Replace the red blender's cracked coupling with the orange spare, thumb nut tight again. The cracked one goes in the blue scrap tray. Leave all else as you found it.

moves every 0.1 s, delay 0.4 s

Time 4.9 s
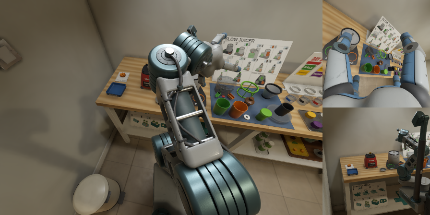C553 R551572359553551567581493441160t500407658i593500658m500593658r407500658e520558254

hold
R500498500
R500491500e500491500
R500483500e500482500
R501476500e500477500
R500473500e499476501
R500474500e499477501
R500477500e499479501
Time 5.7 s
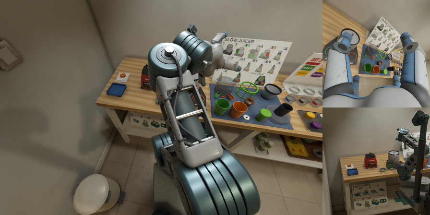C553 R551571359553551567581493441160t500407658i593500658m500593658r407500658e520559255

R501481500e500481500
R500484500e501481499
R500489500e502484498
hold
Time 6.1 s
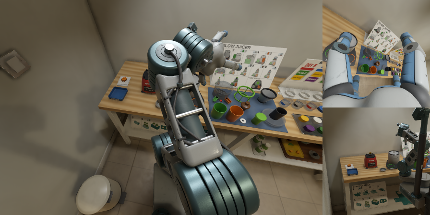C553 R551570359553551567581493441160t500407658i593500658m500593658r407500658e519559255

hold
hold
hold
hold
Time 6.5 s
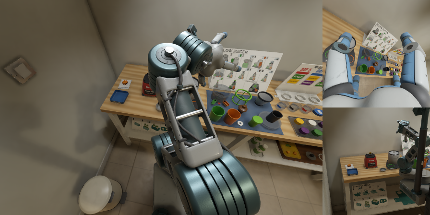C553 R551572359553551567581493441160t500407658i593500658m500593658r407500658e520558255

B497500503
B489500514
B476499530
R499499497 B464498546
B454498556
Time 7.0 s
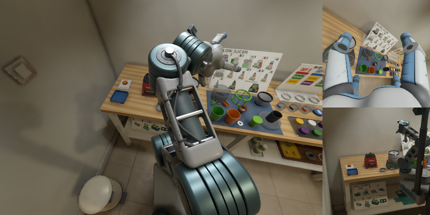C553 R551572359553551567581493441160t500407658i593500658m500593658r407500658e520558254

B448497562
B445497567
R500499499 B445497566
B448497561
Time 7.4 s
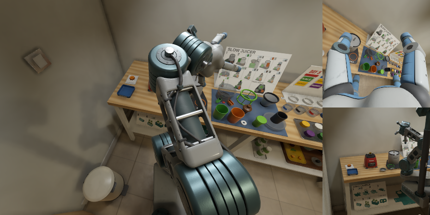C553 R551572359553551567581493441160t500407658i593500658m500593658r407500658e520558254

B455498553
B466498541
B478499526
R501501503 B491499511
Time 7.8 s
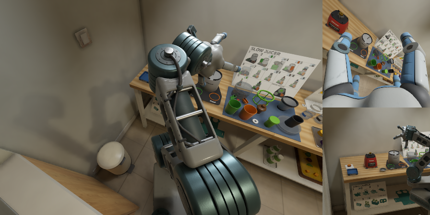C553 R551572359553551567581493441160t500407658i593500658m500593658r407500658e520558255

B502500507
R501501503 B511500519
B519500536
R499500500 B526501551
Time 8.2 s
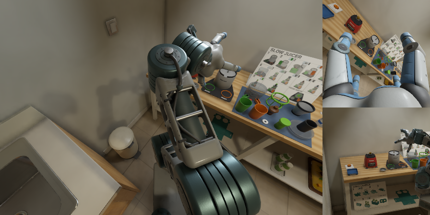C553 R551572359553551567581493441160t500407658i593500658m500593658r407500658e520558255

B531501562
B534502567
B537502571
R499500500 B537502571
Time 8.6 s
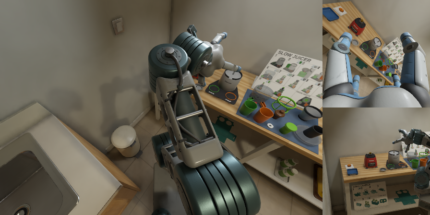C553 R551572359553551567581493441160t500407658i593500658m500593658r407500658e520558255

B535502567
B532502561
B527502551
R501500500 B520501538
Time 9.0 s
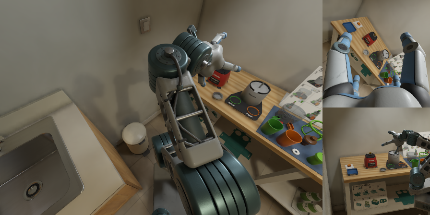C553 R551572359553551567581493441160t500407658i593500658m500593658r407500658e520558255

B512501522
hold
R502500499 B502501494
B505500484
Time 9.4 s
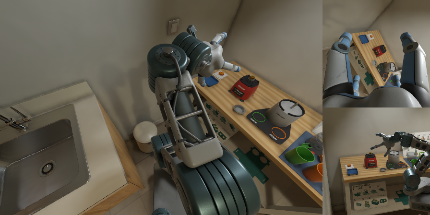C553 R550572359553551567581493441160t500407658i593500658m500593658r407500658e520558254

B509500475
B512500467
B515500460
B518500452
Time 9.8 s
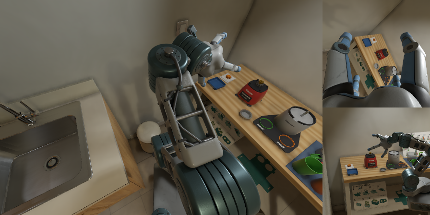C553 R551572359553551567581493441160t500407658i593500658m500593658r407500658e520558255

R501500501 B521499445
B523499438
B525499433
B527499429
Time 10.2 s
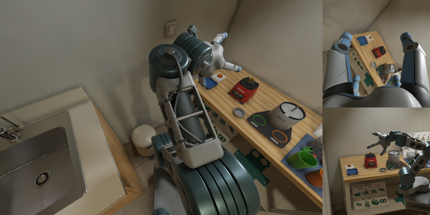C553 R551572359553551567581493441160t500407658i593500658m500593658r407500658e520558255

B529498424
B530498420
B530498419
R501500500 B531498420
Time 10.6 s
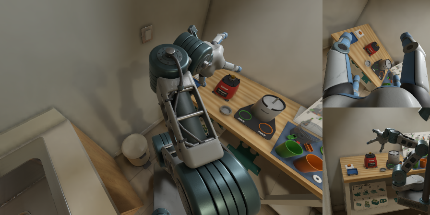C553 R551572359553551567581493441160t500407658i593500658m500593658r407500658e520558255

B531498419
B530498420
B529498423
B528498427
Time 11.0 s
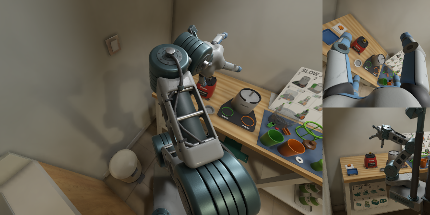C553 R551572359553551567581493441160t500407658i593500658m500593658r407500658e520558254

B526498431
B524498437
B522498444
B519498451
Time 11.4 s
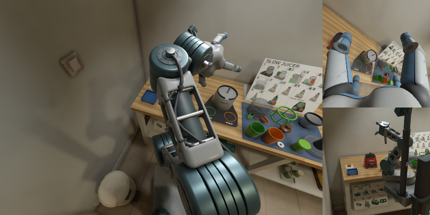C553 R551572359553551567581493441160t500407658i593500658m500593658r407500658e520558254

B516499459
R500499499 B513499468
R499499499 B510499476
B507499483
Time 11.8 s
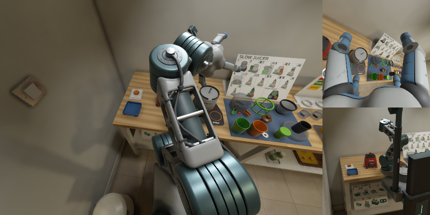C553 R551572359553551567581493441160t500407658i593500658m500593658r407500658e520558254

R499500499 B503499492
hold
hold
hold
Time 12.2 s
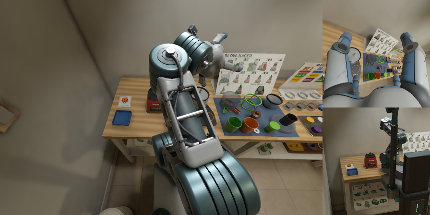C553 R551572359553551567581493441160t500407658i593500658m500593658r407500658e520558254

hold
hold
R490500503497498499500t500502500i498500500m500498500r502500500 B500500500
R479500508494495498500t500512500i488500500m500488500r512500500
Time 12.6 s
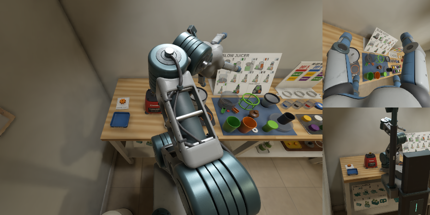C553 R551572359553551567581493441160t500407658i593500658m500593658r407500658e520558255

R469501511487488495500
R465502512481482493500t500511500i489500500m500489500r511500500
R465503513478478492500t500511499i490500499m500490499r510500499
R466505512478475492500t500511500i489500500m500489500r511500500
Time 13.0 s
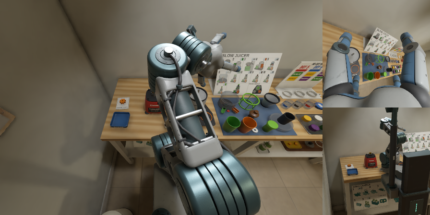C553 R549572360553552567581492442160t500407658i593500658m500593658r407500658e519557255

R468507511480473493500t500511500i489500500m500489500r511500500
R470509510481472494500t500512500i489500500m500489500r511500500
R472512510482470494500t500512500i489500500m500489500r511500500
R473514511484469495500t500511500i489500500m500489500r511500500
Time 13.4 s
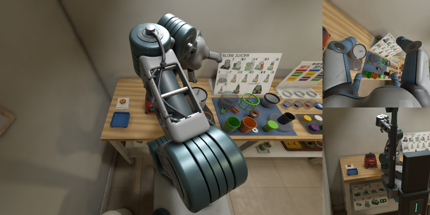C553 R535573364543564564590472468139t500422658i579500658m500579658r421500658e515551263

R473517511486469496500t500512500i489500500m500489500r511500500
R473521512488468496500t500512500i489500500m500489500r511500500
R473527513490467497500t500512500i488500500m500488500r512500500
R475533513491466498500t500505500i488500500m500488500r512500500
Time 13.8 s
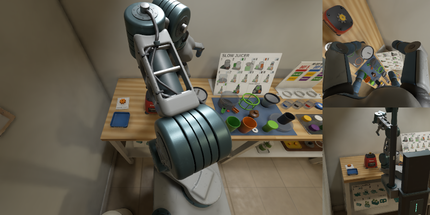C553 R521578369525578557590459517111t500437658i566500658m500566658r434500658e512549272

R478541513493469500500t500505500i495500500m500495500r505500500
R479547513495473501500t500502500i494500500m500494500r506500500
R482549511497480502500t500508498i490500497m500490497r510500497
R487546509499487502500t500501499i498500499m500498499r502500499
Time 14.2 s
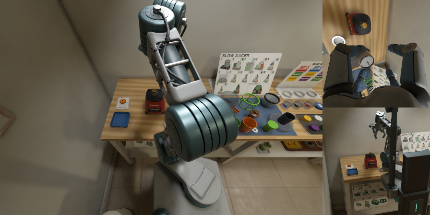C553 R509587374506587548567461563084t500451658i554500658m500554658r446500658e518549278

R492539507500492502500t500499500i499500500m500499500r501500500
R496530506t500497501
R499517503i501500501m500501501r499500501
hold
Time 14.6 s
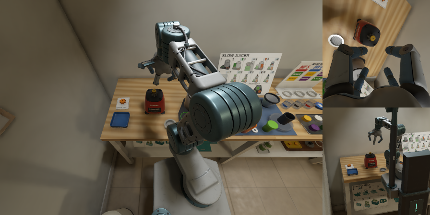C553 R499606379490591539537467587070t500456657i545500658m500545658r455500658e530549286

R500500500
hold
R499501501499502501500t500501500i499500500m500499500r501500500
R498506502495515505500t500506499i491500498m500491498r509500498
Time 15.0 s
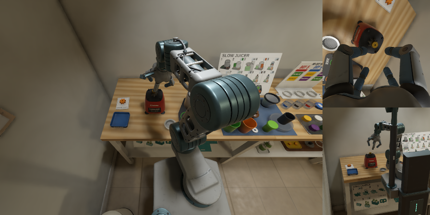C553 R497619382486591538531467589070t500455657i544500657m500544657r456500657e530548290

R496512503490529509500t500501500i499500500m500499500r501500500
R494513504487538510500t500507498i489500497m500489497r511500497
R494510505486542510500t500499501i503500501m500503501r497500501
R494508505486544509500
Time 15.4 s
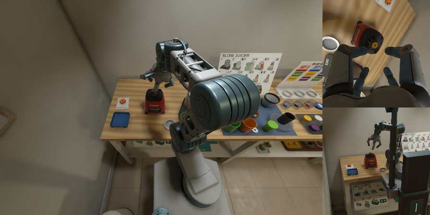C553 R497619382486591538533468589070t500456657i544500658m500544658r456500658e530548290

R493508505487544508500
R493508505488545506500t500498500
R494507505488546504500i501500500m500501500r499500500
R494508505489546503500
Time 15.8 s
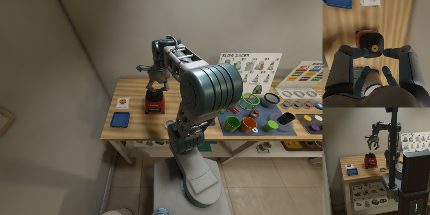C553 R495624383490596528577490563057t500461656i537500656m500537656r463500656e524547298

R494509505490545501500
R494511504491541500500
R495513504493535499500
R498509503496521499500
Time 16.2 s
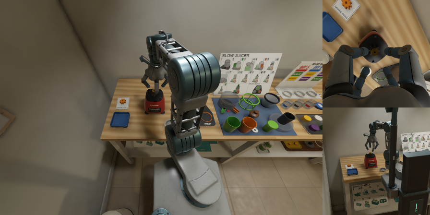C553 R492628385495599513600504502066t500457658i542500658m500542658r458500658e517548309

R500503501
hold
hold
R498506500500515500500t500506500i495500500m500495500r505500500
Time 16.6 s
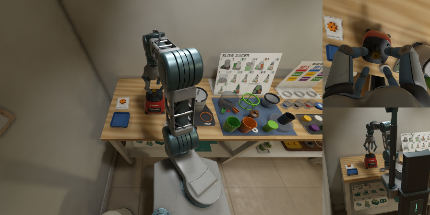C553 R490632386500600501583501444066t500457657i543500658m500543658r458500658e511551319

R498513500500528500500t500510500
R499515500500525500500t500505500i495500500m500495500r505500500
R500514500500514500500t500509500i490500500m500490500r510500500
R500509500t500512500i488500500m500488500r512500500
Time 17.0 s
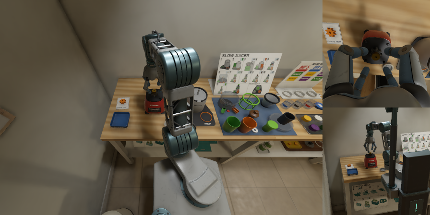C553 R490633387500600500579500439066t500457657i543500658m500543658r458500658e511551320

Rt500512500i488500500m500488500r512500500
R500500500500498500500t500511500i487500500m500488500r512500500
R501500500500497500500t500506500i495500500m500495500r505500500
R501500500500497500500i494500500m500494500r506500500
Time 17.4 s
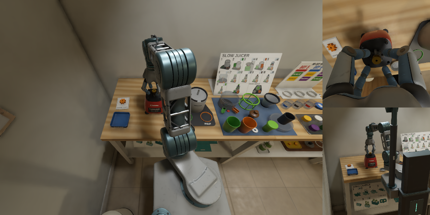C553 R489639387500600500555500417052t500465658i537500658m500537658r463500658e509552321

R500500500500497500500t500504498i494500497m500495497r505500497
R500500500500491500500t500509495i486500493m500487493r513500493
R500500500500481500500
R500500500500466500500t500509495i486500493m500487494r512500494
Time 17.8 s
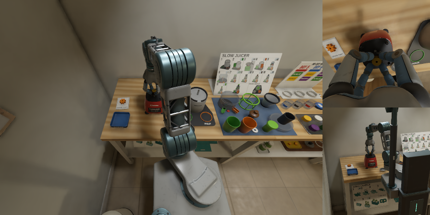C553 R489640387500600500556500417025t500479658i523500658m500523658r477500658e509552321

R500499499500452500500t500513493i481500489m500481490r517500491
R500499500500446500500t500518490i473500483m500474484r525500485
R500499500500445500500t500521488i468500479m500469480r530500481
R500499500500445501500t500524485i464500475m500464475r534500476
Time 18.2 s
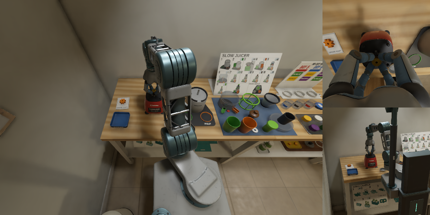C553 R489640387500600500568500427021t500481657i521500657m500520656r481500656e509552321

R500499500500445501500t500525484i463500473m500464474r535500475
R500499500500445500500m500463474
R499498500500445500500
R499498500500445500500
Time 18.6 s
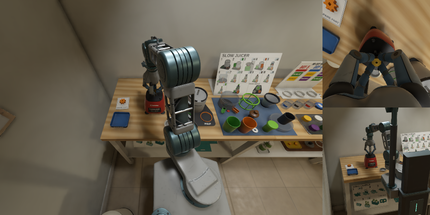C553 R489640387501600500600499493019t500481656i520500656m500520656r482500655e512552322

R499499500500445500500
R499499500500445500500
R499498501500444500500
R499498500499444500500
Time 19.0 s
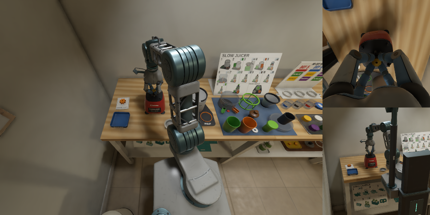C553 R489640387500600500573500568018t500482656i519500656m500520656r482500655e515552323

R499499500499445500500
R498498500500445500500
R498498500500445500500
R498499500500445500500
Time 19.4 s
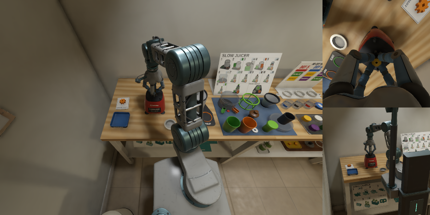C553 R489640387500600500499500600018t500482656i519500656m500519656r482500655e518552325

R498499500500445500500
R498498500500444500500
R498498499499444500500
R498499499500445500500
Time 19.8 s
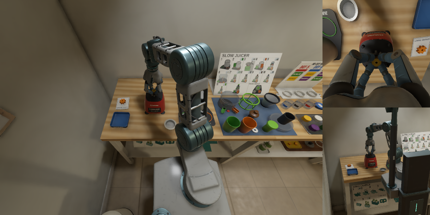C553 R489640387500600500427500568018t500482656i519500656m500519656r482500655e521552326

R498499499500445500500
R499498499500445500500
R499498499500445500500
R499499499500445500500
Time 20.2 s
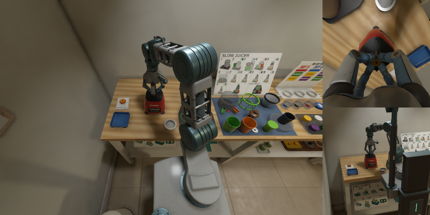C553 R489640387500600500400500492018t500482656i519500656m500519656r482500655e523553328

R499499499500446500500
R499498499500455500500
R499498499500467500500
R499499499500482500500
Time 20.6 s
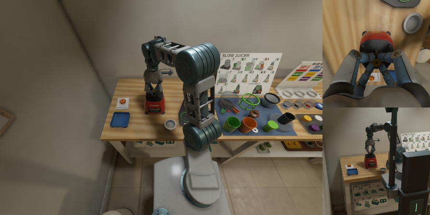C553 R489640387500600500437500422018t500482656i519500656m500519656r482500655e526553328

hold
R499499499500499500500
hold
hold
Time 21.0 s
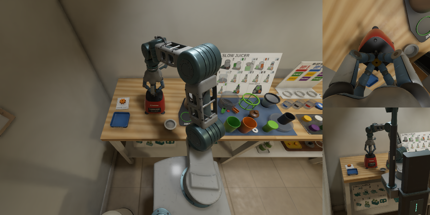C553 R489640387500600500499500400018t500482656i519500656m500519656r482500655e527554329

R499499499500502500500t500519489i470500481m500471481r528500482
R499499499500503500500t500507497i489500495m500489495r510500495
R500499499500507500500t500499500i501500500m500501500r499500500
R500499499500514500500t500497500i503500500m500503500r497500500
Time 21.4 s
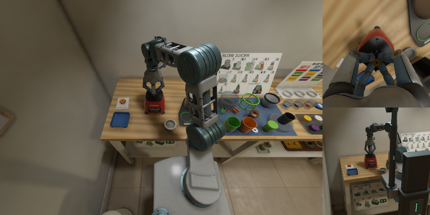C553 R489640387500600500505500400018t500482656i519500656m500519656r482500655e527554329

R500499499500531500500t500496500i504500500m500504500r496500500
R500499500500546500500
R501499500500553500500
R500500500500554500500t500499500r498500500
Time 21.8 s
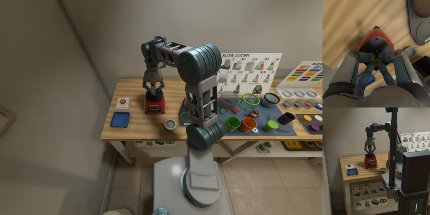C553 R489640387500600500500500400021t500480656i521500657m500520656r481500656e527554329

R500500500500554500500r499500500
R500500500500554500500t500498500i502500500m500502500r498500500
R500500500500554500500t500497501m500503501r497500502
R500500500500554500500t500497501i503500501
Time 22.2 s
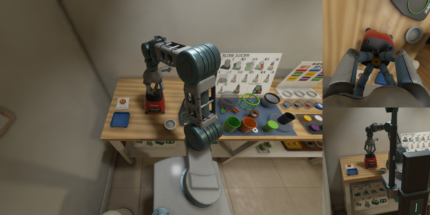C553 R489640387500600500444500417028t500476656i524500657m500524656r477500656e526553329

R500500500500554500500m500502501r497500501
R500500500500554500500
R500500500500554500500t500499500
R501500500500554500500m500501500r499500500
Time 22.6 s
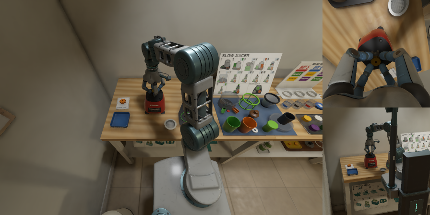C553 R489640387500600500401500483031t500475656i526500657m500525656r475500656e524553328

R501500500500554500500
R500499500500554500500
R500499500500554500500
R500500500500554501500
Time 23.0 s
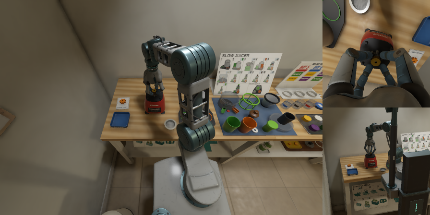C553 R489640387500600500420500560035t500473657i527500657m500527657r473500657e521552326

R500500500500554501500
R500500500500554500500
R500500500500554500500
R500500500500554500500
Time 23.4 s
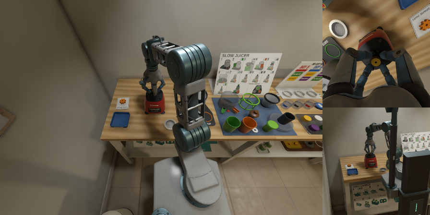C553 R489640387500600500488500599036t500472657i527500657m500528657r472500657e518552325

R501500500500554500500
R500500500500554500500
R500500500500554500500
R500500500500554500500t500504500i495500500m500496500r504500500
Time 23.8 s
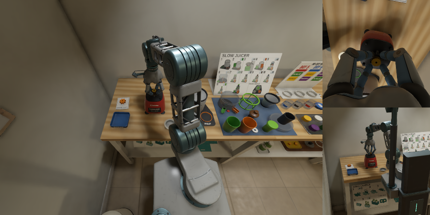C553 R489640387500600500563500577036t500472657i527500657m500528657r472500657e516552324

R500500500500553500500
R500499500500551500500t500504500i495500500m500496500r504500500
R500499500500539500500t500504500i495500500m500496500r504500500
R500500500500525500500t500504500m500496500r504500500
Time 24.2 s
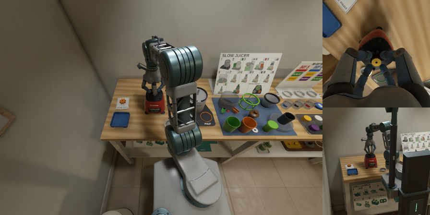C553 R489640387500600500600500508036t500472657i527500657m500528657r472500657e512552323

R500501500500511500500t500499500i499500499m500499500r501500500
R500501500500501499500t500505497i489500494m500490495r509500495
R500501499500491499500t500514492i476500486m500478487r522500487
R499500500500481500500t500519490i470500482m500471483r528500483
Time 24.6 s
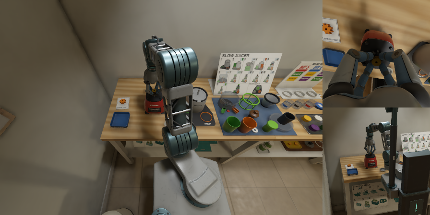C553 R489640387500600500580500441028t500477657i523500658m500524657r476500657e510552322

R500499500500466500500i470500481m500472482r528500483
R500499500500454500500t500518490i468500480m500470481r529500482
R500499500500449501500t500520488i465500476m500467477r533500478
R500499500500447501500t500523486i462500472m500464474r536500474
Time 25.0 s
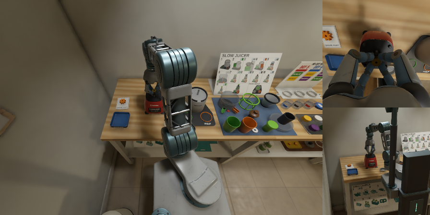C553 R489640387501600500577499437021t500480656i520500656m500520656r480500656e509552322

R500499500500447500500
R500499500500447500500t500522486
R500499500500447500500
R500499500500447500500
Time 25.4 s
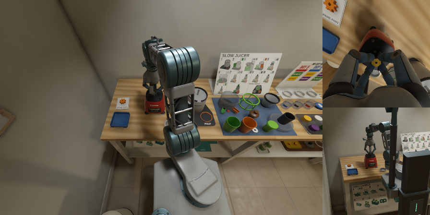C553 R489640387500600500600500493019t500481655i519500656m500519656r481500655e512552322

R500499500500448500500
R500499500499448500500
R500499500499447500500
R500499500500447500500
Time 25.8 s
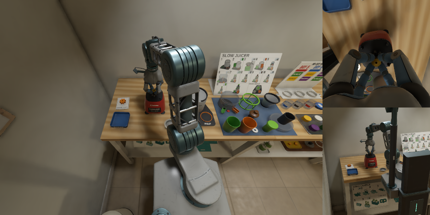C553 R489640387500600500575500566019t500482655i519500656m500519655r481500655e515552323

R500499500500447500500
R499499500500447500500
R499499500500447500500
R499499500500448500500
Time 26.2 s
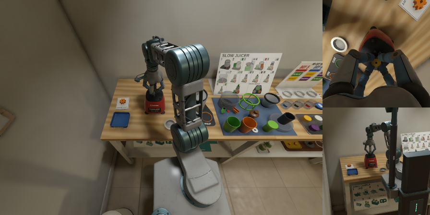C553 R489640387500600500506500600019t500482655i518500656m500519655r481500655e518552325

R499499501500448500500
R499499501500447500500
R499499500500447499500
R499499500500447499500
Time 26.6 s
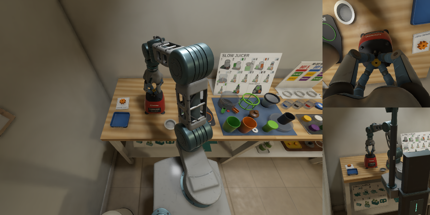C553 R489640387500600500434500575019t500482655i519500656m500519655r481500655e521552326

R499499500500447500500
R499499500500447500500
R499499500500447500500
R499499500500448500500
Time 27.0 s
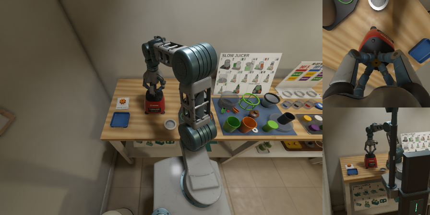C553 R489640387500600500400500506018t500481655i519500656m500519655r481500655e523552327

R499499500500448500500
R499499500501449500500
R499499500501456500500
R499499500500467500500
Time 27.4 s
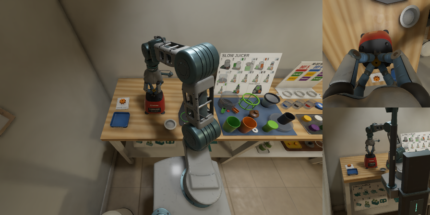C553 R489640387500600500425500433018t500481655i519500656m500519655r481500655e525553329

R499499500500482500500
hold
Rt500521487i462501471r535501474
hold
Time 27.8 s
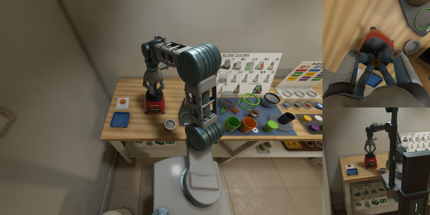C553 R489640387500600500488500401018t500482655i519500656m500519655r481500655e527554329

Rt500516491i470501480m500472482r528501482
Rt500506497i489500494m500490495r510500495
R499499500500503500500t500499500i501500500m500501500r499500500
R499499500500508500500t500497500i503500500m500503500r497500500
R499499500500514501500t500497500i503500500m500503500r497500500
R500499499500530501500
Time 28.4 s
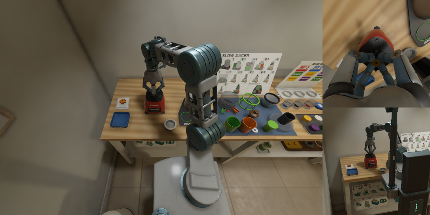C553 R489640387501600500505500400019t500481655i519500656m500519655r481500655e527554329

R501499500500546500500
R501500500500553500500
R500500500500554500500i502500500m500501500r499500500
R501500500500554500500
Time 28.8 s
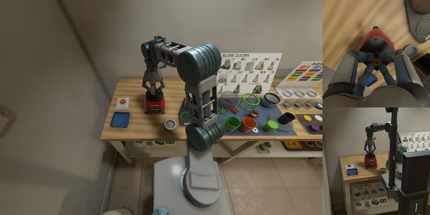C553 R489640387500600500494500400025t500478655i523500657m500522656r479500655e527554329

R501500500499554500500t500499500i502500500m500502500r498500500
R500500500500554500500t500497501i502500500m500503501r497500501
R500500500500554500500r497500501
R500500500500554500500t500497502i502500501r497500502
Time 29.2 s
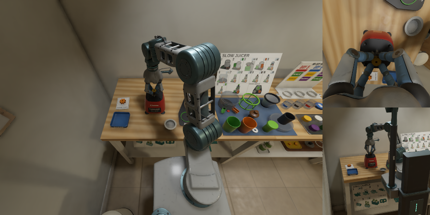C553 R489639387500600500428500430027t500477655i524500656m500523656r477500656e525553328

R500500500500554500500t500497501i502500501m500502501
R500500500500554500500t500498501r498500501
R500499500500554500500
R500499500500554500500
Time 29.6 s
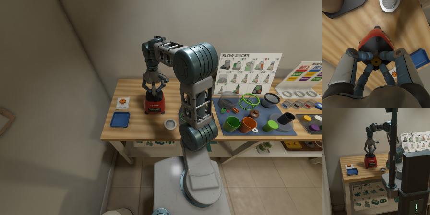C553 R489640387500600500400500503032t500475656i526500657m500526656r475500656e523552327

R500500500500554500500
R500500500500554500500
R501500500500554501500
R501500500500554501500
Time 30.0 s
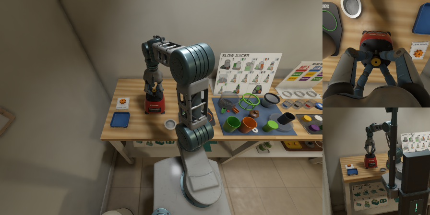C553 R489639387500600500433500575036t500472657i527500657m500527657r473500657e521552326

R500500500500554500500
R499500500500554500500
R500500500500554500500
R501500500500554500500
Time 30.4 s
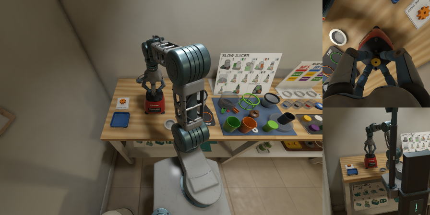C553 R489639387500600500508500600036t500472657i527500657m500527657r472500658e518552325

R500500500500554500500
R500500500500554500500
R500499499500554500500t500504500i495500500m500495500r505500500
R500499500500554500500
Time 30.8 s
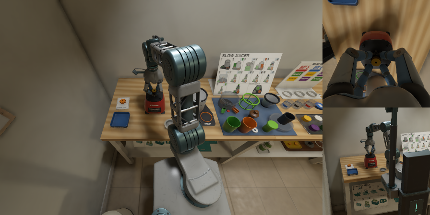C553 R489640387500600500578500563036t500472657i527500657m500527657r472500658e515552323

R500500500500551500500t500504500i495500500r505500500
R500500500500539500500t500504500i495500500m500495500r505500500
R500500500500525500500t500504500r504500500
R500500500500511499500t500506497i490500495m500490495r510500495
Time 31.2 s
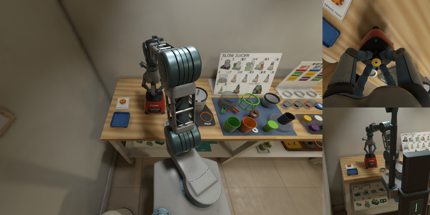C553 R489639387500600500599500487035t500473657i527500657m500527657r473500658e512552322

R500501500500501499500t500514493i477500487m500477487r523500487
R500501500500491500500t500519488i468500479m500468479r532500479
R500500500501481500500t500520488i468500478m500468478r532500478
R500499500500466500500t500522486i464500474m500464474r536500474
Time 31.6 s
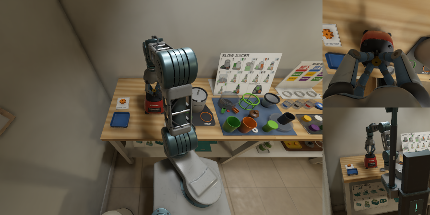C553 R489639387500600500575500434024t500478657i522500658m500522658r478500658e509552322

R500499500500454500500t500522486i463500473m500463473r537500473
R500499500500448500500
R500499500500447501500
R500499500500447501500
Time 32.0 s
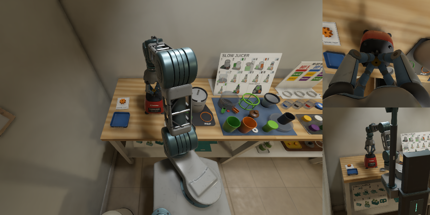C553 R489640387500600500582500443019t500481655i519500656m500519656r481500656e509552321

R500499500500447500500
R500499500500448500500
R500499500500448500500
R500499500500447500500
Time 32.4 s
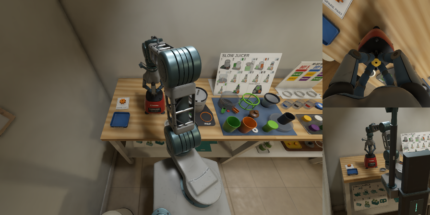C553 R489640387500600500599500513018t500481655i519500656m500519656r481500656e512552323

R500499500499447500500
R500499500499447500500
R500499500500447500500
R500499500500447500500
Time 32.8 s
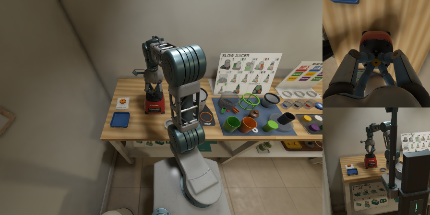C553 R489640387500600501561499579018t500481655i519500656m500519656r481500656e515551323

R500499500499448500500
R500499500499448500500
R500499500500447500500
R500499500500447500500
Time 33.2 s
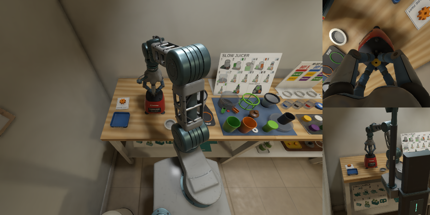C553 R489640387500600500487500599018t500481655i519500656m500519656r481500656e518552325

R500499500500447500500
R500499500500447500500
R500499500500447500500
R500499500500448500500
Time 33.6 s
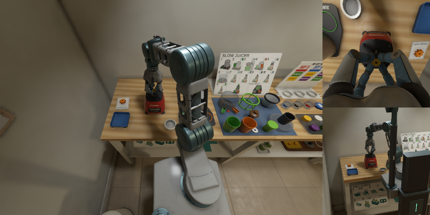C553 R489640387500600500421500561018t500481655i519500656m500519656r481500656e521552326

R500499500500448500500
R500499500500447500500
R500499500500447500500
R500499500501447500500
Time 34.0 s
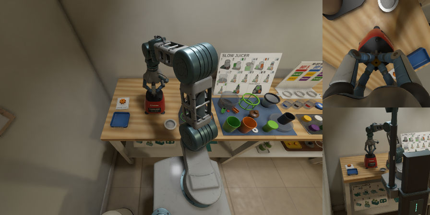C553 R489640387500600500401500486018t500481655i519500656m500519656r481500656e524553328

R500499500501449500500
R500499500500457500500
R500499500500468500500
R500499500501482500500
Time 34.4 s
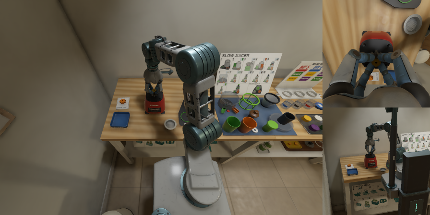C553 R489640387500600499439499420018t500481655i519500656m500519656r481500656e526553329

hold
R500499500500499500500
hold
hold
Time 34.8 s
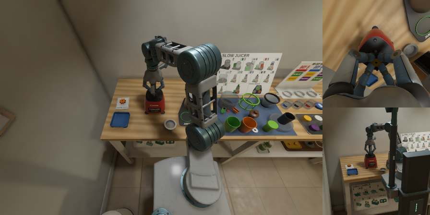C553 R489640387500600499499499400018t500481655i519500656m500519656r481500656e527554329

hold
hold
hold
R500498500
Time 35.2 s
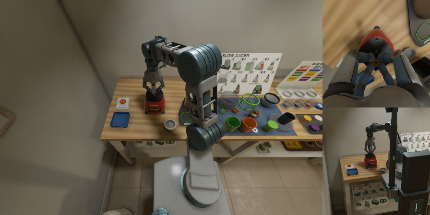C553 R489640387500600500505500400018t500481655i519500656m500519656r481500656e527554329

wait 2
R500498500501501500500t500511494i479500488m500480488r521500488
R500498500500503500500t500499500i499500500m500499500r499500500
R500498500500507500500t500498500i502500500m500502500r498500500
R500498500500514500500t500496500i504500500m500504500r496500500
R500499500500530500500
R500500500500545500500
R500500500500552500500i503500500m500503500r497500500
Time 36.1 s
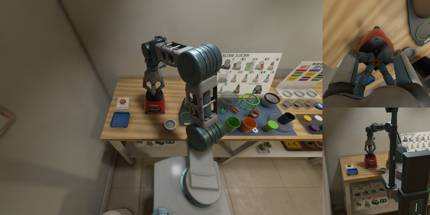C553 R489640387500600500503500400020t500480655i519500656m500519656r480500656e527554329

R500499499500554500500t500499501i503500500
R500500500500554500500t500498501m500503500r497500500
R501500500500554500500t500497502i502500501m500503501r497500501
R501500500500554500500i502500501
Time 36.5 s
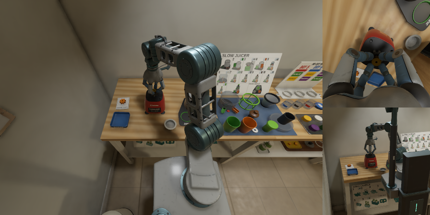C553 R489639387500600500461500408027t500477655i523500656m500523656r477500656e526554329

R500500500500554500500t500498501
R500500500500554500500
R500500500500554500500t500499500i501500500
R500500500500554500500
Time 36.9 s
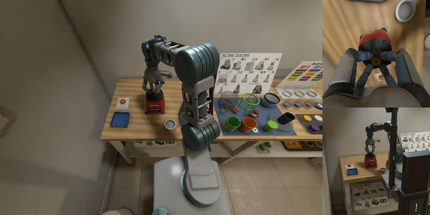C553 R489639387500600500407500464032t500475656i526500657m500526656r474500656e525553328

R500500500500554500500
R500500500500554500500
R500500500500554500500
R500500500500554500500
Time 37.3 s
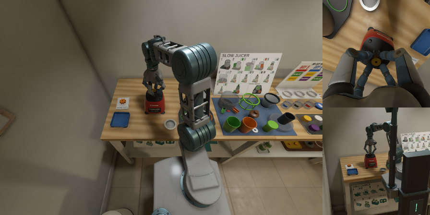C553 R489639387500600500409500542035t500473657i527500657m500527657r473500657e522552326

R500500500500554500500
R500499500500553501500
R500499500500553501500
R501500500500554500500
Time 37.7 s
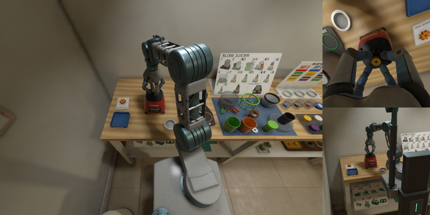C553 R489639387500600500468500595036t500472657i528500657m500527657r473500657e519552325

R500500500500554500500
R500500500500554500500
R500500500500554500500
R500500500500554500500
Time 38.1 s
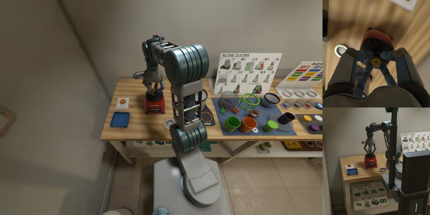C553 R489639387500600500546500589036t500472657i528500657m500527657r473500657e516551324

R500500500500554500500t500504500i495500500m500496500r504500500
R500500499500554500500
R500500499500551500500t500504500m500496500r504500500
R500499500500539499500t500505500i495500500m500496500r504500500
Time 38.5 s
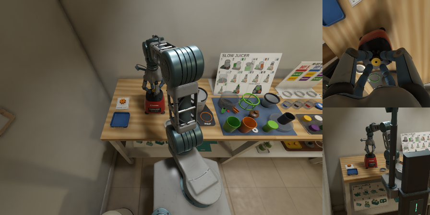C553 R489639387500600500596500528036t500472657i528500657m500527657r473500657e513552323

R500500500500525499500m500496500r504500500
R500501500500511500500t500506497i489500496m500490496r510500496
R500501500500501500500t500515491i475500485m500476486r524500486
R501500500500491500500t500520488i468500479m500469480r530500480
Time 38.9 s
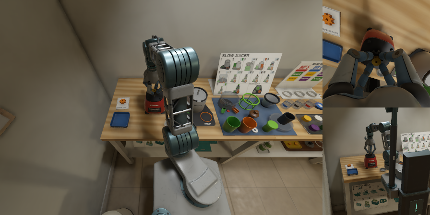C553 R489639387500600500587500452029t500476657i524500657m500524657r476500657e510552322

R500499500501481500500t500515492i476500485m500477486r523500486
R500499500501466500500t500515492i474500484m500475485r525500485
R500499500500454500500t500517491i471500482m500472483r527500483
R500499500499449500500t500520488i468500478m500469479r531500479
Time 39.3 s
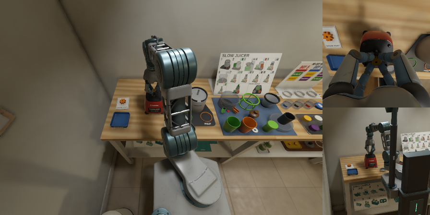C553 R489639387500600500575500434020t500480656i520500657m500520656r480500656e509552321

R500499500500447500500t500522486i464500474m500465475r534500475
R500499500500447500500t500523486i463500473m500464474r536500474
R500499500500447500500
R500499500499447501500
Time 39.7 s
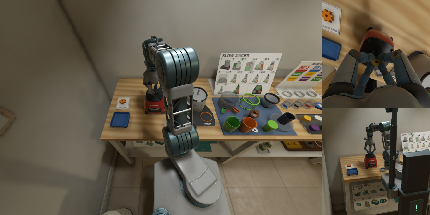C553 R489639387500600500597500474019t500481655i519500656m500519656r481500656e511552322

R500499500499447501500m500464473
R500499500500448500500
R500499500500448500500
R500499500500447500500
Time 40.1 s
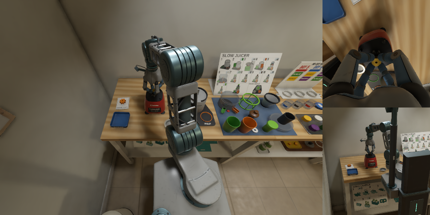C553 R489639387501600500587499550018t500481655i519500656m500519656r481500656e514551323

R500499500500447500500
R500499500500448500500
R500499500499448500500
R500499500500447500500
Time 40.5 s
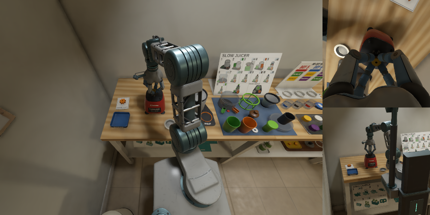C553 R489639387500600500526500597018t500481655i519500656m500519656r481500656e517551324

R500499500500447500500
R500499500500447500500
R500499500500447500500
R500499500500448500500
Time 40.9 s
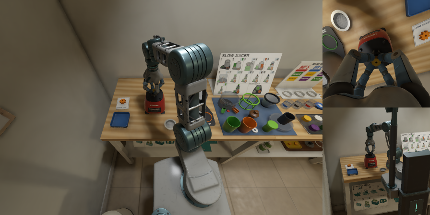C553 R489639387500600500450500587018t500481655i519500656m500519656r481500656e520552326

R500499500500448499500
R500499500500447500500
R500499500500447500500
R500499500500447500500i463500472
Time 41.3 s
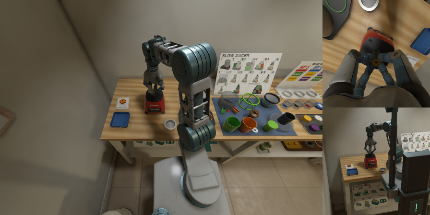C553 R489639387500600500403500525018t500481655i519500656m500519656r481500656e523552327

R500499500501448500500
R500499500501448500500
R500499500500449500500
R500499500500457500500
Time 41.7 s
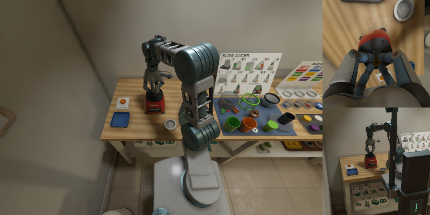C553 R489639387500600499414500449018t500481655i519500656m500519656r482500656e525553328

R500499500500467500500
R500499500500482500500
R500499500500494500500
Rt500520489i465499475m500466477r533499477
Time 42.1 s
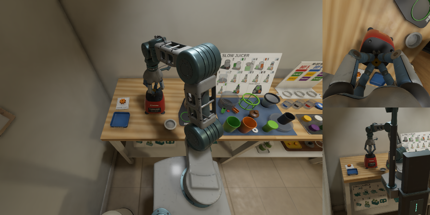C553 R489639387500600500474500404018t500481655i519500656m500519656r481500656e527554329

Rt500515492i472499482m500473483r526499484
Rt500511495i479499488m500480489r520499489
R500499500500501500500t500504499i492500497m500493497r507500497
R500499500500503500500t500499500i501500500m500501500r499500500
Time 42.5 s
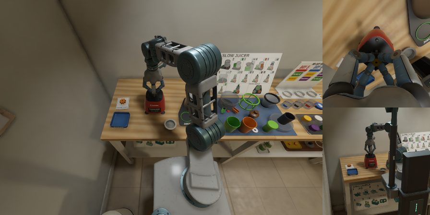C553 R489639387500600500504500400018t500481655i519500656m500519656r481500656e527554329

R500499500500507500500t500497500i503500500m500503500r497500500
R500500500500514500500t500497499i503500499m500503499r497500499
R500499500500529500500
R500499500500543500500r498500500
R500499499500550500500t500498501i503500501m500503501r497500501
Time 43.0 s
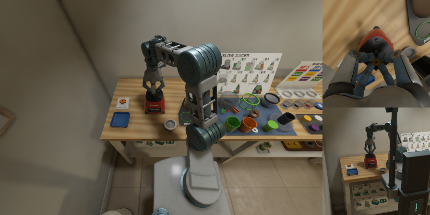C553 R489639387500600500501500400022t500479656i521500657m500521656r480500656e527554329

R501500499500552500500t500498501i503500501r497500501
R501500500500552500500t500498501
R500500500500552500500t500497501i503500501m500502501r497500501
R500500500500552500500m500502501
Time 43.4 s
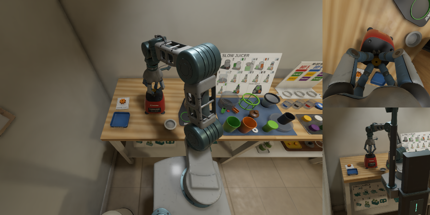C553 R489639387500600500454500411027t500477655i523500656m500523655r477500656e526554329

R500500500500552500500m500502501r498500501
R500500500500551500500t500498501m500502501
R500500500500551500500i501500500
R500500500500552500500r499500500
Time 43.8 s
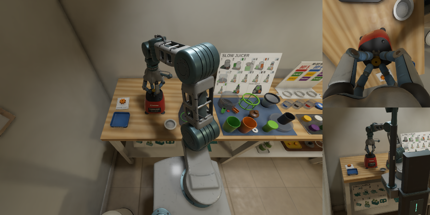C553 R489639387500600500405500469032t500474657i526500657m500525657r474500657e525553328

R500500500500552500500m500501500
R500500500500552500500
R500499500500552500500
R500499500500551500500
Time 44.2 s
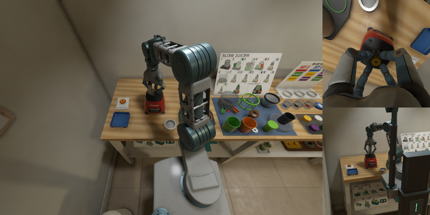C553 R489639387500600500410500544036t500472658i527500657m500527658r473500657e522552326

R500500500500551500500
R500501500500552500500
R500500500500552500500t500505500i495500500m500495500r504500500
R501500500500552500500
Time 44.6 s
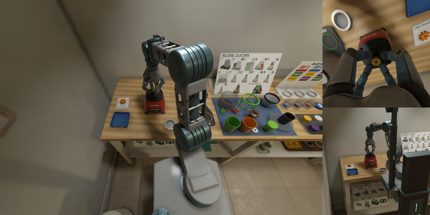C553 R489639387500600500467500594037t500472658i528500657m500528658r472500657e520552325

R501500500500549500500t500505500i495500500m500495500r504500500
R500500500500538500500t500505500i495500500m500495500r504500500
R499499500500524500500i496500500m500496500r504500500
R500500500501511500500t500501500i499500500m500499500r501500500
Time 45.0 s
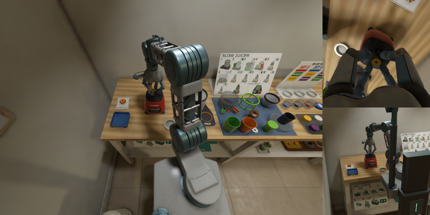C553 R489639387500600500542500591033t500474658i526500657m500526658r473500657e517551324

R500501500501501500500t500506497i490500496m500490495r509500496
R500500500500491500500t500512494i482500491m500482491r517500492
R500500500499481500500t500513493i481500489m500480489r519500490
R501499500500465500500t500513493i481500489m500480489r518500490
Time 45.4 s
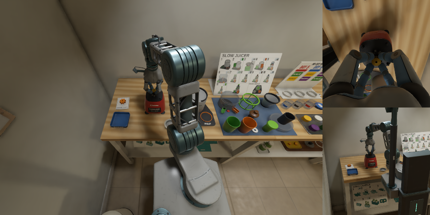C553 R489639387500600500580500560023t500479658i521500658m500522658r478500657e514552323

R501499500500451500500t500513493i480500488m500479488r520500489
R500499500500446500500t500516492i476500486m500475486r523500487
R500498500500445500500t500517491i474500484m500473484r526500485
R500498500500444500500t500518490i473500483m500472483r526500484
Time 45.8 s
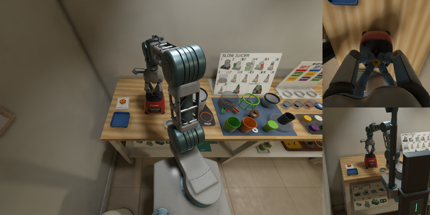C553 R489639387500600500567500575019t500481656i519500656m500520657r480500656e515552323

R500498500500444500500
R500498500500444500500
R500498500500444500500i474500484
R500498500499444500500
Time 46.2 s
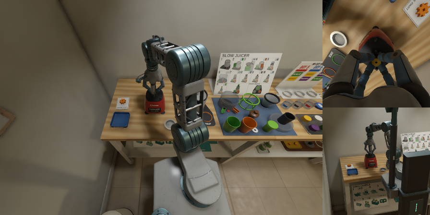C553 R489639387500600500493500600019t500481656i519500656m500519657r481500656e518551324

R500497500499444500500
R500497500500445500500
R500497500501445500500
R500497500500444500500
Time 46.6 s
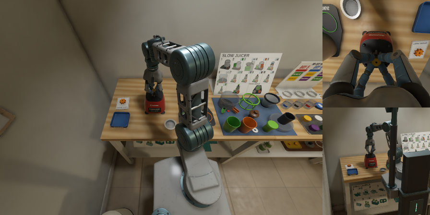C553 R489639387500600500421500561019t500481656i519500656m500519656r481500656e521552326

R500497500500444500500
R500497500500444500500
R500498500500444500500
R500500500500445500500i473500483m500472482r526500484
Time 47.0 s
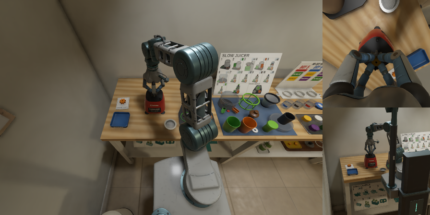C553 R489639387500600500401500483019t500481656i519500656m500519656r481500656e524552327

R500500500500447500500
R500500499500455500500
R500500500500467500500
R500499500500482500500
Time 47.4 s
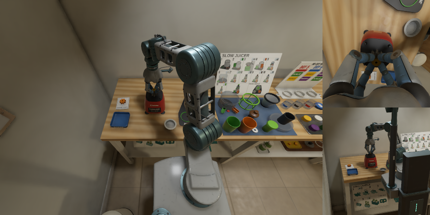C553 R489638387500600500446500416019t500482656i519500656m500519657r481500656e526553328

hold
hold
R500500500500500500500i472500482m500471482r527500483
hold
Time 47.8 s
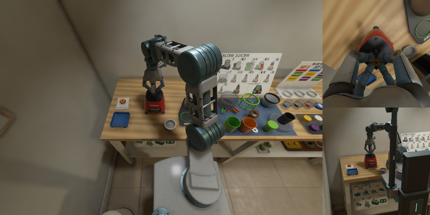C553 R489638387500600500502500400018t500482656i519500656m500519656r481500656e527554329

hold
R500492500
R500484498
R497480492502500501500
R493482485505501502500
R487493474511502506500
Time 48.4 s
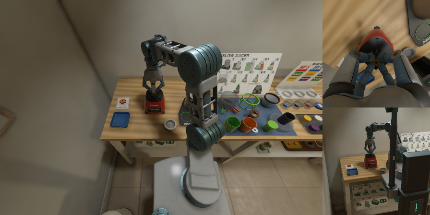C553 R489638387500600500505500400018t500482656i518500656m500519656r481500656e527554329

R483505465517504510500
R484514462520505513500
R484520463519506515500
R482529461513507514500
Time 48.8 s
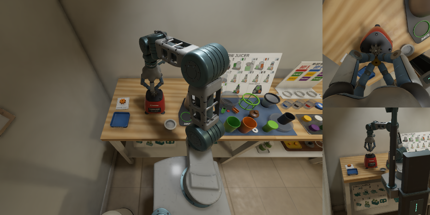C553 R487631383498600506503506400018t500482656i518500656m500519656r481500656e529551324

R480536460505508512500
R480540463494508505500e483500509
R482541467484508498500
R486539475479507491500
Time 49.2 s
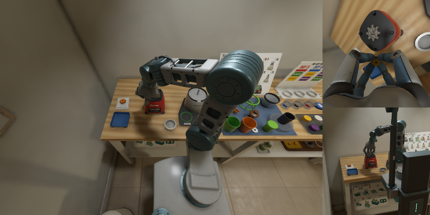C553 R479637367480592534491532406018t500482656i518500656m500519656r481500656e541547306

R488536482479506487500
R491538487481504487500
R494539491485503489500
R497533496491502493500
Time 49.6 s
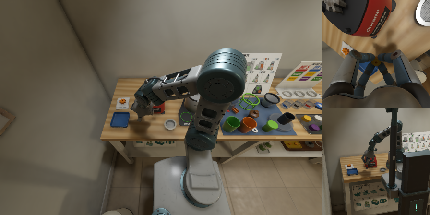C553 R471655352481595525479521405018t500482656i518500656m500519656r481500656e535547308

R499524498
R500514500
R501507500
hold
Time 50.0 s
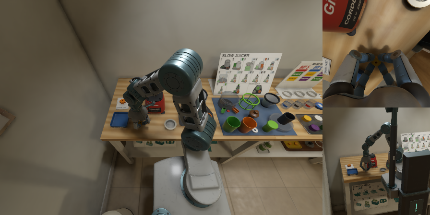C553 R468671346500600501475501403018t500482656i518500656m500519656r481500656e514553319

hold
Rt500514493i478500487m500477487r521500488
Rt500505498i492500497m500492497r507500497
Rt500499500i501500500m500501500r499500500
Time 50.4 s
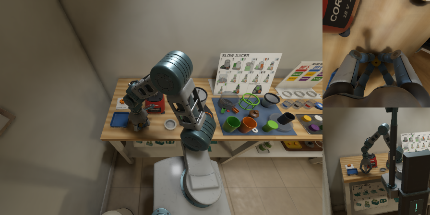C553 R468676346500600500474500403018t500482656i518500656m500519656r481500656e508557322

Rt500497500i503500500m500503500r497500500
Rt500495500i505500500m500505500r495500500
Rt500490500i510500500m500510500r490500500
R500500500t500491501r491500501
Rt500494501m500509501r494500501
R500498500t500494501i507500501m500511501r494500501
R500491500t500485501i513500501m500518500r488500501
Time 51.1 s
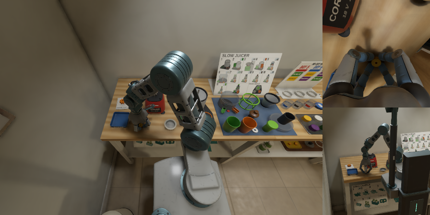C553 R468677346500600500474500403026t500477656i523500657m500523657r477500656e508557322

R500482500t500487500m500512500
R501474500503500502500t500492500m500506500r491500500
R502468501506500505500
R504463503511501510500m500499500
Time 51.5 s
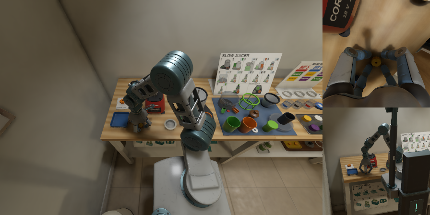C553 R468676346500600500474500403047t500468658i532500657m500534658r468500657e508556322

R506461507516502514500
R509461512519503515500
R512461518519504514500
R515461527514505510500
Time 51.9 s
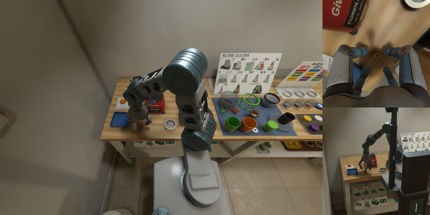C553 R468664346495600507474505404067t500457658i542500658m500543658r458500657e516552317

R519461535507506504500
R520465540497506496500
R519471542489505490500e489500516
R518478541482504488500
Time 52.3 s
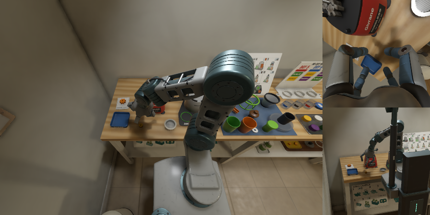C553 R472647354475591533466524409067t500457658i542500658m500543657r457500657e538547306

R518485538479503488500
R517492538481502489500
R516500537484502491500
R512511525490501495500
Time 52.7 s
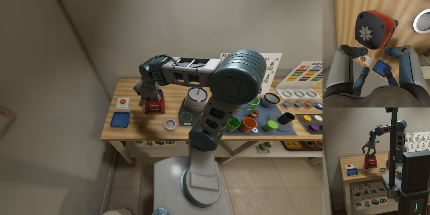C553 R480633370484595528461520410067t500457658i542500658m500543657r457500657e544547306

R506517511496500498500
R502512502
hold
hold
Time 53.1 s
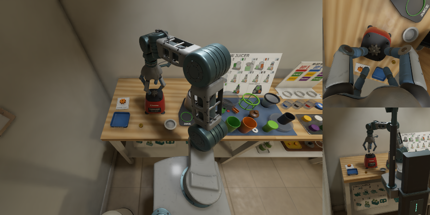C553 R488630385499600502459501409067t500457658i542500658m500543657r457500657e531552324

hold
hold
hold
hold
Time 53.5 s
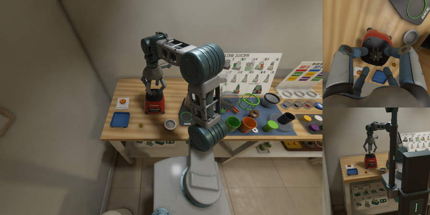C553 R489635387500600500460500409067t500457658i542500658m500543657r457500657e529554329

R499501500
hold
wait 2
R501509501500498500500t500501500i498500500m500499500r501500500
R502518501500496500500t500505499i492500498m500493499r507500499
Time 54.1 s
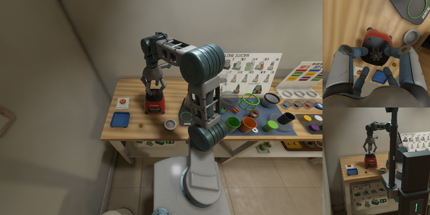C553 R489635387500600500460500409067t500457658i542500658m500543657r457500657e529554329

R501522501t500501500i498500500m500499500r501500500
R500519500500499500500t500501500m500499500
R500512499500499500500t500499500i503500500
Ri502500500r499500500
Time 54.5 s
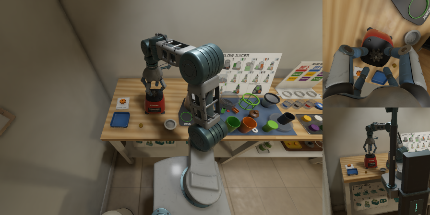C553 R489638387500600500461500408066t500458658i542500658m500543657r458500657e529554329

hold
Rt500506500i494500500m500495500r506500500
Rt500512500i488500500m500488500r511500500
Rr511500500
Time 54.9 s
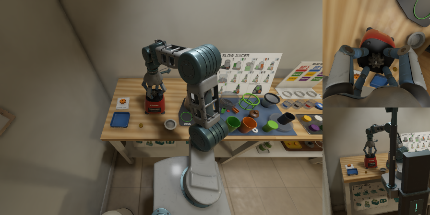C553 R489644387500600500463500407062t500459657i540500657m500541657r459500657e528556331

Rt500512500i488500500m500488500r512500500
Rt500502500i495500500m500495500r505500500
Rt500508496i488500495m500488495r512500495
R500500500t500518491i473500485m500473485r527500486
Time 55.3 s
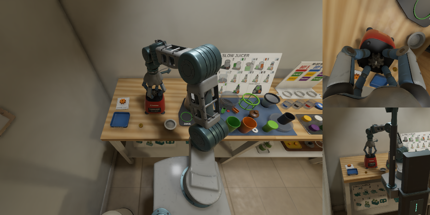C553 R489644387500600500464500407048t500467657i534500657m500534657r465500657e528555331

Rt500528484i460500473m500460473r539500474
Rt500526486m500462475
Rt500526486i462500475m500462475r537500476
Rt500524487m500464476
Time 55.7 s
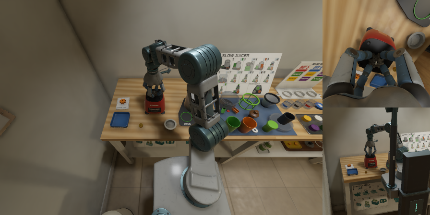C553 R489644387500600500464500407036t500473657i527500657m500528657r472500657e528555331

hold
hold
R500491500
R500483500
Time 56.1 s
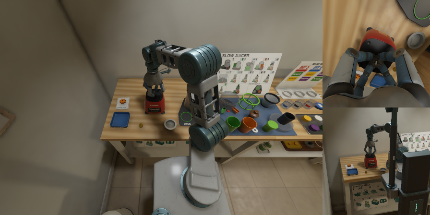C553 R489644387500600500464500407029t500476655i524500655m500524655r476500655e528555331

R500478500
R500478499
R497478498501500500500
R492480495503501501500
R480488488508502505500
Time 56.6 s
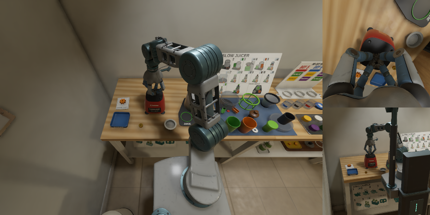C553 R489639387500600500464500407029t500476655i524500655m500524655r476500655e529555330

R469498480514503508500
R465505477518505511500
R466508477519506515500
R465512477518507518500
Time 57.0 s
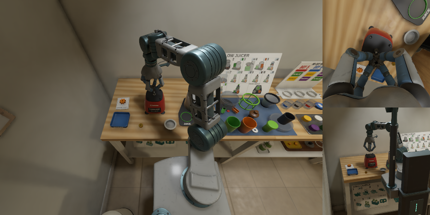C553 R487631385498600504462503407029t500476655i524500655m500524655r476500655e529553327

R461515475514509519500
R455518473505510516500
R453521472495511512500
R455522474486511503500
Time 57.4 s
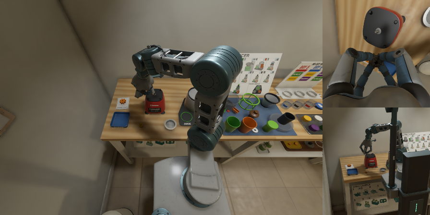C553 R471633377481594530453518413029t500476655i524500655m500524655r476500655e534549314

R458521478481510495500
R462522482479508489500
R468523484479506486500
R472526486482505485500
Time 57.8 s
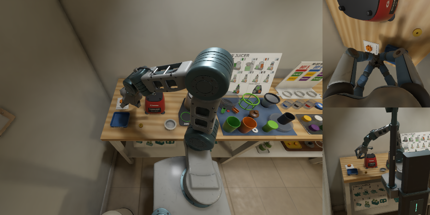C553 R452641365469588536437510423029t500476655i524500655m500524655r476500655e529548311

R476529489486504486500
R484528493492502491500
R493523497496501497500
R499512498
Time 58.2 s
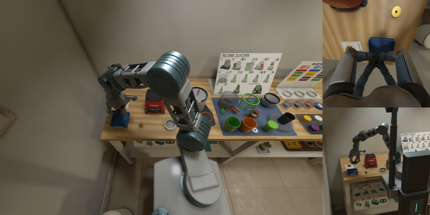C553 R437651357488599511429499430029t500476655i524500655m500524655r476500655e505555318

R501504500500500500500
hold
hold
hold
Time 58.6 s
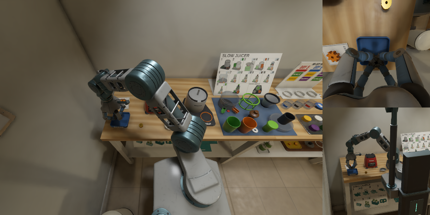C553 R432662354500600499427500432029t500476655i524500655m500524655r476500655e488564324

R500499500
hold
R500499500
hold
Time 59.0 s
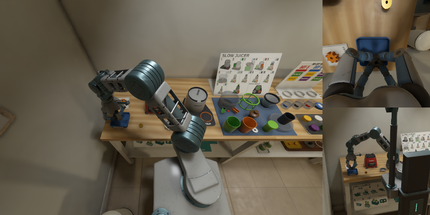C553 R432663354500600500427500432029t500476655i524500655m500524655r476500655e488565324

hold
R501507503
R501516506
R502521507
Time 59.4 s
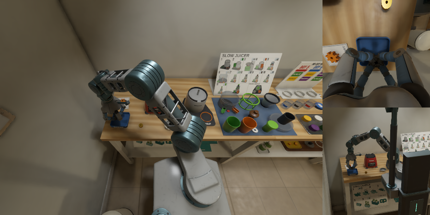C553 R432663354500600500427500432029t500476655i524500655m500524655r476500655e488564324

R501521505
R501519503
R500517501
R500511500
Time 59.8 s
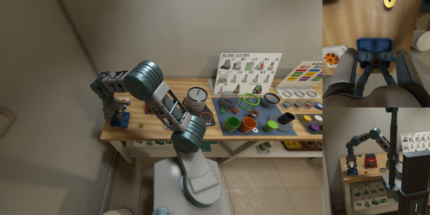C553 R432667355500600500427500432029t500476655i524500655m500524655r476500655e487566325

Ri465500477m500464477r535500477
R500500500t500516492i474500485m500474485r525500485
R500500500t500501499i494500497m500494497r505500497
Rt500490502i510500502m500509502r490500502
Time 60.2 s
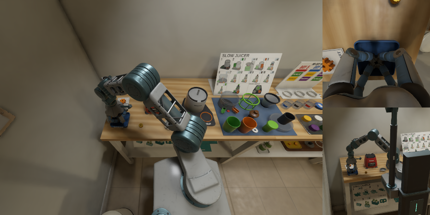C553 R432675356501600500427500432029t500476655i524500655m500524655r476500655e484570327

Rt500488502i512500502m500512502r488500502
Rt500489502i511500502m500511502r489500502
Rt500495501i507500501r493500501
Rt500500501i502500501m500502501r498500501
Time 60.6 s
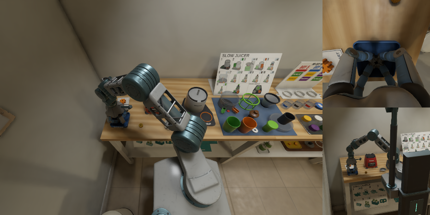C553 R432676357500600500427500432032t500474655i526500656m500526655r474500655e484570327

Rm500499500r501500500
Ri499500500
hold
Ri499500499
Rt500500499
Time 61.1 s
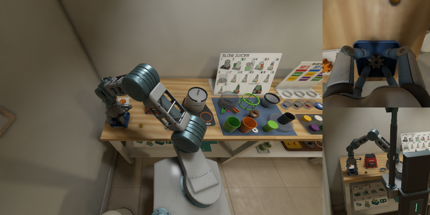C553 R432676357500600500427500432054t500463658i537500658m500537658r463500658e484570327

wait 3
R500501500
hold
hold
R501492500t500492500i508500500m500509500r492500500
R501483500t500491500i509500500m500511500r489500500
R500477502501499501500m500509500r491500500
R500477506502498502500m500503500r496500500
R500479516507492506500
R499482527512485511500r501500500
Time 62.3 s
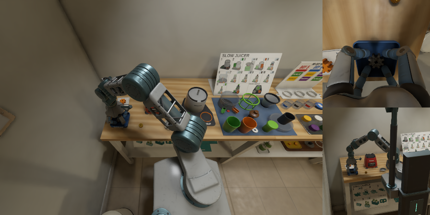C553 R432675356500600500427500432055t500463657i537500657m500537657r463500657e485569327

R499486536515477510500
R499489541515470506500
R496492544509465498500
R496495546502464489500
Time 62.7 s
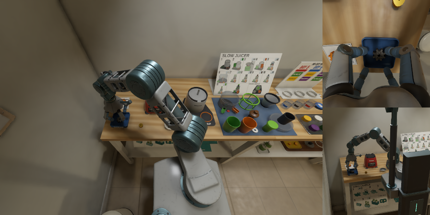C553 R432665360496600505431500428070t500456657i544500657m500545657r455500657e490565325

R495500544494471485500
R495505537489479485500
R497511526491487490500
R499516516495493495500
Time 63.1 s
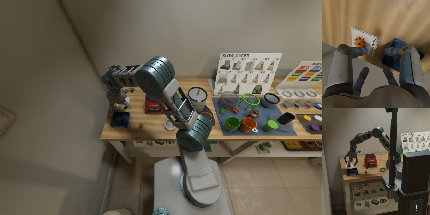C553 R430660377482597517466510406070t500455657i544500657m500545657r456500657e495565329

R500512507
R500505502500500499500
R500500500
R500499500500500500500
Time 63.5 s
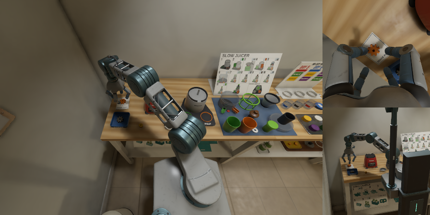C553 R430662392498600502501502400070t500455657i544500657m500544657r456500657e483583342

hold
R500500500
Rt500503500i497500500m500497500r503500500
R499506501t500505499i492500498m500491498r508500498
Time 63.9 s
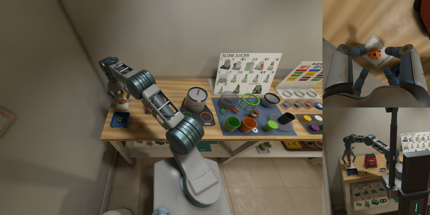C553 R430665394501600500503500400070t500455657i544500657m500544657r456500657e480588344

R499512503t500501500i498500500m500498500r502500500
R499516503t500507498i489500497m500488497r512500497
R499517502t500500501i501500501m500502501r499500501
R499516502t500507499i490500498m500489498r511500498
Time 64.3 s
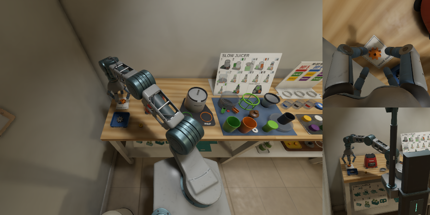C553 R429665395500600500503500400067t500457657i543500657m500543657r457500657e480588344

R500515501t500497502i505500502m500505502r495500502
R501510500t500498501
Rm500507501
R500500500
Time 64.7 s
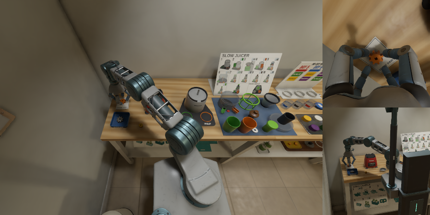C553 R429672396500600500503500400056t500461656i537500656m500537656r464500656e479592345

Rt500504500i497500500m500496500r504500500
Rt500512500i488500500m500488500r513500500
Rt500512500
Rt500512500i488500500m500488500r513500500
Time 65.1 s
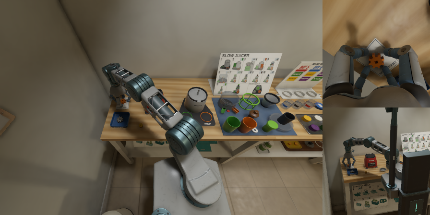C553 R429675396500600500503500400061t500460658i540500657m500540657r460500658e478594346

Rt500505500i490500500m500495500r506500500
Rt500503499i496500499m500496499r505500498
Rt500514493i480500490m500479490r522500489
Rt500524487i466500479m500464479r537500478
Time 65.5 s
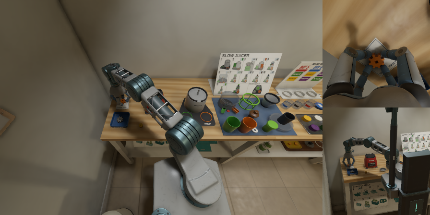C553 R429675396500600500503500400041t500470658i531500658m500530658r471500658e478594346

Rt500527485i461500474m500460474r541500473
Rt500520489i470500482m500469482r532500481
Rt500518491i473500485m500472484r529500483
hold
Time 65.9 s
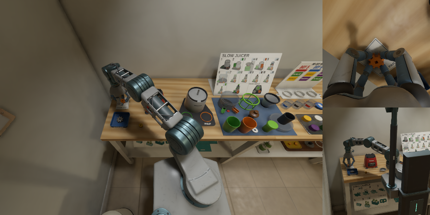C553 R429676396500600500503500400034t500474657i527500657m500527657r474500657e478594346

hold
R500491500
R501481500501501501500
R505471499505501504500
R510466498508502507500
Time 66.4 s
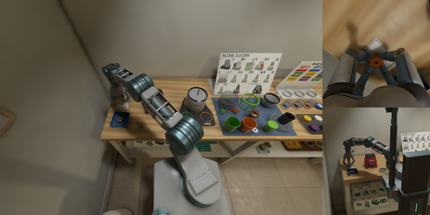C553 R429676396500600500503500400030t500475656i524500655m500525656r476500657e478594346

R517465496513503511500t500519491i471500484m500470483r531500482
R522467495516505514500t500518492i473500486m500472485r529500484
R527469494517506515500t500519491i471500484m500470483r531500482
R531471493517507515500t500522488i468500480m500467479r534500478
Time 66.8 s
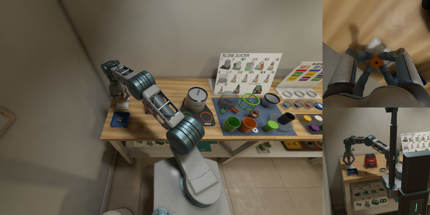C553 R430669396498600503502503400030t500475656i524500655m500525656r476500657e481587344

R536471492514509513500t500518491i473500485m500472484r529500483
R542469492509510510500
R546470493501511504500t500519491i472500484m500471483r531500482
R547473494494512499500t500522489i468500481m500467480r534500479
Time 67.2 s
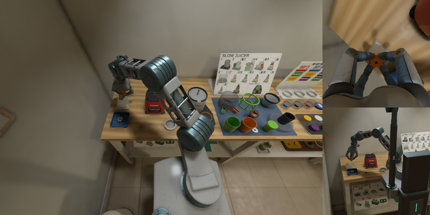C553 R437654395480594526493525403030t500475656i524500656m500525656r476500657e501565334

R543477495487510494500t500524487i464500477m500463476r538500475
R540481496481509490500t500526486i463500475m500462474r539500473
R536486496478507488500
R535490496478506488500
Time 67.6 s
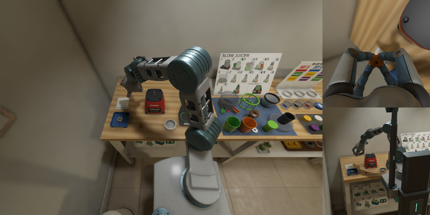C553 R455641392472586543474536410030t500475656i524500656m500525656r476500656e521553322

R536494496480504489500
R536499496483503491500
R527507497489502494500
R516512498494501497500
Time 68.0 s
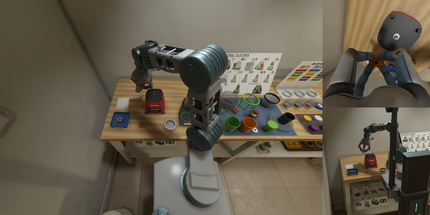C553 R473633389487596524465518408029t500476655i524500656m500524656r477500656e528551322

R507509499t500523487i466500478m500465477r536500476
Rt500518491i473500485m500472484r529500483
Rt500517492i474500486m500473485r528500484
hold
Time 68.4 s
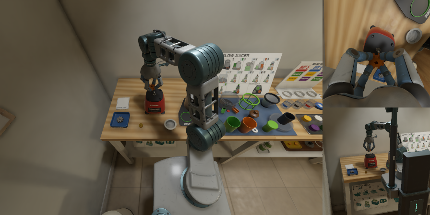C553 R487632387499600502461502408029t500476655i524500656m500524656r476500656e528553328

R500501500i473500485
R500504500
R500507500
R500509500
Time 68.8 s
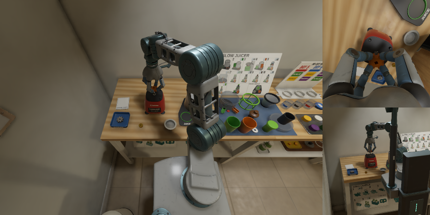C553 R489635387500600500461500408029t500476655i524500656m500524656r476500656e528554329

R500510500
R500510500
R500510500
R500509500
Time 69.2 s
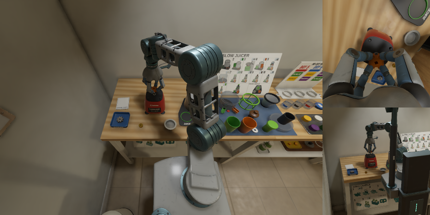C553 R489636387500600500461500408030t500476656i524500656m500524656r476500657e528554329

R501509499
R500509500
R500509500
R500505500
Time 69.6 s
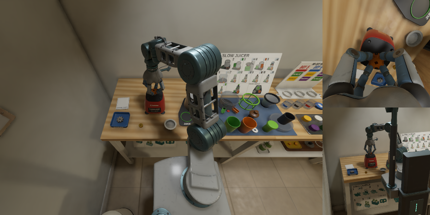C553 R489641387500600500461500408030t500476656i524500656m500524656r476500657e527555330

hold
Rt500520490i470500482m500469482r533500480
R500501500t500523487i466500478m500466478r536500476
Rt500524487i465500477m500464477r537500475
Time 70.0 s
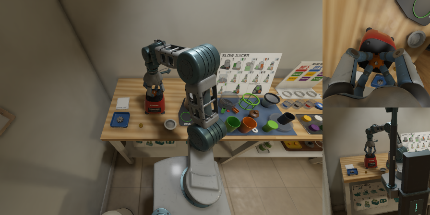C553 R489645387501600500461500408029t500476656i524500656m500524656r476500657e527555331

Rt500516492i474500485m500474485r527500484
Rt500500499i495500497m500494497r506500496
Rt500490502i510500501m500510501r490500501
Rt500488502i512500502m500512502r488500501
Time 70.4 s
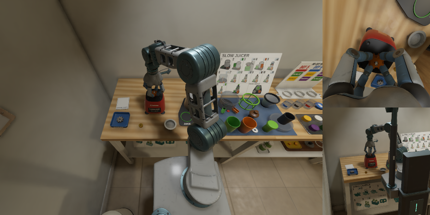C553 R489645387500600500461500408029t500476655i524500656m500524656r476500656e527555331

Rt500489502i511500501m500511501r489500501
Rt500495501i507500501m500507501
Rt500499500i502500500m500502500r498500500
R500498500t500497500i504500500m500504500r496500500
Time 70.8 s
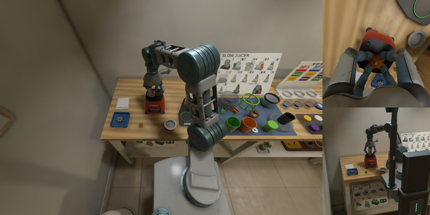C553 R489645387500600500461500408036t500472656i527500656m500527656r473500657e527555331

R500491500
R500482500i503500500
R500477500
R499477498501500501500
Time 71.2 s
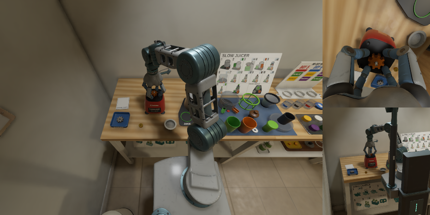C553 R489645387500600500461500408055t500463658i537500658m500537658r463500658e527555331

R495478489505500502500
R490481478509500504500
R485491468515499508500
R482504462520499511500
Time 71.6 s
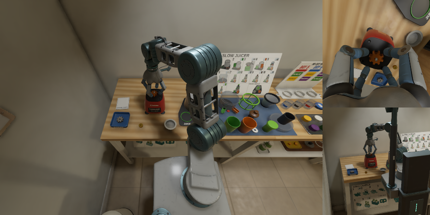C553 R489639387500600500461500408061t500460658i540500658m500540658r460500658e528554329

R481515458520499513500
R480523456517499513500
R480531457506498508500
R480537459495498501500
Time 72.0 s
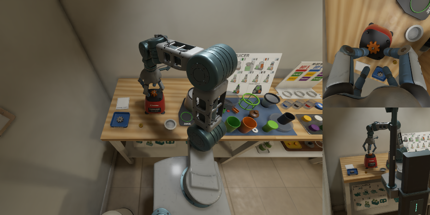C553 R485632379493599514461510408062t500460658i540500658m500541658r459500658e534549317

R481538466486498493500
R484536474481499487500
R487537481479499486500
R490538486481499487500
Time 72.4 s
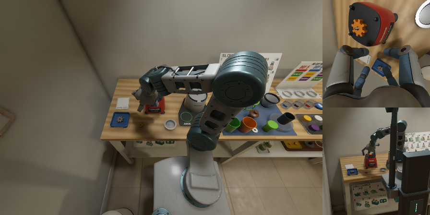C553 R475640362477591535459524412062t500460658i540500658m500541658r459500658e543547305

R495533492488500491500
R498525497495500495500
R500514499
hold
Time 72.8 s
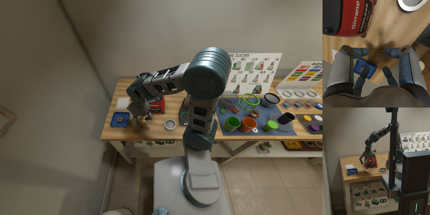C553 R469657348491599511463507407062t500460658i540500658m500541658r459500658e525549313

hold
hold
hold
R500508500t500506500i495500500m500495500r505500500
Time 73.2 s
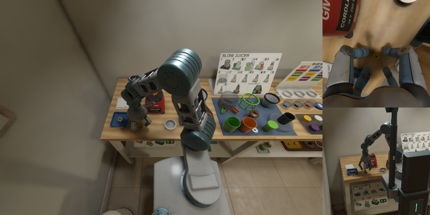C553 R468668346501600500464500407062t500460658i540500658m500541658r459500658e513554319

R500516500
R500519500t500506500i495500500m500495500r505500500
R500516500t500504500i495500500m500495500r505500500
R500509500t500508498i489500497m500489497r511500497
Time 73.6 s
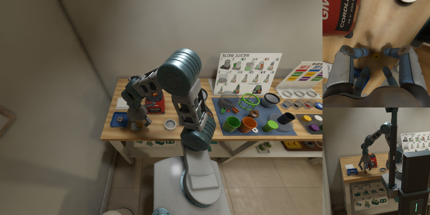C553 R468668346500600500464500407062t500460658i540500658m500541658r459500658e513554319

R500503500t500501500i497500500m500497500r503500500
hold
Rt500504501i497500501m500497501r503500501
Rt500512500i490500501m500490501r511500501
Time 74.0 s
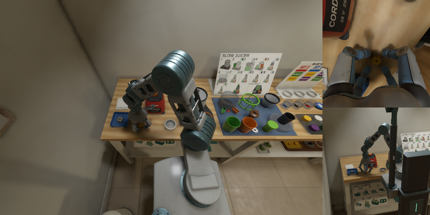C553 R468675346501600500464500407050t500466658i535500657m500535658r465500658e508556322

Ri489500500m500489500
Rt500507497i489500496m500488496r512500496
Rt500502500i496500500m500496500r504500500
Rt500507497i490500495m500489495r511500495
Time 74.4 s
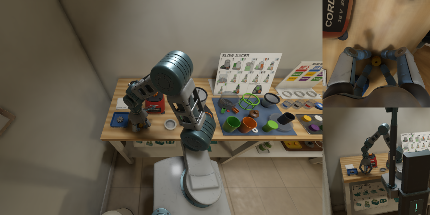C553 R468676346500600500464500407043t500469658i531500657m500531657r469500657e508556322

Rt500515494i480500490m500480490r521500490
Rt500523487i467500479m500467478r533500478
Rt500520488i470500481m500469480r531500480
Rt500517490i474500484m500473483r527500483
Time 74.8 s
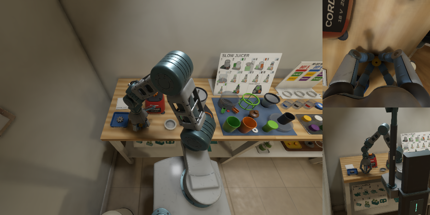C553 R468676346500600500464500407022t500479656i521500656m500521657r480500657e508556322

Rt500515492i476500486m500475486r524500486
Ri477500487m500476486
hold
R500498500r523500486
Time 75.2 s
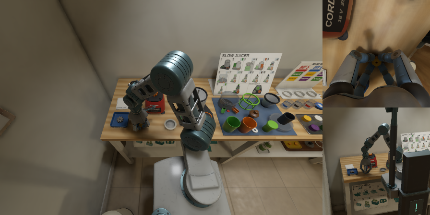C553 R468676346500600500464500407018t500482656i519500656m500520656r482500657e508556322

R500490500
R501481500501499502500
R502471501506498505500
R504464503511496509500
R505462505515493511500
R508464509518491512500
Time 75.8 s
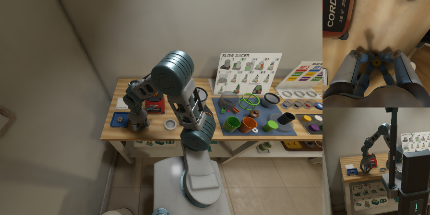C553 R468674346500600500464500407019t500482656i519500656m500520657r481500657e509556321

R511464516520489510500
R513463522521487507500e548497486
R516464530516485500500e537500493
R520465536509484492500e521500498
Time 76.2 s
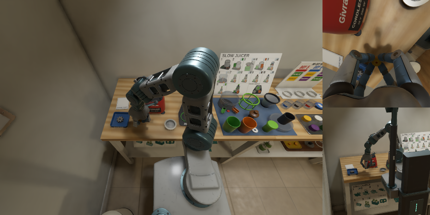C553 R468660348488598515469510405019t500482656i519500656m500520657r481500657e524549312

R518470539498485486500
R517476539490486483500
R517482538484488483500
R516487536482491485500
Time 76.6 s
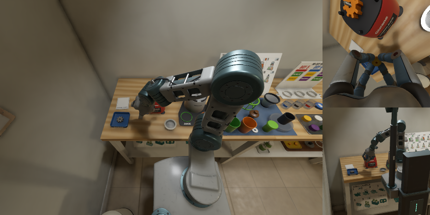C553 R474644358473589537486534407019t500482656i519500656m500520657r481500657e544547306

R516493535483493489500
R516500533485495492500
R512508523491497495500
R506513511
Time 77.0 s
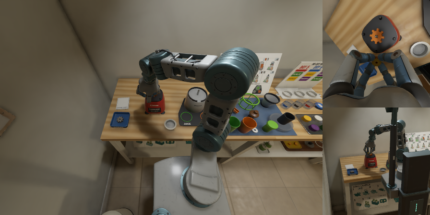C553 R482634374488597522512523404019t500482656i519500656m500520657r481500657e540548312

R502509502
hold
hold
R499500500
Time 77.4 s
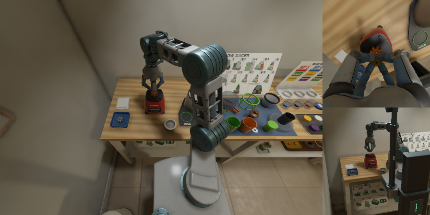C553 R489634386500600500522500402019t500482656i519500656m500520657r481500657e530554328

R500500500500499500500
R500502500500494500500
R499503500500489500500
R499504500500491500500
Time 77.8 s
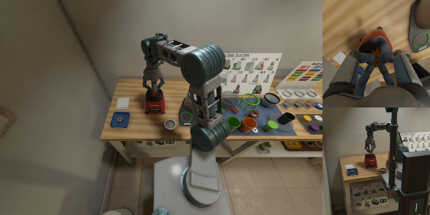C553 R489636387500600500522500403019t500482656i519500656m500520657r481500657e530555329

R499504500500495500500
R500504500
R500504500
R500504500
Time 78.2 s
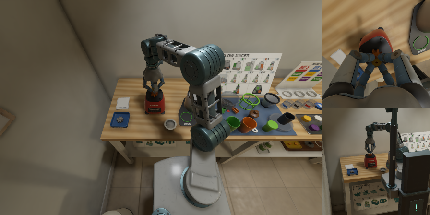C553 R489637387500600500530500405019t500482656i519500656m500520657r481500657e530555330

R500504500
R500503499
hold
hold
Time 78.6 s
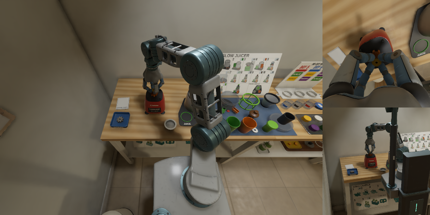C553 R489639387500600500535500406019t500482656i519500656m500520657r481500657e530555330

R500502500500508500500
R500502500500519500500
R500502499500535500500
R499502499500548500500
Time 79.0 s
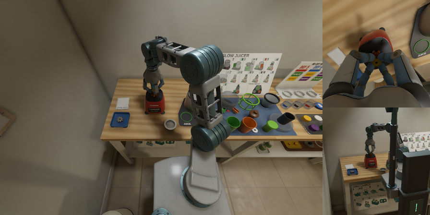C553 R489639387500600500534500406019t500482656i519500656m500520656r481500657e530556330

R499502499499555500500i476500486m501475485r524500486
R499502499499556500500
R499502499500556500500
R499501499500556500500
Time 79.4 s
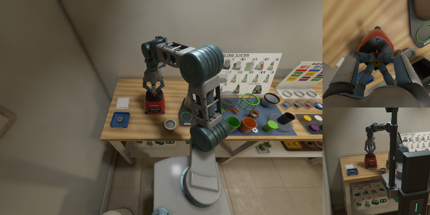C553 R489639387500600501498501400019t500482656i519500656m500520656r481500657e529555330

R499502499500556500500
R499502500499556500500
R499501500499556500500
R499502500500556500500
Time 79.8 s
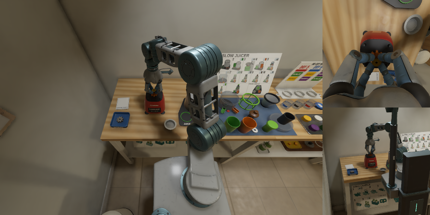C553 R489639387500600500425500434019t500482656i519500656m500519656r481500657e528554330

R498502500500556500500i475500485m501475485r525500485
R498502500500556500500
R498502500500556500500
R498501500500556500500
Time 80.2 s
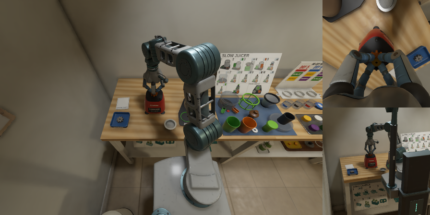C553 R489640387500600500401500510019t500482656i519500656m500519656r481500656e526553329

R498501500500556500500
R499502500500556500500
R499502500500556500500
R499501501500557501500
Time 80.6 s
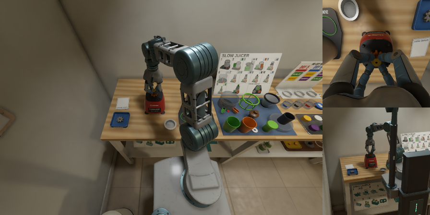C553 R489640387500600500440500580019t500482656i519500656m500519656r481500657e524553328

R499501501500557501500
R499502501500556500500e496500499
R499502501500556500500
R499501501500556500500
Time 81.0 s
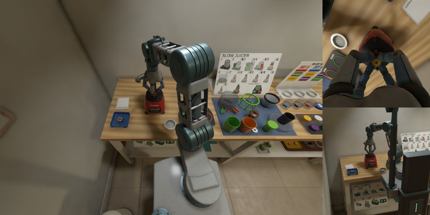C553 R489640387500600500518500598019t500482656i519500656m500520656r481500657e521552326

R499501500500556500500
R499502500500556500500i475499485m501474485r525499485
R499502500500556500500
R500501500500555500500
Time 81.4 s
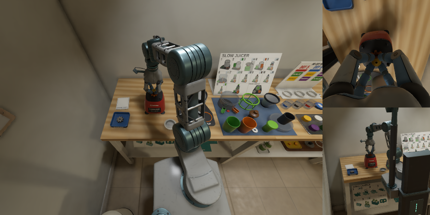C553 R489640387500600500585500553019t500482656i519500656m500520656r481500657e519552325

R500501500500546500500
R500502500500534500500
R500502500500518500500
hold
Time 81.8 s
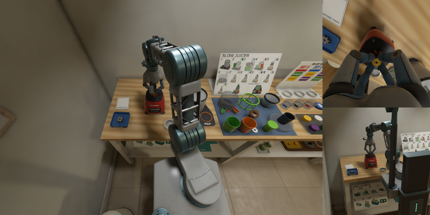C553 R489640387500600500596500474019t500482656i519500656m500520656r481500657e516552324

R500501500500501499500
hold
hold
R500502500500499500500t500512494i481499489m501480489r519499489
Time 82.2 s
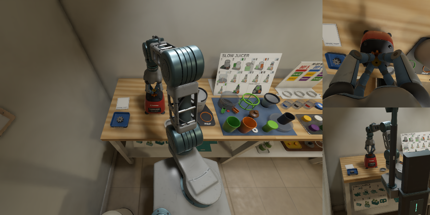C553 R489640387500600500578500437019t500482656i519500656m500520656r481500657e514552323

R500502500500497500500t500504498i493500497m500493497r507500497
R500502500500493500500t500499500i501500500m500501500r499500500
R500501500500486500500t500497500i503500500m500503500r497500500
R500501500500470500500t500495500i505500500m500505500r495500500
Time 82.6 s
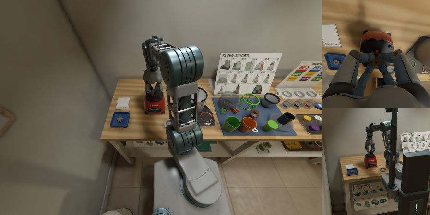C553 R489640387500600500577500437019t500482656i519500656m500520656r481500657e513552323

R500500500499454500500t500493500i507500500m500507500r493500500
R500499500500447500500t500494501
R500498500500446500500i504500501m500503501
R500499500500446500500i501500501
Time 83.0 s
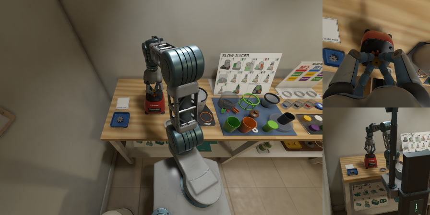C553 R489640387500600500587500450024t500479656i522500657m500522657r479500657e514552323

R501500500500446500500
R501500500500446500500t500499500
R500499500499446500500
R500500500499446500500
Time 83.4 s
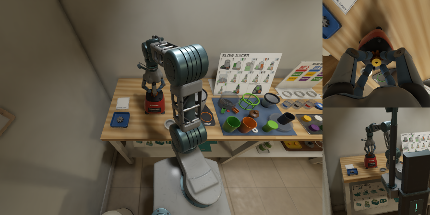C553 R489639387500600500597500525036t500473657i528500657m500528657r473500657e516552324

R500500500500446500500
R500500500500446500500
R500500500500446500500
R500500500500446500500
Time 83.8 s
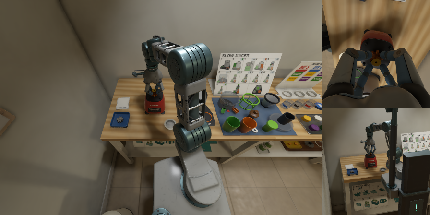C553 R489639387500600500548500588037t500472657i528500658m500528658r472500657e519552325

R500500500500446500500
R500500500500446500500
R500500500500446500500
R500500500500446500500
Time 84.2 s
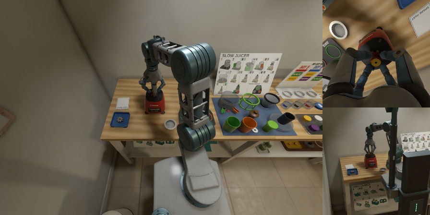C553 R489639387500600500470500595037t500472657i528500658m500528658r472500657e522552327

R500500500500446500500
R500500500500446500500
R500500500500446500500
R500500500500446500500
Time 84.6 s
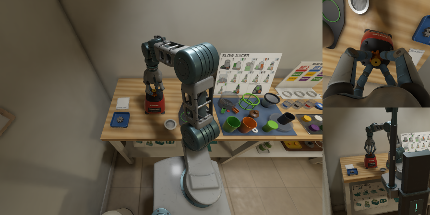C553 R489639387500600500410500544037t500472657i528500658m500528658r472500657e524553328

R500500500500446500500
R501500500500446500500
R501500500500446500500t500504500i495500500m500495500r504500500
R500500500500446500500
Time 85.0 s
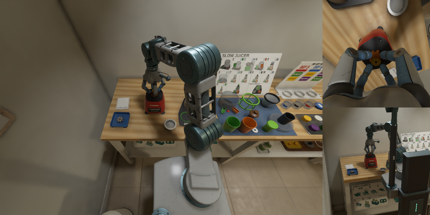C553 R489639387500600500406500466037t500472657i528500658m500528658r472500657e526554329

R500500500500448500500t500504500i495500500m500495500
R500499500501460500500t500505500i495500500m500495500r504500500
R500500500500475500500m500496500r504500501
R500501500500489500500t500504501
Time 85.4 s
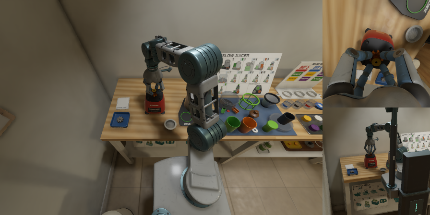C553 R489640387500600499460500408033t500474657i526500658m500526658r474500657e528554330

R500501500500499500500t500504498i491500496m500492496r506500497
R500500500500509500500t500512493i479500488m500479488r518500489
R500500500500519500500t500511493i480500489m500480489r517500490
R500500500500534500500t500508495i484500491m500484491r513500493
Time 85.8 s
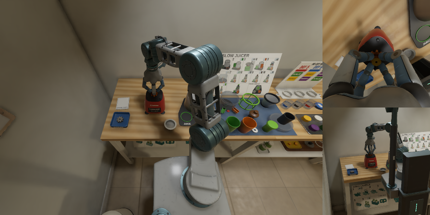C553 R489639387500600500510500401024t500479657i522500658m500521658r478500657e529555330

R500499500500546500500t500511494i479500488m500479488r517500490
R499499500500552500500t500518490i470500481m500471481r526500483
R499499500501553500500t500523486i464500475m500464475r533500477e499500499
R500499500501553500500t500524485i462500472m500462472r535500475
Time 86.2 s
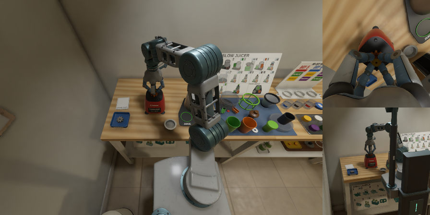C553 R489640387500600500491500400020t500481656i519500657m500519657r481500656e529555330

R500499500500553500500
R500498500500553500500
R500498500500553500500
R500498500500553500500
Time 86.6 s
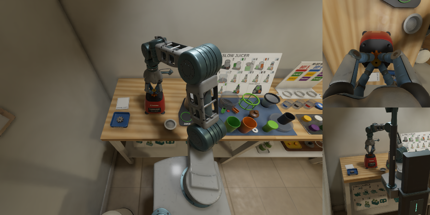C553 R489640387500600500424500435018t500481655i519500656m500518656r481500655e528554330

R499498500500553500500
R499498500500552500500
R500499500500552500500
R499499500500553500500
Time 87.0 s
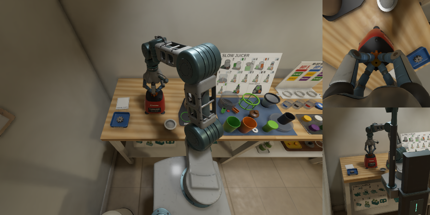C553 R489640387500600500400500508018t500481655i519500656m500518656r482500655e527554329

R499498500500553500500
R499498500500553500500
R499498500500553500500
R499498500500553500500
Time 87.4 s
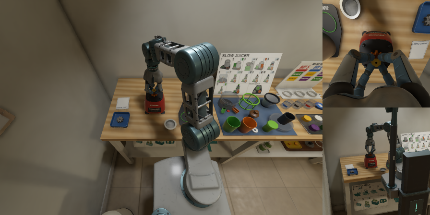C553 R489640387500600500435500576018t500481655i519500656m500518656r482500655e525553328

R499499500500552500500
R499498500500552500500
R499498500500553500500
R499498500500553500500
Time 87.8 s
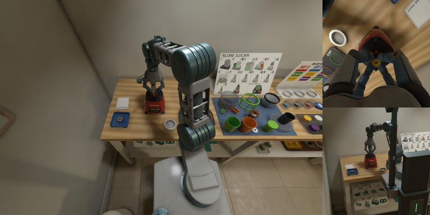C553 R489640387500600500509500600018t500481655i519500656m500518656r481500655e522552327

R499498500500553500500
R499499500500553500500
R499499500500553500500
R499498500500552500500i462500472r534500476
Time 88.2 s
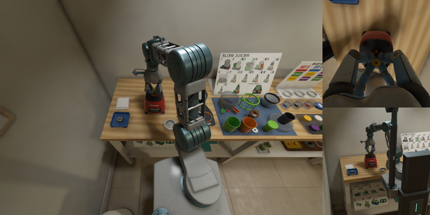C553 R489640387500600500577500564018t500481655i519500656m500518656r481500655e519552325

R499498500500551500500
R499498500500543500500
R499498500500532500500
R499498500500518500500
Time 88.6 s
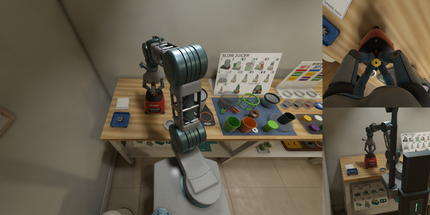C553 R489640387500600500600500491018t500481655i519500656m500518656r481500655e516552324

hold
hold
hold
Rt500512494i478500488m500479488r519500490
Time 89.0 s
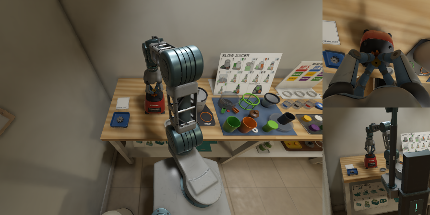C553 R489640387500600500579499438018t500481655i519500656m500518656r482500655e513552323

R499498500500497501500t500499500i499500500m500499500r499500500
R499498500500492501500t500498500i502500500m500502500r498500500
R500499500500485500500t500496500i504500500m500504500r496500500
R500499500500469500500i503500499
R500499500500454500500
R501499500500447500500
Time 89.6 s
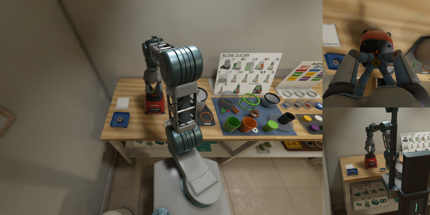C553 R489640387500600500578500437020t500481655i520500657m500519657r481500656e513552323

R501500500500446500500
R500501500500446500500i502500500m500502500r499500500
R500500500500446500500t500498501i503500501m500503500r497500501e511500505
R500500499500446500500t500497501i503500501m500504500r496500501
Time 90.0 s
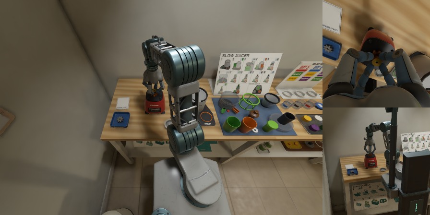C553 R489639387500600500597500476028t500477655i523500657m500523657r477500656e515552323

R501500500499446500500t500496502i503500501m500503501
R500500500499446500500
R500500500500446500500r498500501
R501500500500446501500
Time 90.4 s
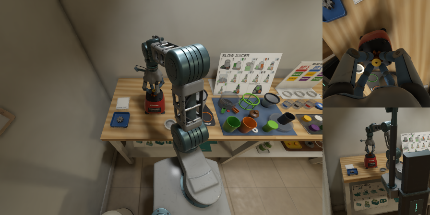C553 R489640387500600500585499553029t500476656i525500656m500525657r476500656e518552325

R501499500500446500500
R500500500500446500500
R500500500500446500500
R500500500500446500500
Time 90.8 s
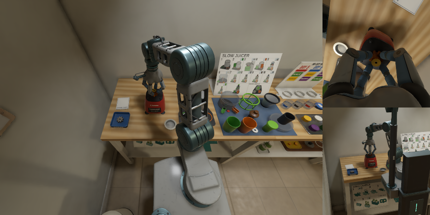C553 R489640387500600500520500598036t500473658i527500657m500528658r473500657e521552326

R500500500500446500500
R500500500500446500500
R500500500500446500500
R500500500500446500500
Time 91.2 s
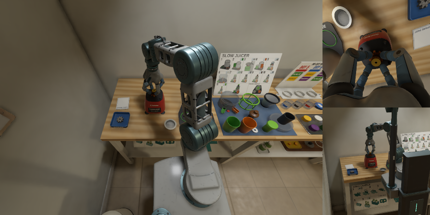C553 R489640387500600500443500582036t500473658i528500657m500528658r472500657e524553328

R500500500500446500500
R500499500500446500500
R500500500500446500500
R500500500500446500500
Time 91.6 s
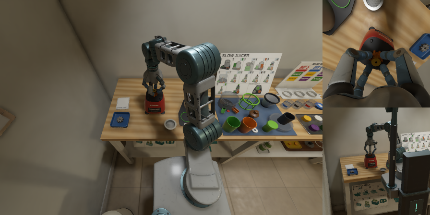C553 R489640387500600500401500515036t500473658i528500657m500528658r472500657e526553329

R500500500500446500500t500505500i495500500m500495500r505500500
R500500500501446500500
R500500500501448500500t500505500i495500500m500494500r505500500
R500499500500461500500t500505500i495500500m500495500r505500500
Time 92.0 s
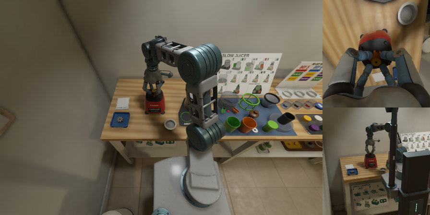C553 R489640387500600499421500439036t500473658i528500657m500528658r472500657e528554330

R500500500500475500500t500504499i494500498m500494498r506500498
Rt500515493i479500489m500478489r522500489
R500501499500499500500t500523486i467500478m500466477r533500478
R500500500500509500500t500520488i470500481m500470481r529500482
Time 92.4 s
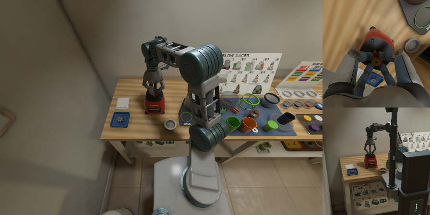C553 R489640387500600500488500401027t500477658i523500657m500523658r476500658e529555330

R500500500500519500500t500516491i475500485m500475485r523500486
R500500500500534500500t500512494i481500490m500481490r517500491
R500500500500546500500t500514493i479500488m500479488r520500489
R500500500500552500500t500516491i475500485m500475485r524500486
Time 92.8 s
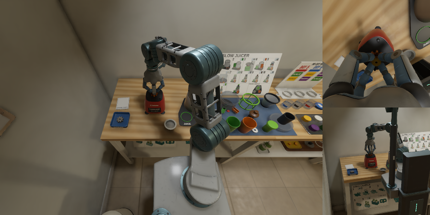C553 R489640387500600500510500400019t500481657i520500656m500519657r481500656e529555330

R500500500500553500500t500518490i472500483m500472483r527500484
R500500499500553500500t500519489i471500482m500471481r528500482
R500499499500553500500t500520489i470500481
R500499499500552500500
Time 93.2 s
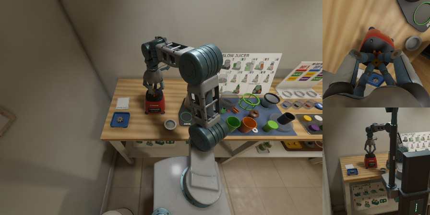C553 R489640387500600500464500407019t500481656i519500656m500519657r481500656e528555330

R500499499500552500500
R500499499500553500500
R500500499500553500500
R500500500499553500500
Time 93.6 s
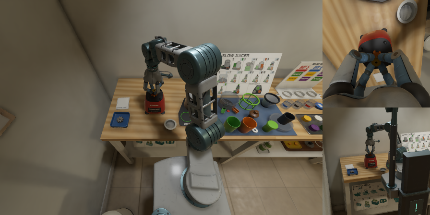C553 R489640387500600500408500460019t500481656i519500656m500519656r481500656e527554329

R500499500499553500500
R500499499500553500500e498500498
R500499499500553500500
R500499499500552500500
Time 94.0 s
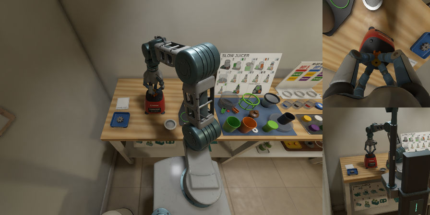C553 R489640387500600500407500536018t500481656i519500656m500519656r481500656e525553328

R499500500500553500500
R500499500500553500500
R500499500500553500500
R499500500500553500500
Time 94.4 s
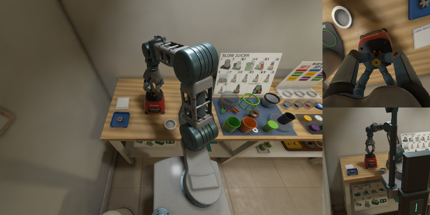C553 R489640387500600500460500592019t500481656i519500656m500519656r481500656e523552327

R500499500500553500500
R500499500500552500500
R500499500500552500500
R500499500500553500500
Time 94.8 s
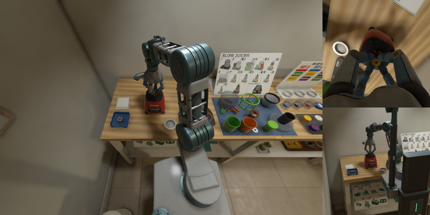C553 R489640387500600500537500593019t500481656i519500656m500519656r481500656e521552326

R500500500500553500500
R500500500501553500500
R500499500501551500500
R500499500500543500500
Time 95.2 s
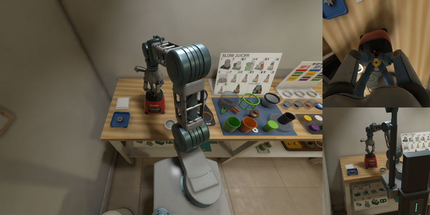C553 R489640387500600500592500540019t500481656i519500656m500519656r481500656e518552325

R500499500500533500500
R500499500500518500500
R500499500500506500500
Rt500514493i478499488m501478487r521499488
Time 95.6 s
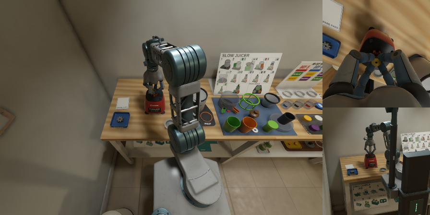C553 R489640387500600500593500463019t500481656i519500656m500519656r481500656e515551323

Rt500513494i480499489m501480489r519499490
Rm501479489
Rm501479488
hold
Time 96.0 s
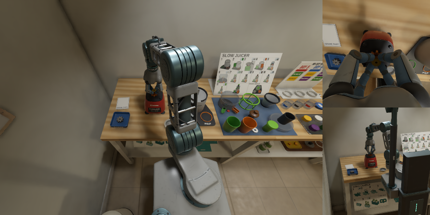C553 R489640387500600500577500437019t500481656i519500656m500519656r481500656e513552323

R500499500t500513494m501480489r519499490
hold
Rt500512494i481499490m501481489r518499490
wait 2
R500499500500499500500t500506497i490500495m501490495r509500495
R500499500500498500500t500500501i500500499m500500501r500500501
R500499500500493500500t500498500i502500500m500502500r498500500
R500499500500486500500t500496500i504500500m500504500r496500500
R500499500500470500500t500494499i506500500m500506499r494500499
R500499500500455500500t500494500i506500501m500506500r493500500
R501499500500448500500r495500501
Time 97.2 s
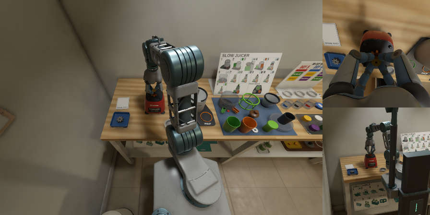C553 R489640387500600500579500439022t500480657i521500657m500521657r480500657e513552323

R501500500500446500500
R500500499500445500500
R500500500500446500500
R500500500500446500500e510501505
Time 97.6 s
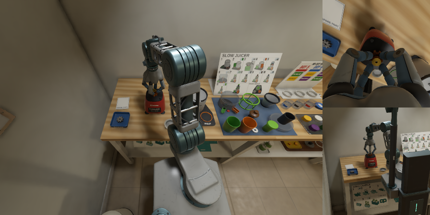C553 R489639387500600500599500485034t500474657i526500657m500526657r474500657e515552323

R500500500500446500500
R501500500500446500500
R500500500499446500500
R500500500499446500500
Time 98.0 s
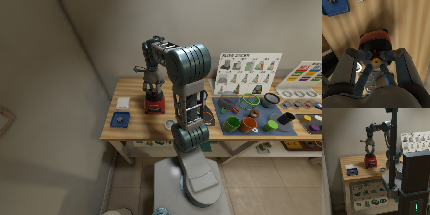C553 R489639387500600500579500561036t500473657i528500657m500528657r472500657e518551325

R500500500500446500500
R500500500500446500500
R500500500500446500500
R500500500500446500500
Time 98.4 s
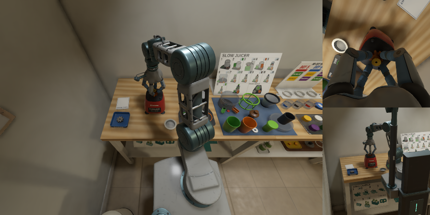C553 R489639387500600500510500600036t500473657i528500657m500528657r472500657e522552326

R500500500500446500500
R500500500500446500500
R500500500500446500500
R500500500500446500500
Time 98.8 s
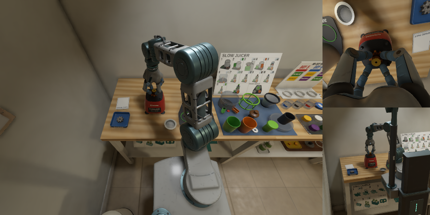C553 R489639387500600500435500576036t500473657i528500657m500528657r472500657e524553327

R500499500500446500500
R500499500500446500500
R501500500500446500500
R501500500500446500500
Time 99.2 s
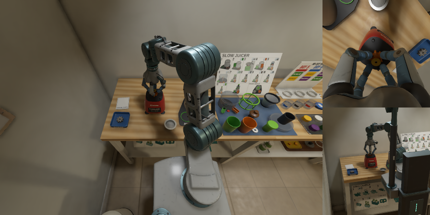C553 R489639387500600500400500505036t500473657i528500657m500528657r472500657e526553329

R500500500500446500500t500504500i495500500m500496500r505500500
R500500500500446500500
R500500500500448500500i495500500m500496500r505500500
R500500500500460500500t500504500i495500500m500496500r505500500
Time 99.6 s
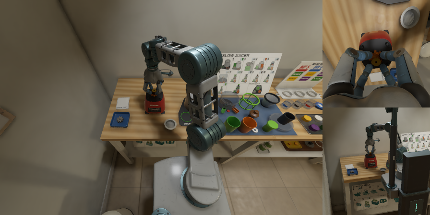C553 R489639387500600500427500431036t500473657i528500657m500528657r472500657e528554329

R500500500500475500500t500504500m500496500r504500500
R500500500500489500500t500499500i499500500m500499500r501500500
R500501499500499500500t500506497i488500494m500488495r513500494
R500501499500509500500t500516491i473500484m500474485r527500484
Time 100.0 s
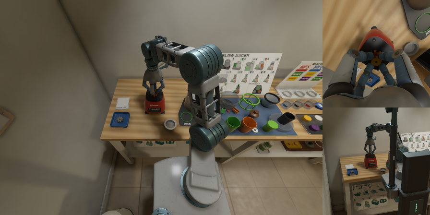C553 R489639387500600500496500400028t500476657i523500657m500524657r477500657e529555330

R500500500500519500500t500525485i462500473m500463474r538500473
R500500500500534500500t500524485i462500472m500464474r538500472
R500499500500546500500i462500472m500464474r538500472
R500499500500552500500
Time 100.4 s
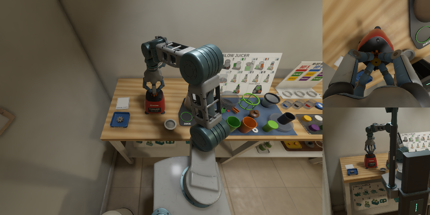C553 R489640387500600500509500400021t500479656i520500657m500519656r480500657e529555330

R500499500501553500500
R500499500501553500500
R500499500500553500500
R500499500500553500500
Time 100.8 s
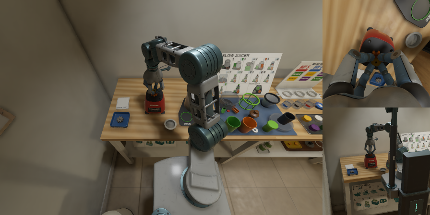C553 R489640387500600499456499410018t500481655i519500656m500518656r481500656e528555330

R500499500500553500500
R500499500500553500500
R500499500500553500500
R500499500500553500500e498499500
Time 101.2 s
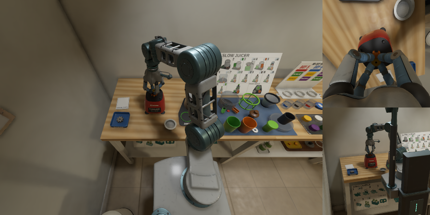C553 R489640387500600500405500469018t500481655i519500656m500518656r481500656e527554329

R500499500500553500500
R501499500500552500500
R500499499499552500500
R500499499499553500500
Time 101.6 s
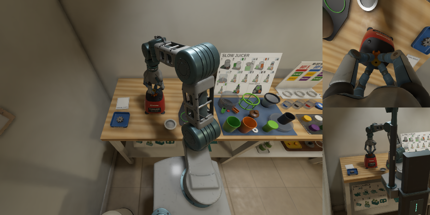C553 R489640387500600500411500546018t500481655i518500656m500518656r481500656e525553328

R500499499500553500500
R500499499500553500500
R500499499500553500500
R500499499500553500500
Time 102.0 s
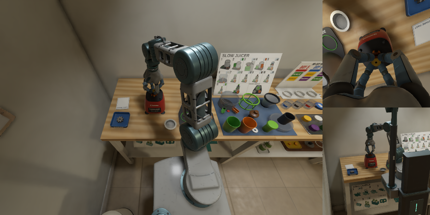C553 R489640387500600500469500595018t500481655i518500656m500518656r481500656e524553327

R500499499500553500500
R500499499500552500500
R500499499500552500500
R500499499500553500500
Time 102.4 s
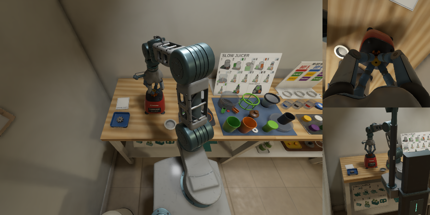C553 R489640387500600500546500589018t500481655i518500656m500518656r481500656e521552326

R500499500500553500500
R500499500500553500500
R500499500500551500500
R500499500500543500500
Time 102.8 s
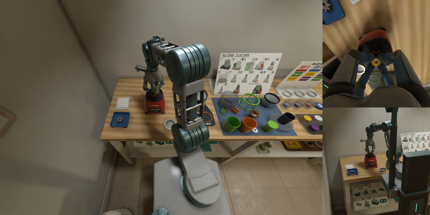C553 R489640387500600500595500530018t500481655i519500656m500518656r481500656e518552325

R500499500500533500500
R500499500501518500500
hold
hold
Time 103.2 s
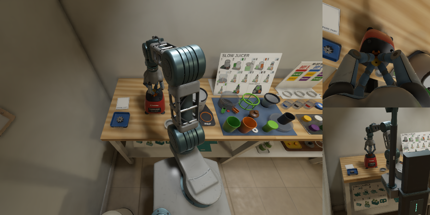C553 R489640387500600500590500456018t500481655i518500656m500518656r481500656e515552324

Rt500517490i470500480m500472481r530500480
R500499500500498500500t500506497i489500495m500490495r511500495
R500499500500493500500t500499500i501500500m500501500r499500500
R500499500500486500500t500497500i503500500m500503500r497500500
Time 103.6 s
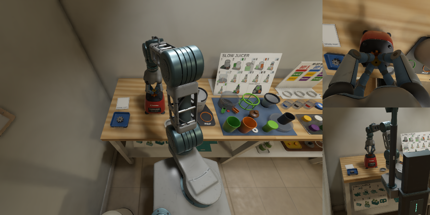C553 R489640387500600500577500437018t500481655i518500656m500518656r481500656e514552323

R500499500500470500500t500496500i504500500m500504500r496500500
R500499500500455500500
R501499500500447500500t500499500
R501500500499446500500t500501500
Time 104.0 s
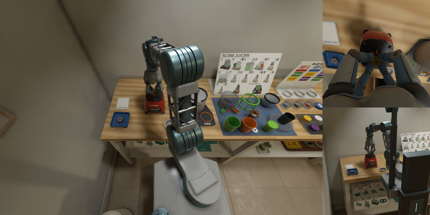C553 R489640387500600500582500443022t500479655i520500657m500520656r480500657e514552323

R500500499499446500500t500499500i503500500m500502500r497500500
R500500500500446501500t500497501i504500500m500503501r497500500
R500500500500446501500t500496502i504500501m500504501r497500501
R501500500500447500500r498500501e510502505
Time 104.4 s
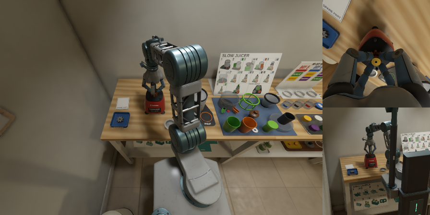C553 R489640387500600501600500506028t500476655i523500657m500523656r476500657e516551324

R500500500500447500500t500498501
R500500500500446500500r499500500
R500500500500446500500
R500500500500446500500
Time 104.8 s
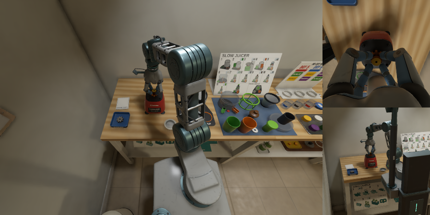C553 R489640387500600500565500576033t500474657i527500657m500526657r474500657e519552325

R500499500500446500500
R500500500500446500500
R500500500500446500500
R500500500500447500500
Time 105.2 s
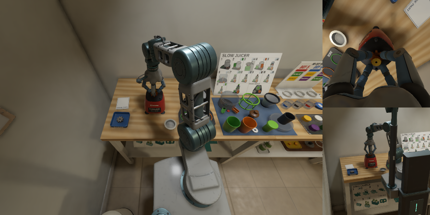C553 R489640387500600500491500600036t500472657i528500658m500527657r473500657e523552327

R500500500500447500500
R500500500500446500500
R500500500500446500500
R500500500500446500500
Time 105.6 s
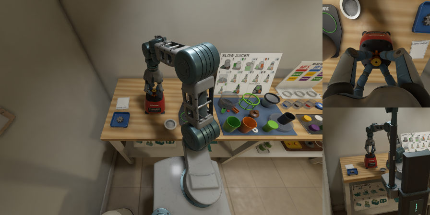C553 R489640387500600500422500562036t500472657i528500658m500527657r472500657e525553328

R500500500500446500500
R500500500500446500500
R500499500501447500500
R500500500501447500500t500504500i495500500m500496500r505500500
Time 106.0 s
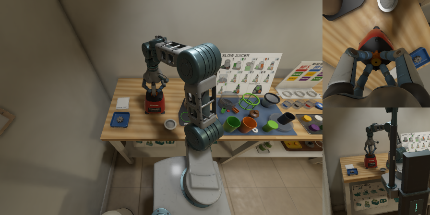C553 R489640387500600500401500487036t500472657i528500658m500527657r472500657e527554329

R500500499500446500500
R501500500500448500500t500504500i495500500r505500500
R500500500500461500500t500504500i495500500m500496500r505500500
R500500500500475500500t500504500i496500500m500496500
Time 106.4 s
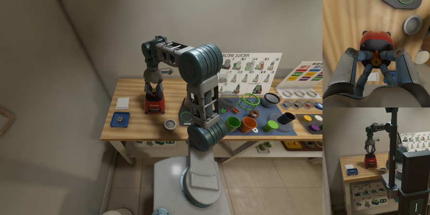C553 R489639387500600500440500420036t500472657i528500658m500527657r472500657e528554330

Rt500501500i498500499m500499500r501500499
R500500500500499500500t500509495i483500491m500486493r516500492
R500501500500509500500t500519489i470500480m500472482r530500481
R500500500500519500500t500522486i465500476m500467477r535500476
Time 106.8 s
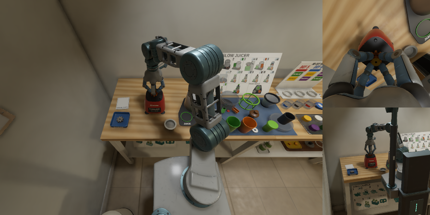C553 R489640387500600500502500400026t500477657i522500658m500523657r478500658e529555330

R500499500500534500500t500523486i463500474m500466476r536500474
R500499500500546500500t500523486i463500473m500465475r537500473
R500499500500552500500
R500499500500553500500
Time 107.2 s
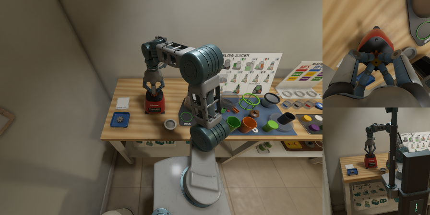C553 R489640387500600500499500400019t500481656i519500656m500519655r481500656e529555330

R500499500500553500500
R500499500500554500500
R500499500500554500500
R501499500500553499500
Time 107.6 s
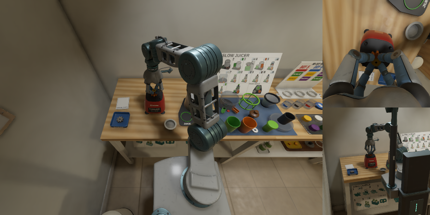C553 R489640387500600500436500423018t500481655i519500656m500518655r481500656e528555330

R501499500500553499500
R501499500500553500500
R501499500500553500500e499499499
R501499500500553500500
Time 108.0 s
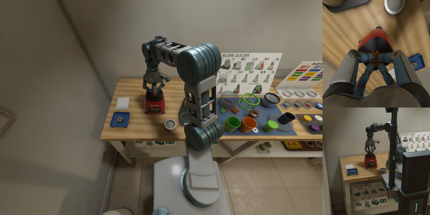C553 R489640387500600500400500492018t500481655i519500656m500518655r481500656e527554329

R501499500500554500500
R500499499500554500500
R500499499500553500500
R500499499500553500500
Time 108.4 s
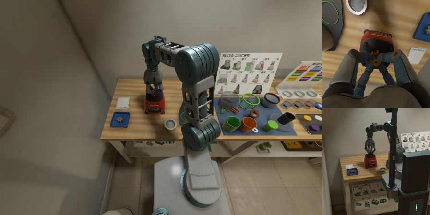C553 R489640387500600500424500565018t500481655i519500656m500518655r481500656e525553328

R501499499500553500500
R501499499500553500500
R501499499500553500500
R500499499500553500500
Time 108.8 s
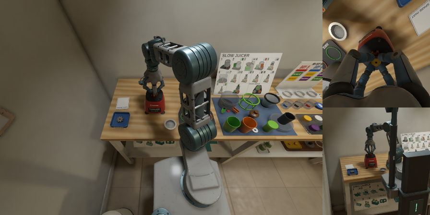C553 R489640387500600500493500600018t500481655i519500656m500519655r481500656e523552327

R500499499500549500500
R500499500500543500500
R500499500500536500500
R500499499500530500500
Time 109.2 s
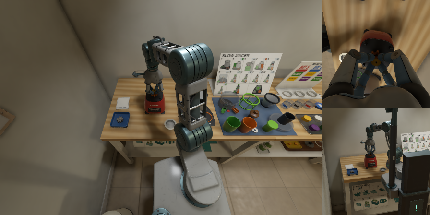C553 R489640387500600500566500575018t500481655i519500656m500519655r481500656e520552326

R500499499500527500500
R500499500500525500500
R500499500500523500500
R500499499501520500500
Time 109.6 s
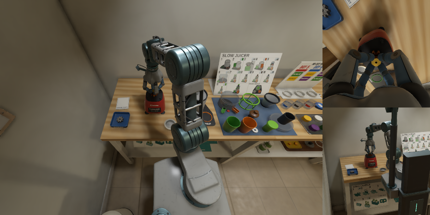C553 R489640387500600500596500526019t500481655i519500656m500519655r481500656e518552325

R500499499501513500500
hold
hold
R500499500t500518490i470500481m500472482r530500481
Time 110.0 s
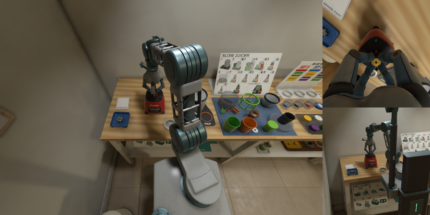C553 R489640387500600500600500495019t500481655i519500656m500519655r481500656e516552324

Rt500506497i489500495m500490495r511500495
Rt500499500i501500500m500501500r499500500
Rt500497500i503500500m500503500r497500500
Rt500496500i505500500m500505500r495500500
Rt500492501i509500500m500508501r491500500
Rt500492501m500508501r491500500
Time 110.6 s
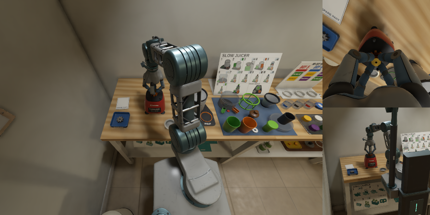C553 R489640387500600500599500489020t500480655i520500656m500519656r481500656e516552324

Rt500495501r494500500
R500499500t500494501i507500501m500508501r493500501
R500491499t500483501i517500501m500518501r483500501
R501482499500499500500t500481500i519500500m500519500r482500500
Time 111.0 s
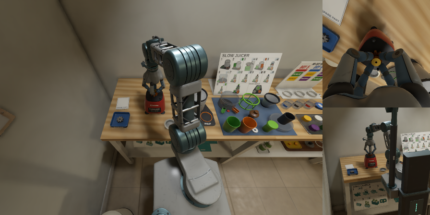C553 R489640387500600501599500487030t500475656i525500657m500524656r475500657e516551324

R501473498501497501500t500486500i515500500r485500500
R502467496504495502500
R504461491510492504500m500503500
R505458487517489505500t500499500
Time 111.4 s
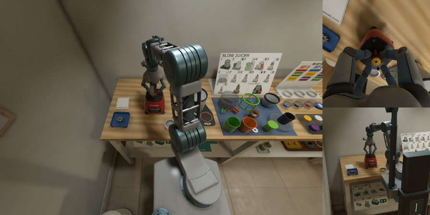C553 R489639387500600500599500487051t500465658i535500658m500535658r465500657e516551323

R506463484521488506500e531495443
R506472483522489506500
R508481483518491505500
R507488483513494503500
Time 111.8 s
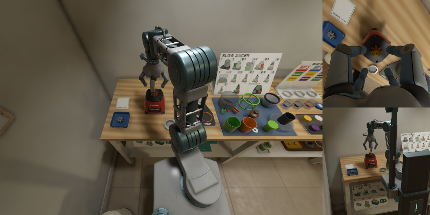C553 R490625385496600508600504494079t500451657i549500658m500549657r451500657e520548314

R504494490506497501500
R501498497
hold
R499500500500500500500
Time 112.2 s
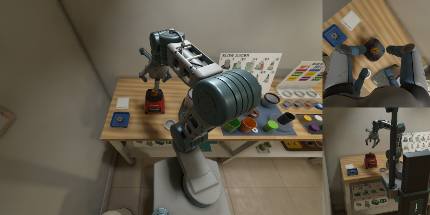C553 R492612379485592536599511513080t500450657i549500658m500550657r451500657e533549290

R500500499
hold
hold
hold
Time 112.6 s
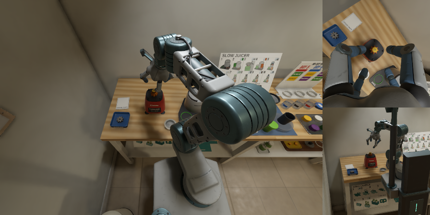C553 R493610376483590541598511516080t500450657i549500658m500550657r451500657e536550285

hold
hold
hold
hold
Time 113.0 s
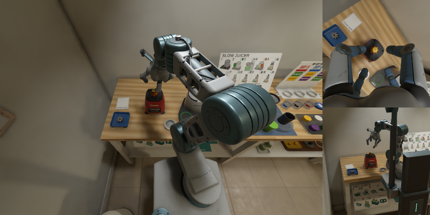C553 R493610376483589541598511516080t500450657i549500658m500550657r451500657e536550284

hold
hold
hold
hold
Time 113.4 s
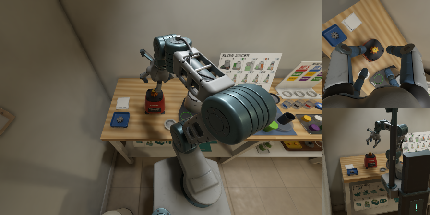C553 R493610376483589541598511516080t500450657i549500658m500550657r451500657e536550284

hold
hold
hold
hold
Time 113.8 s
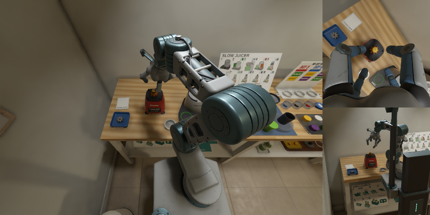C553 R493610376483589541598511516080t500450657i549500658m500550657r451500657e536550284

done
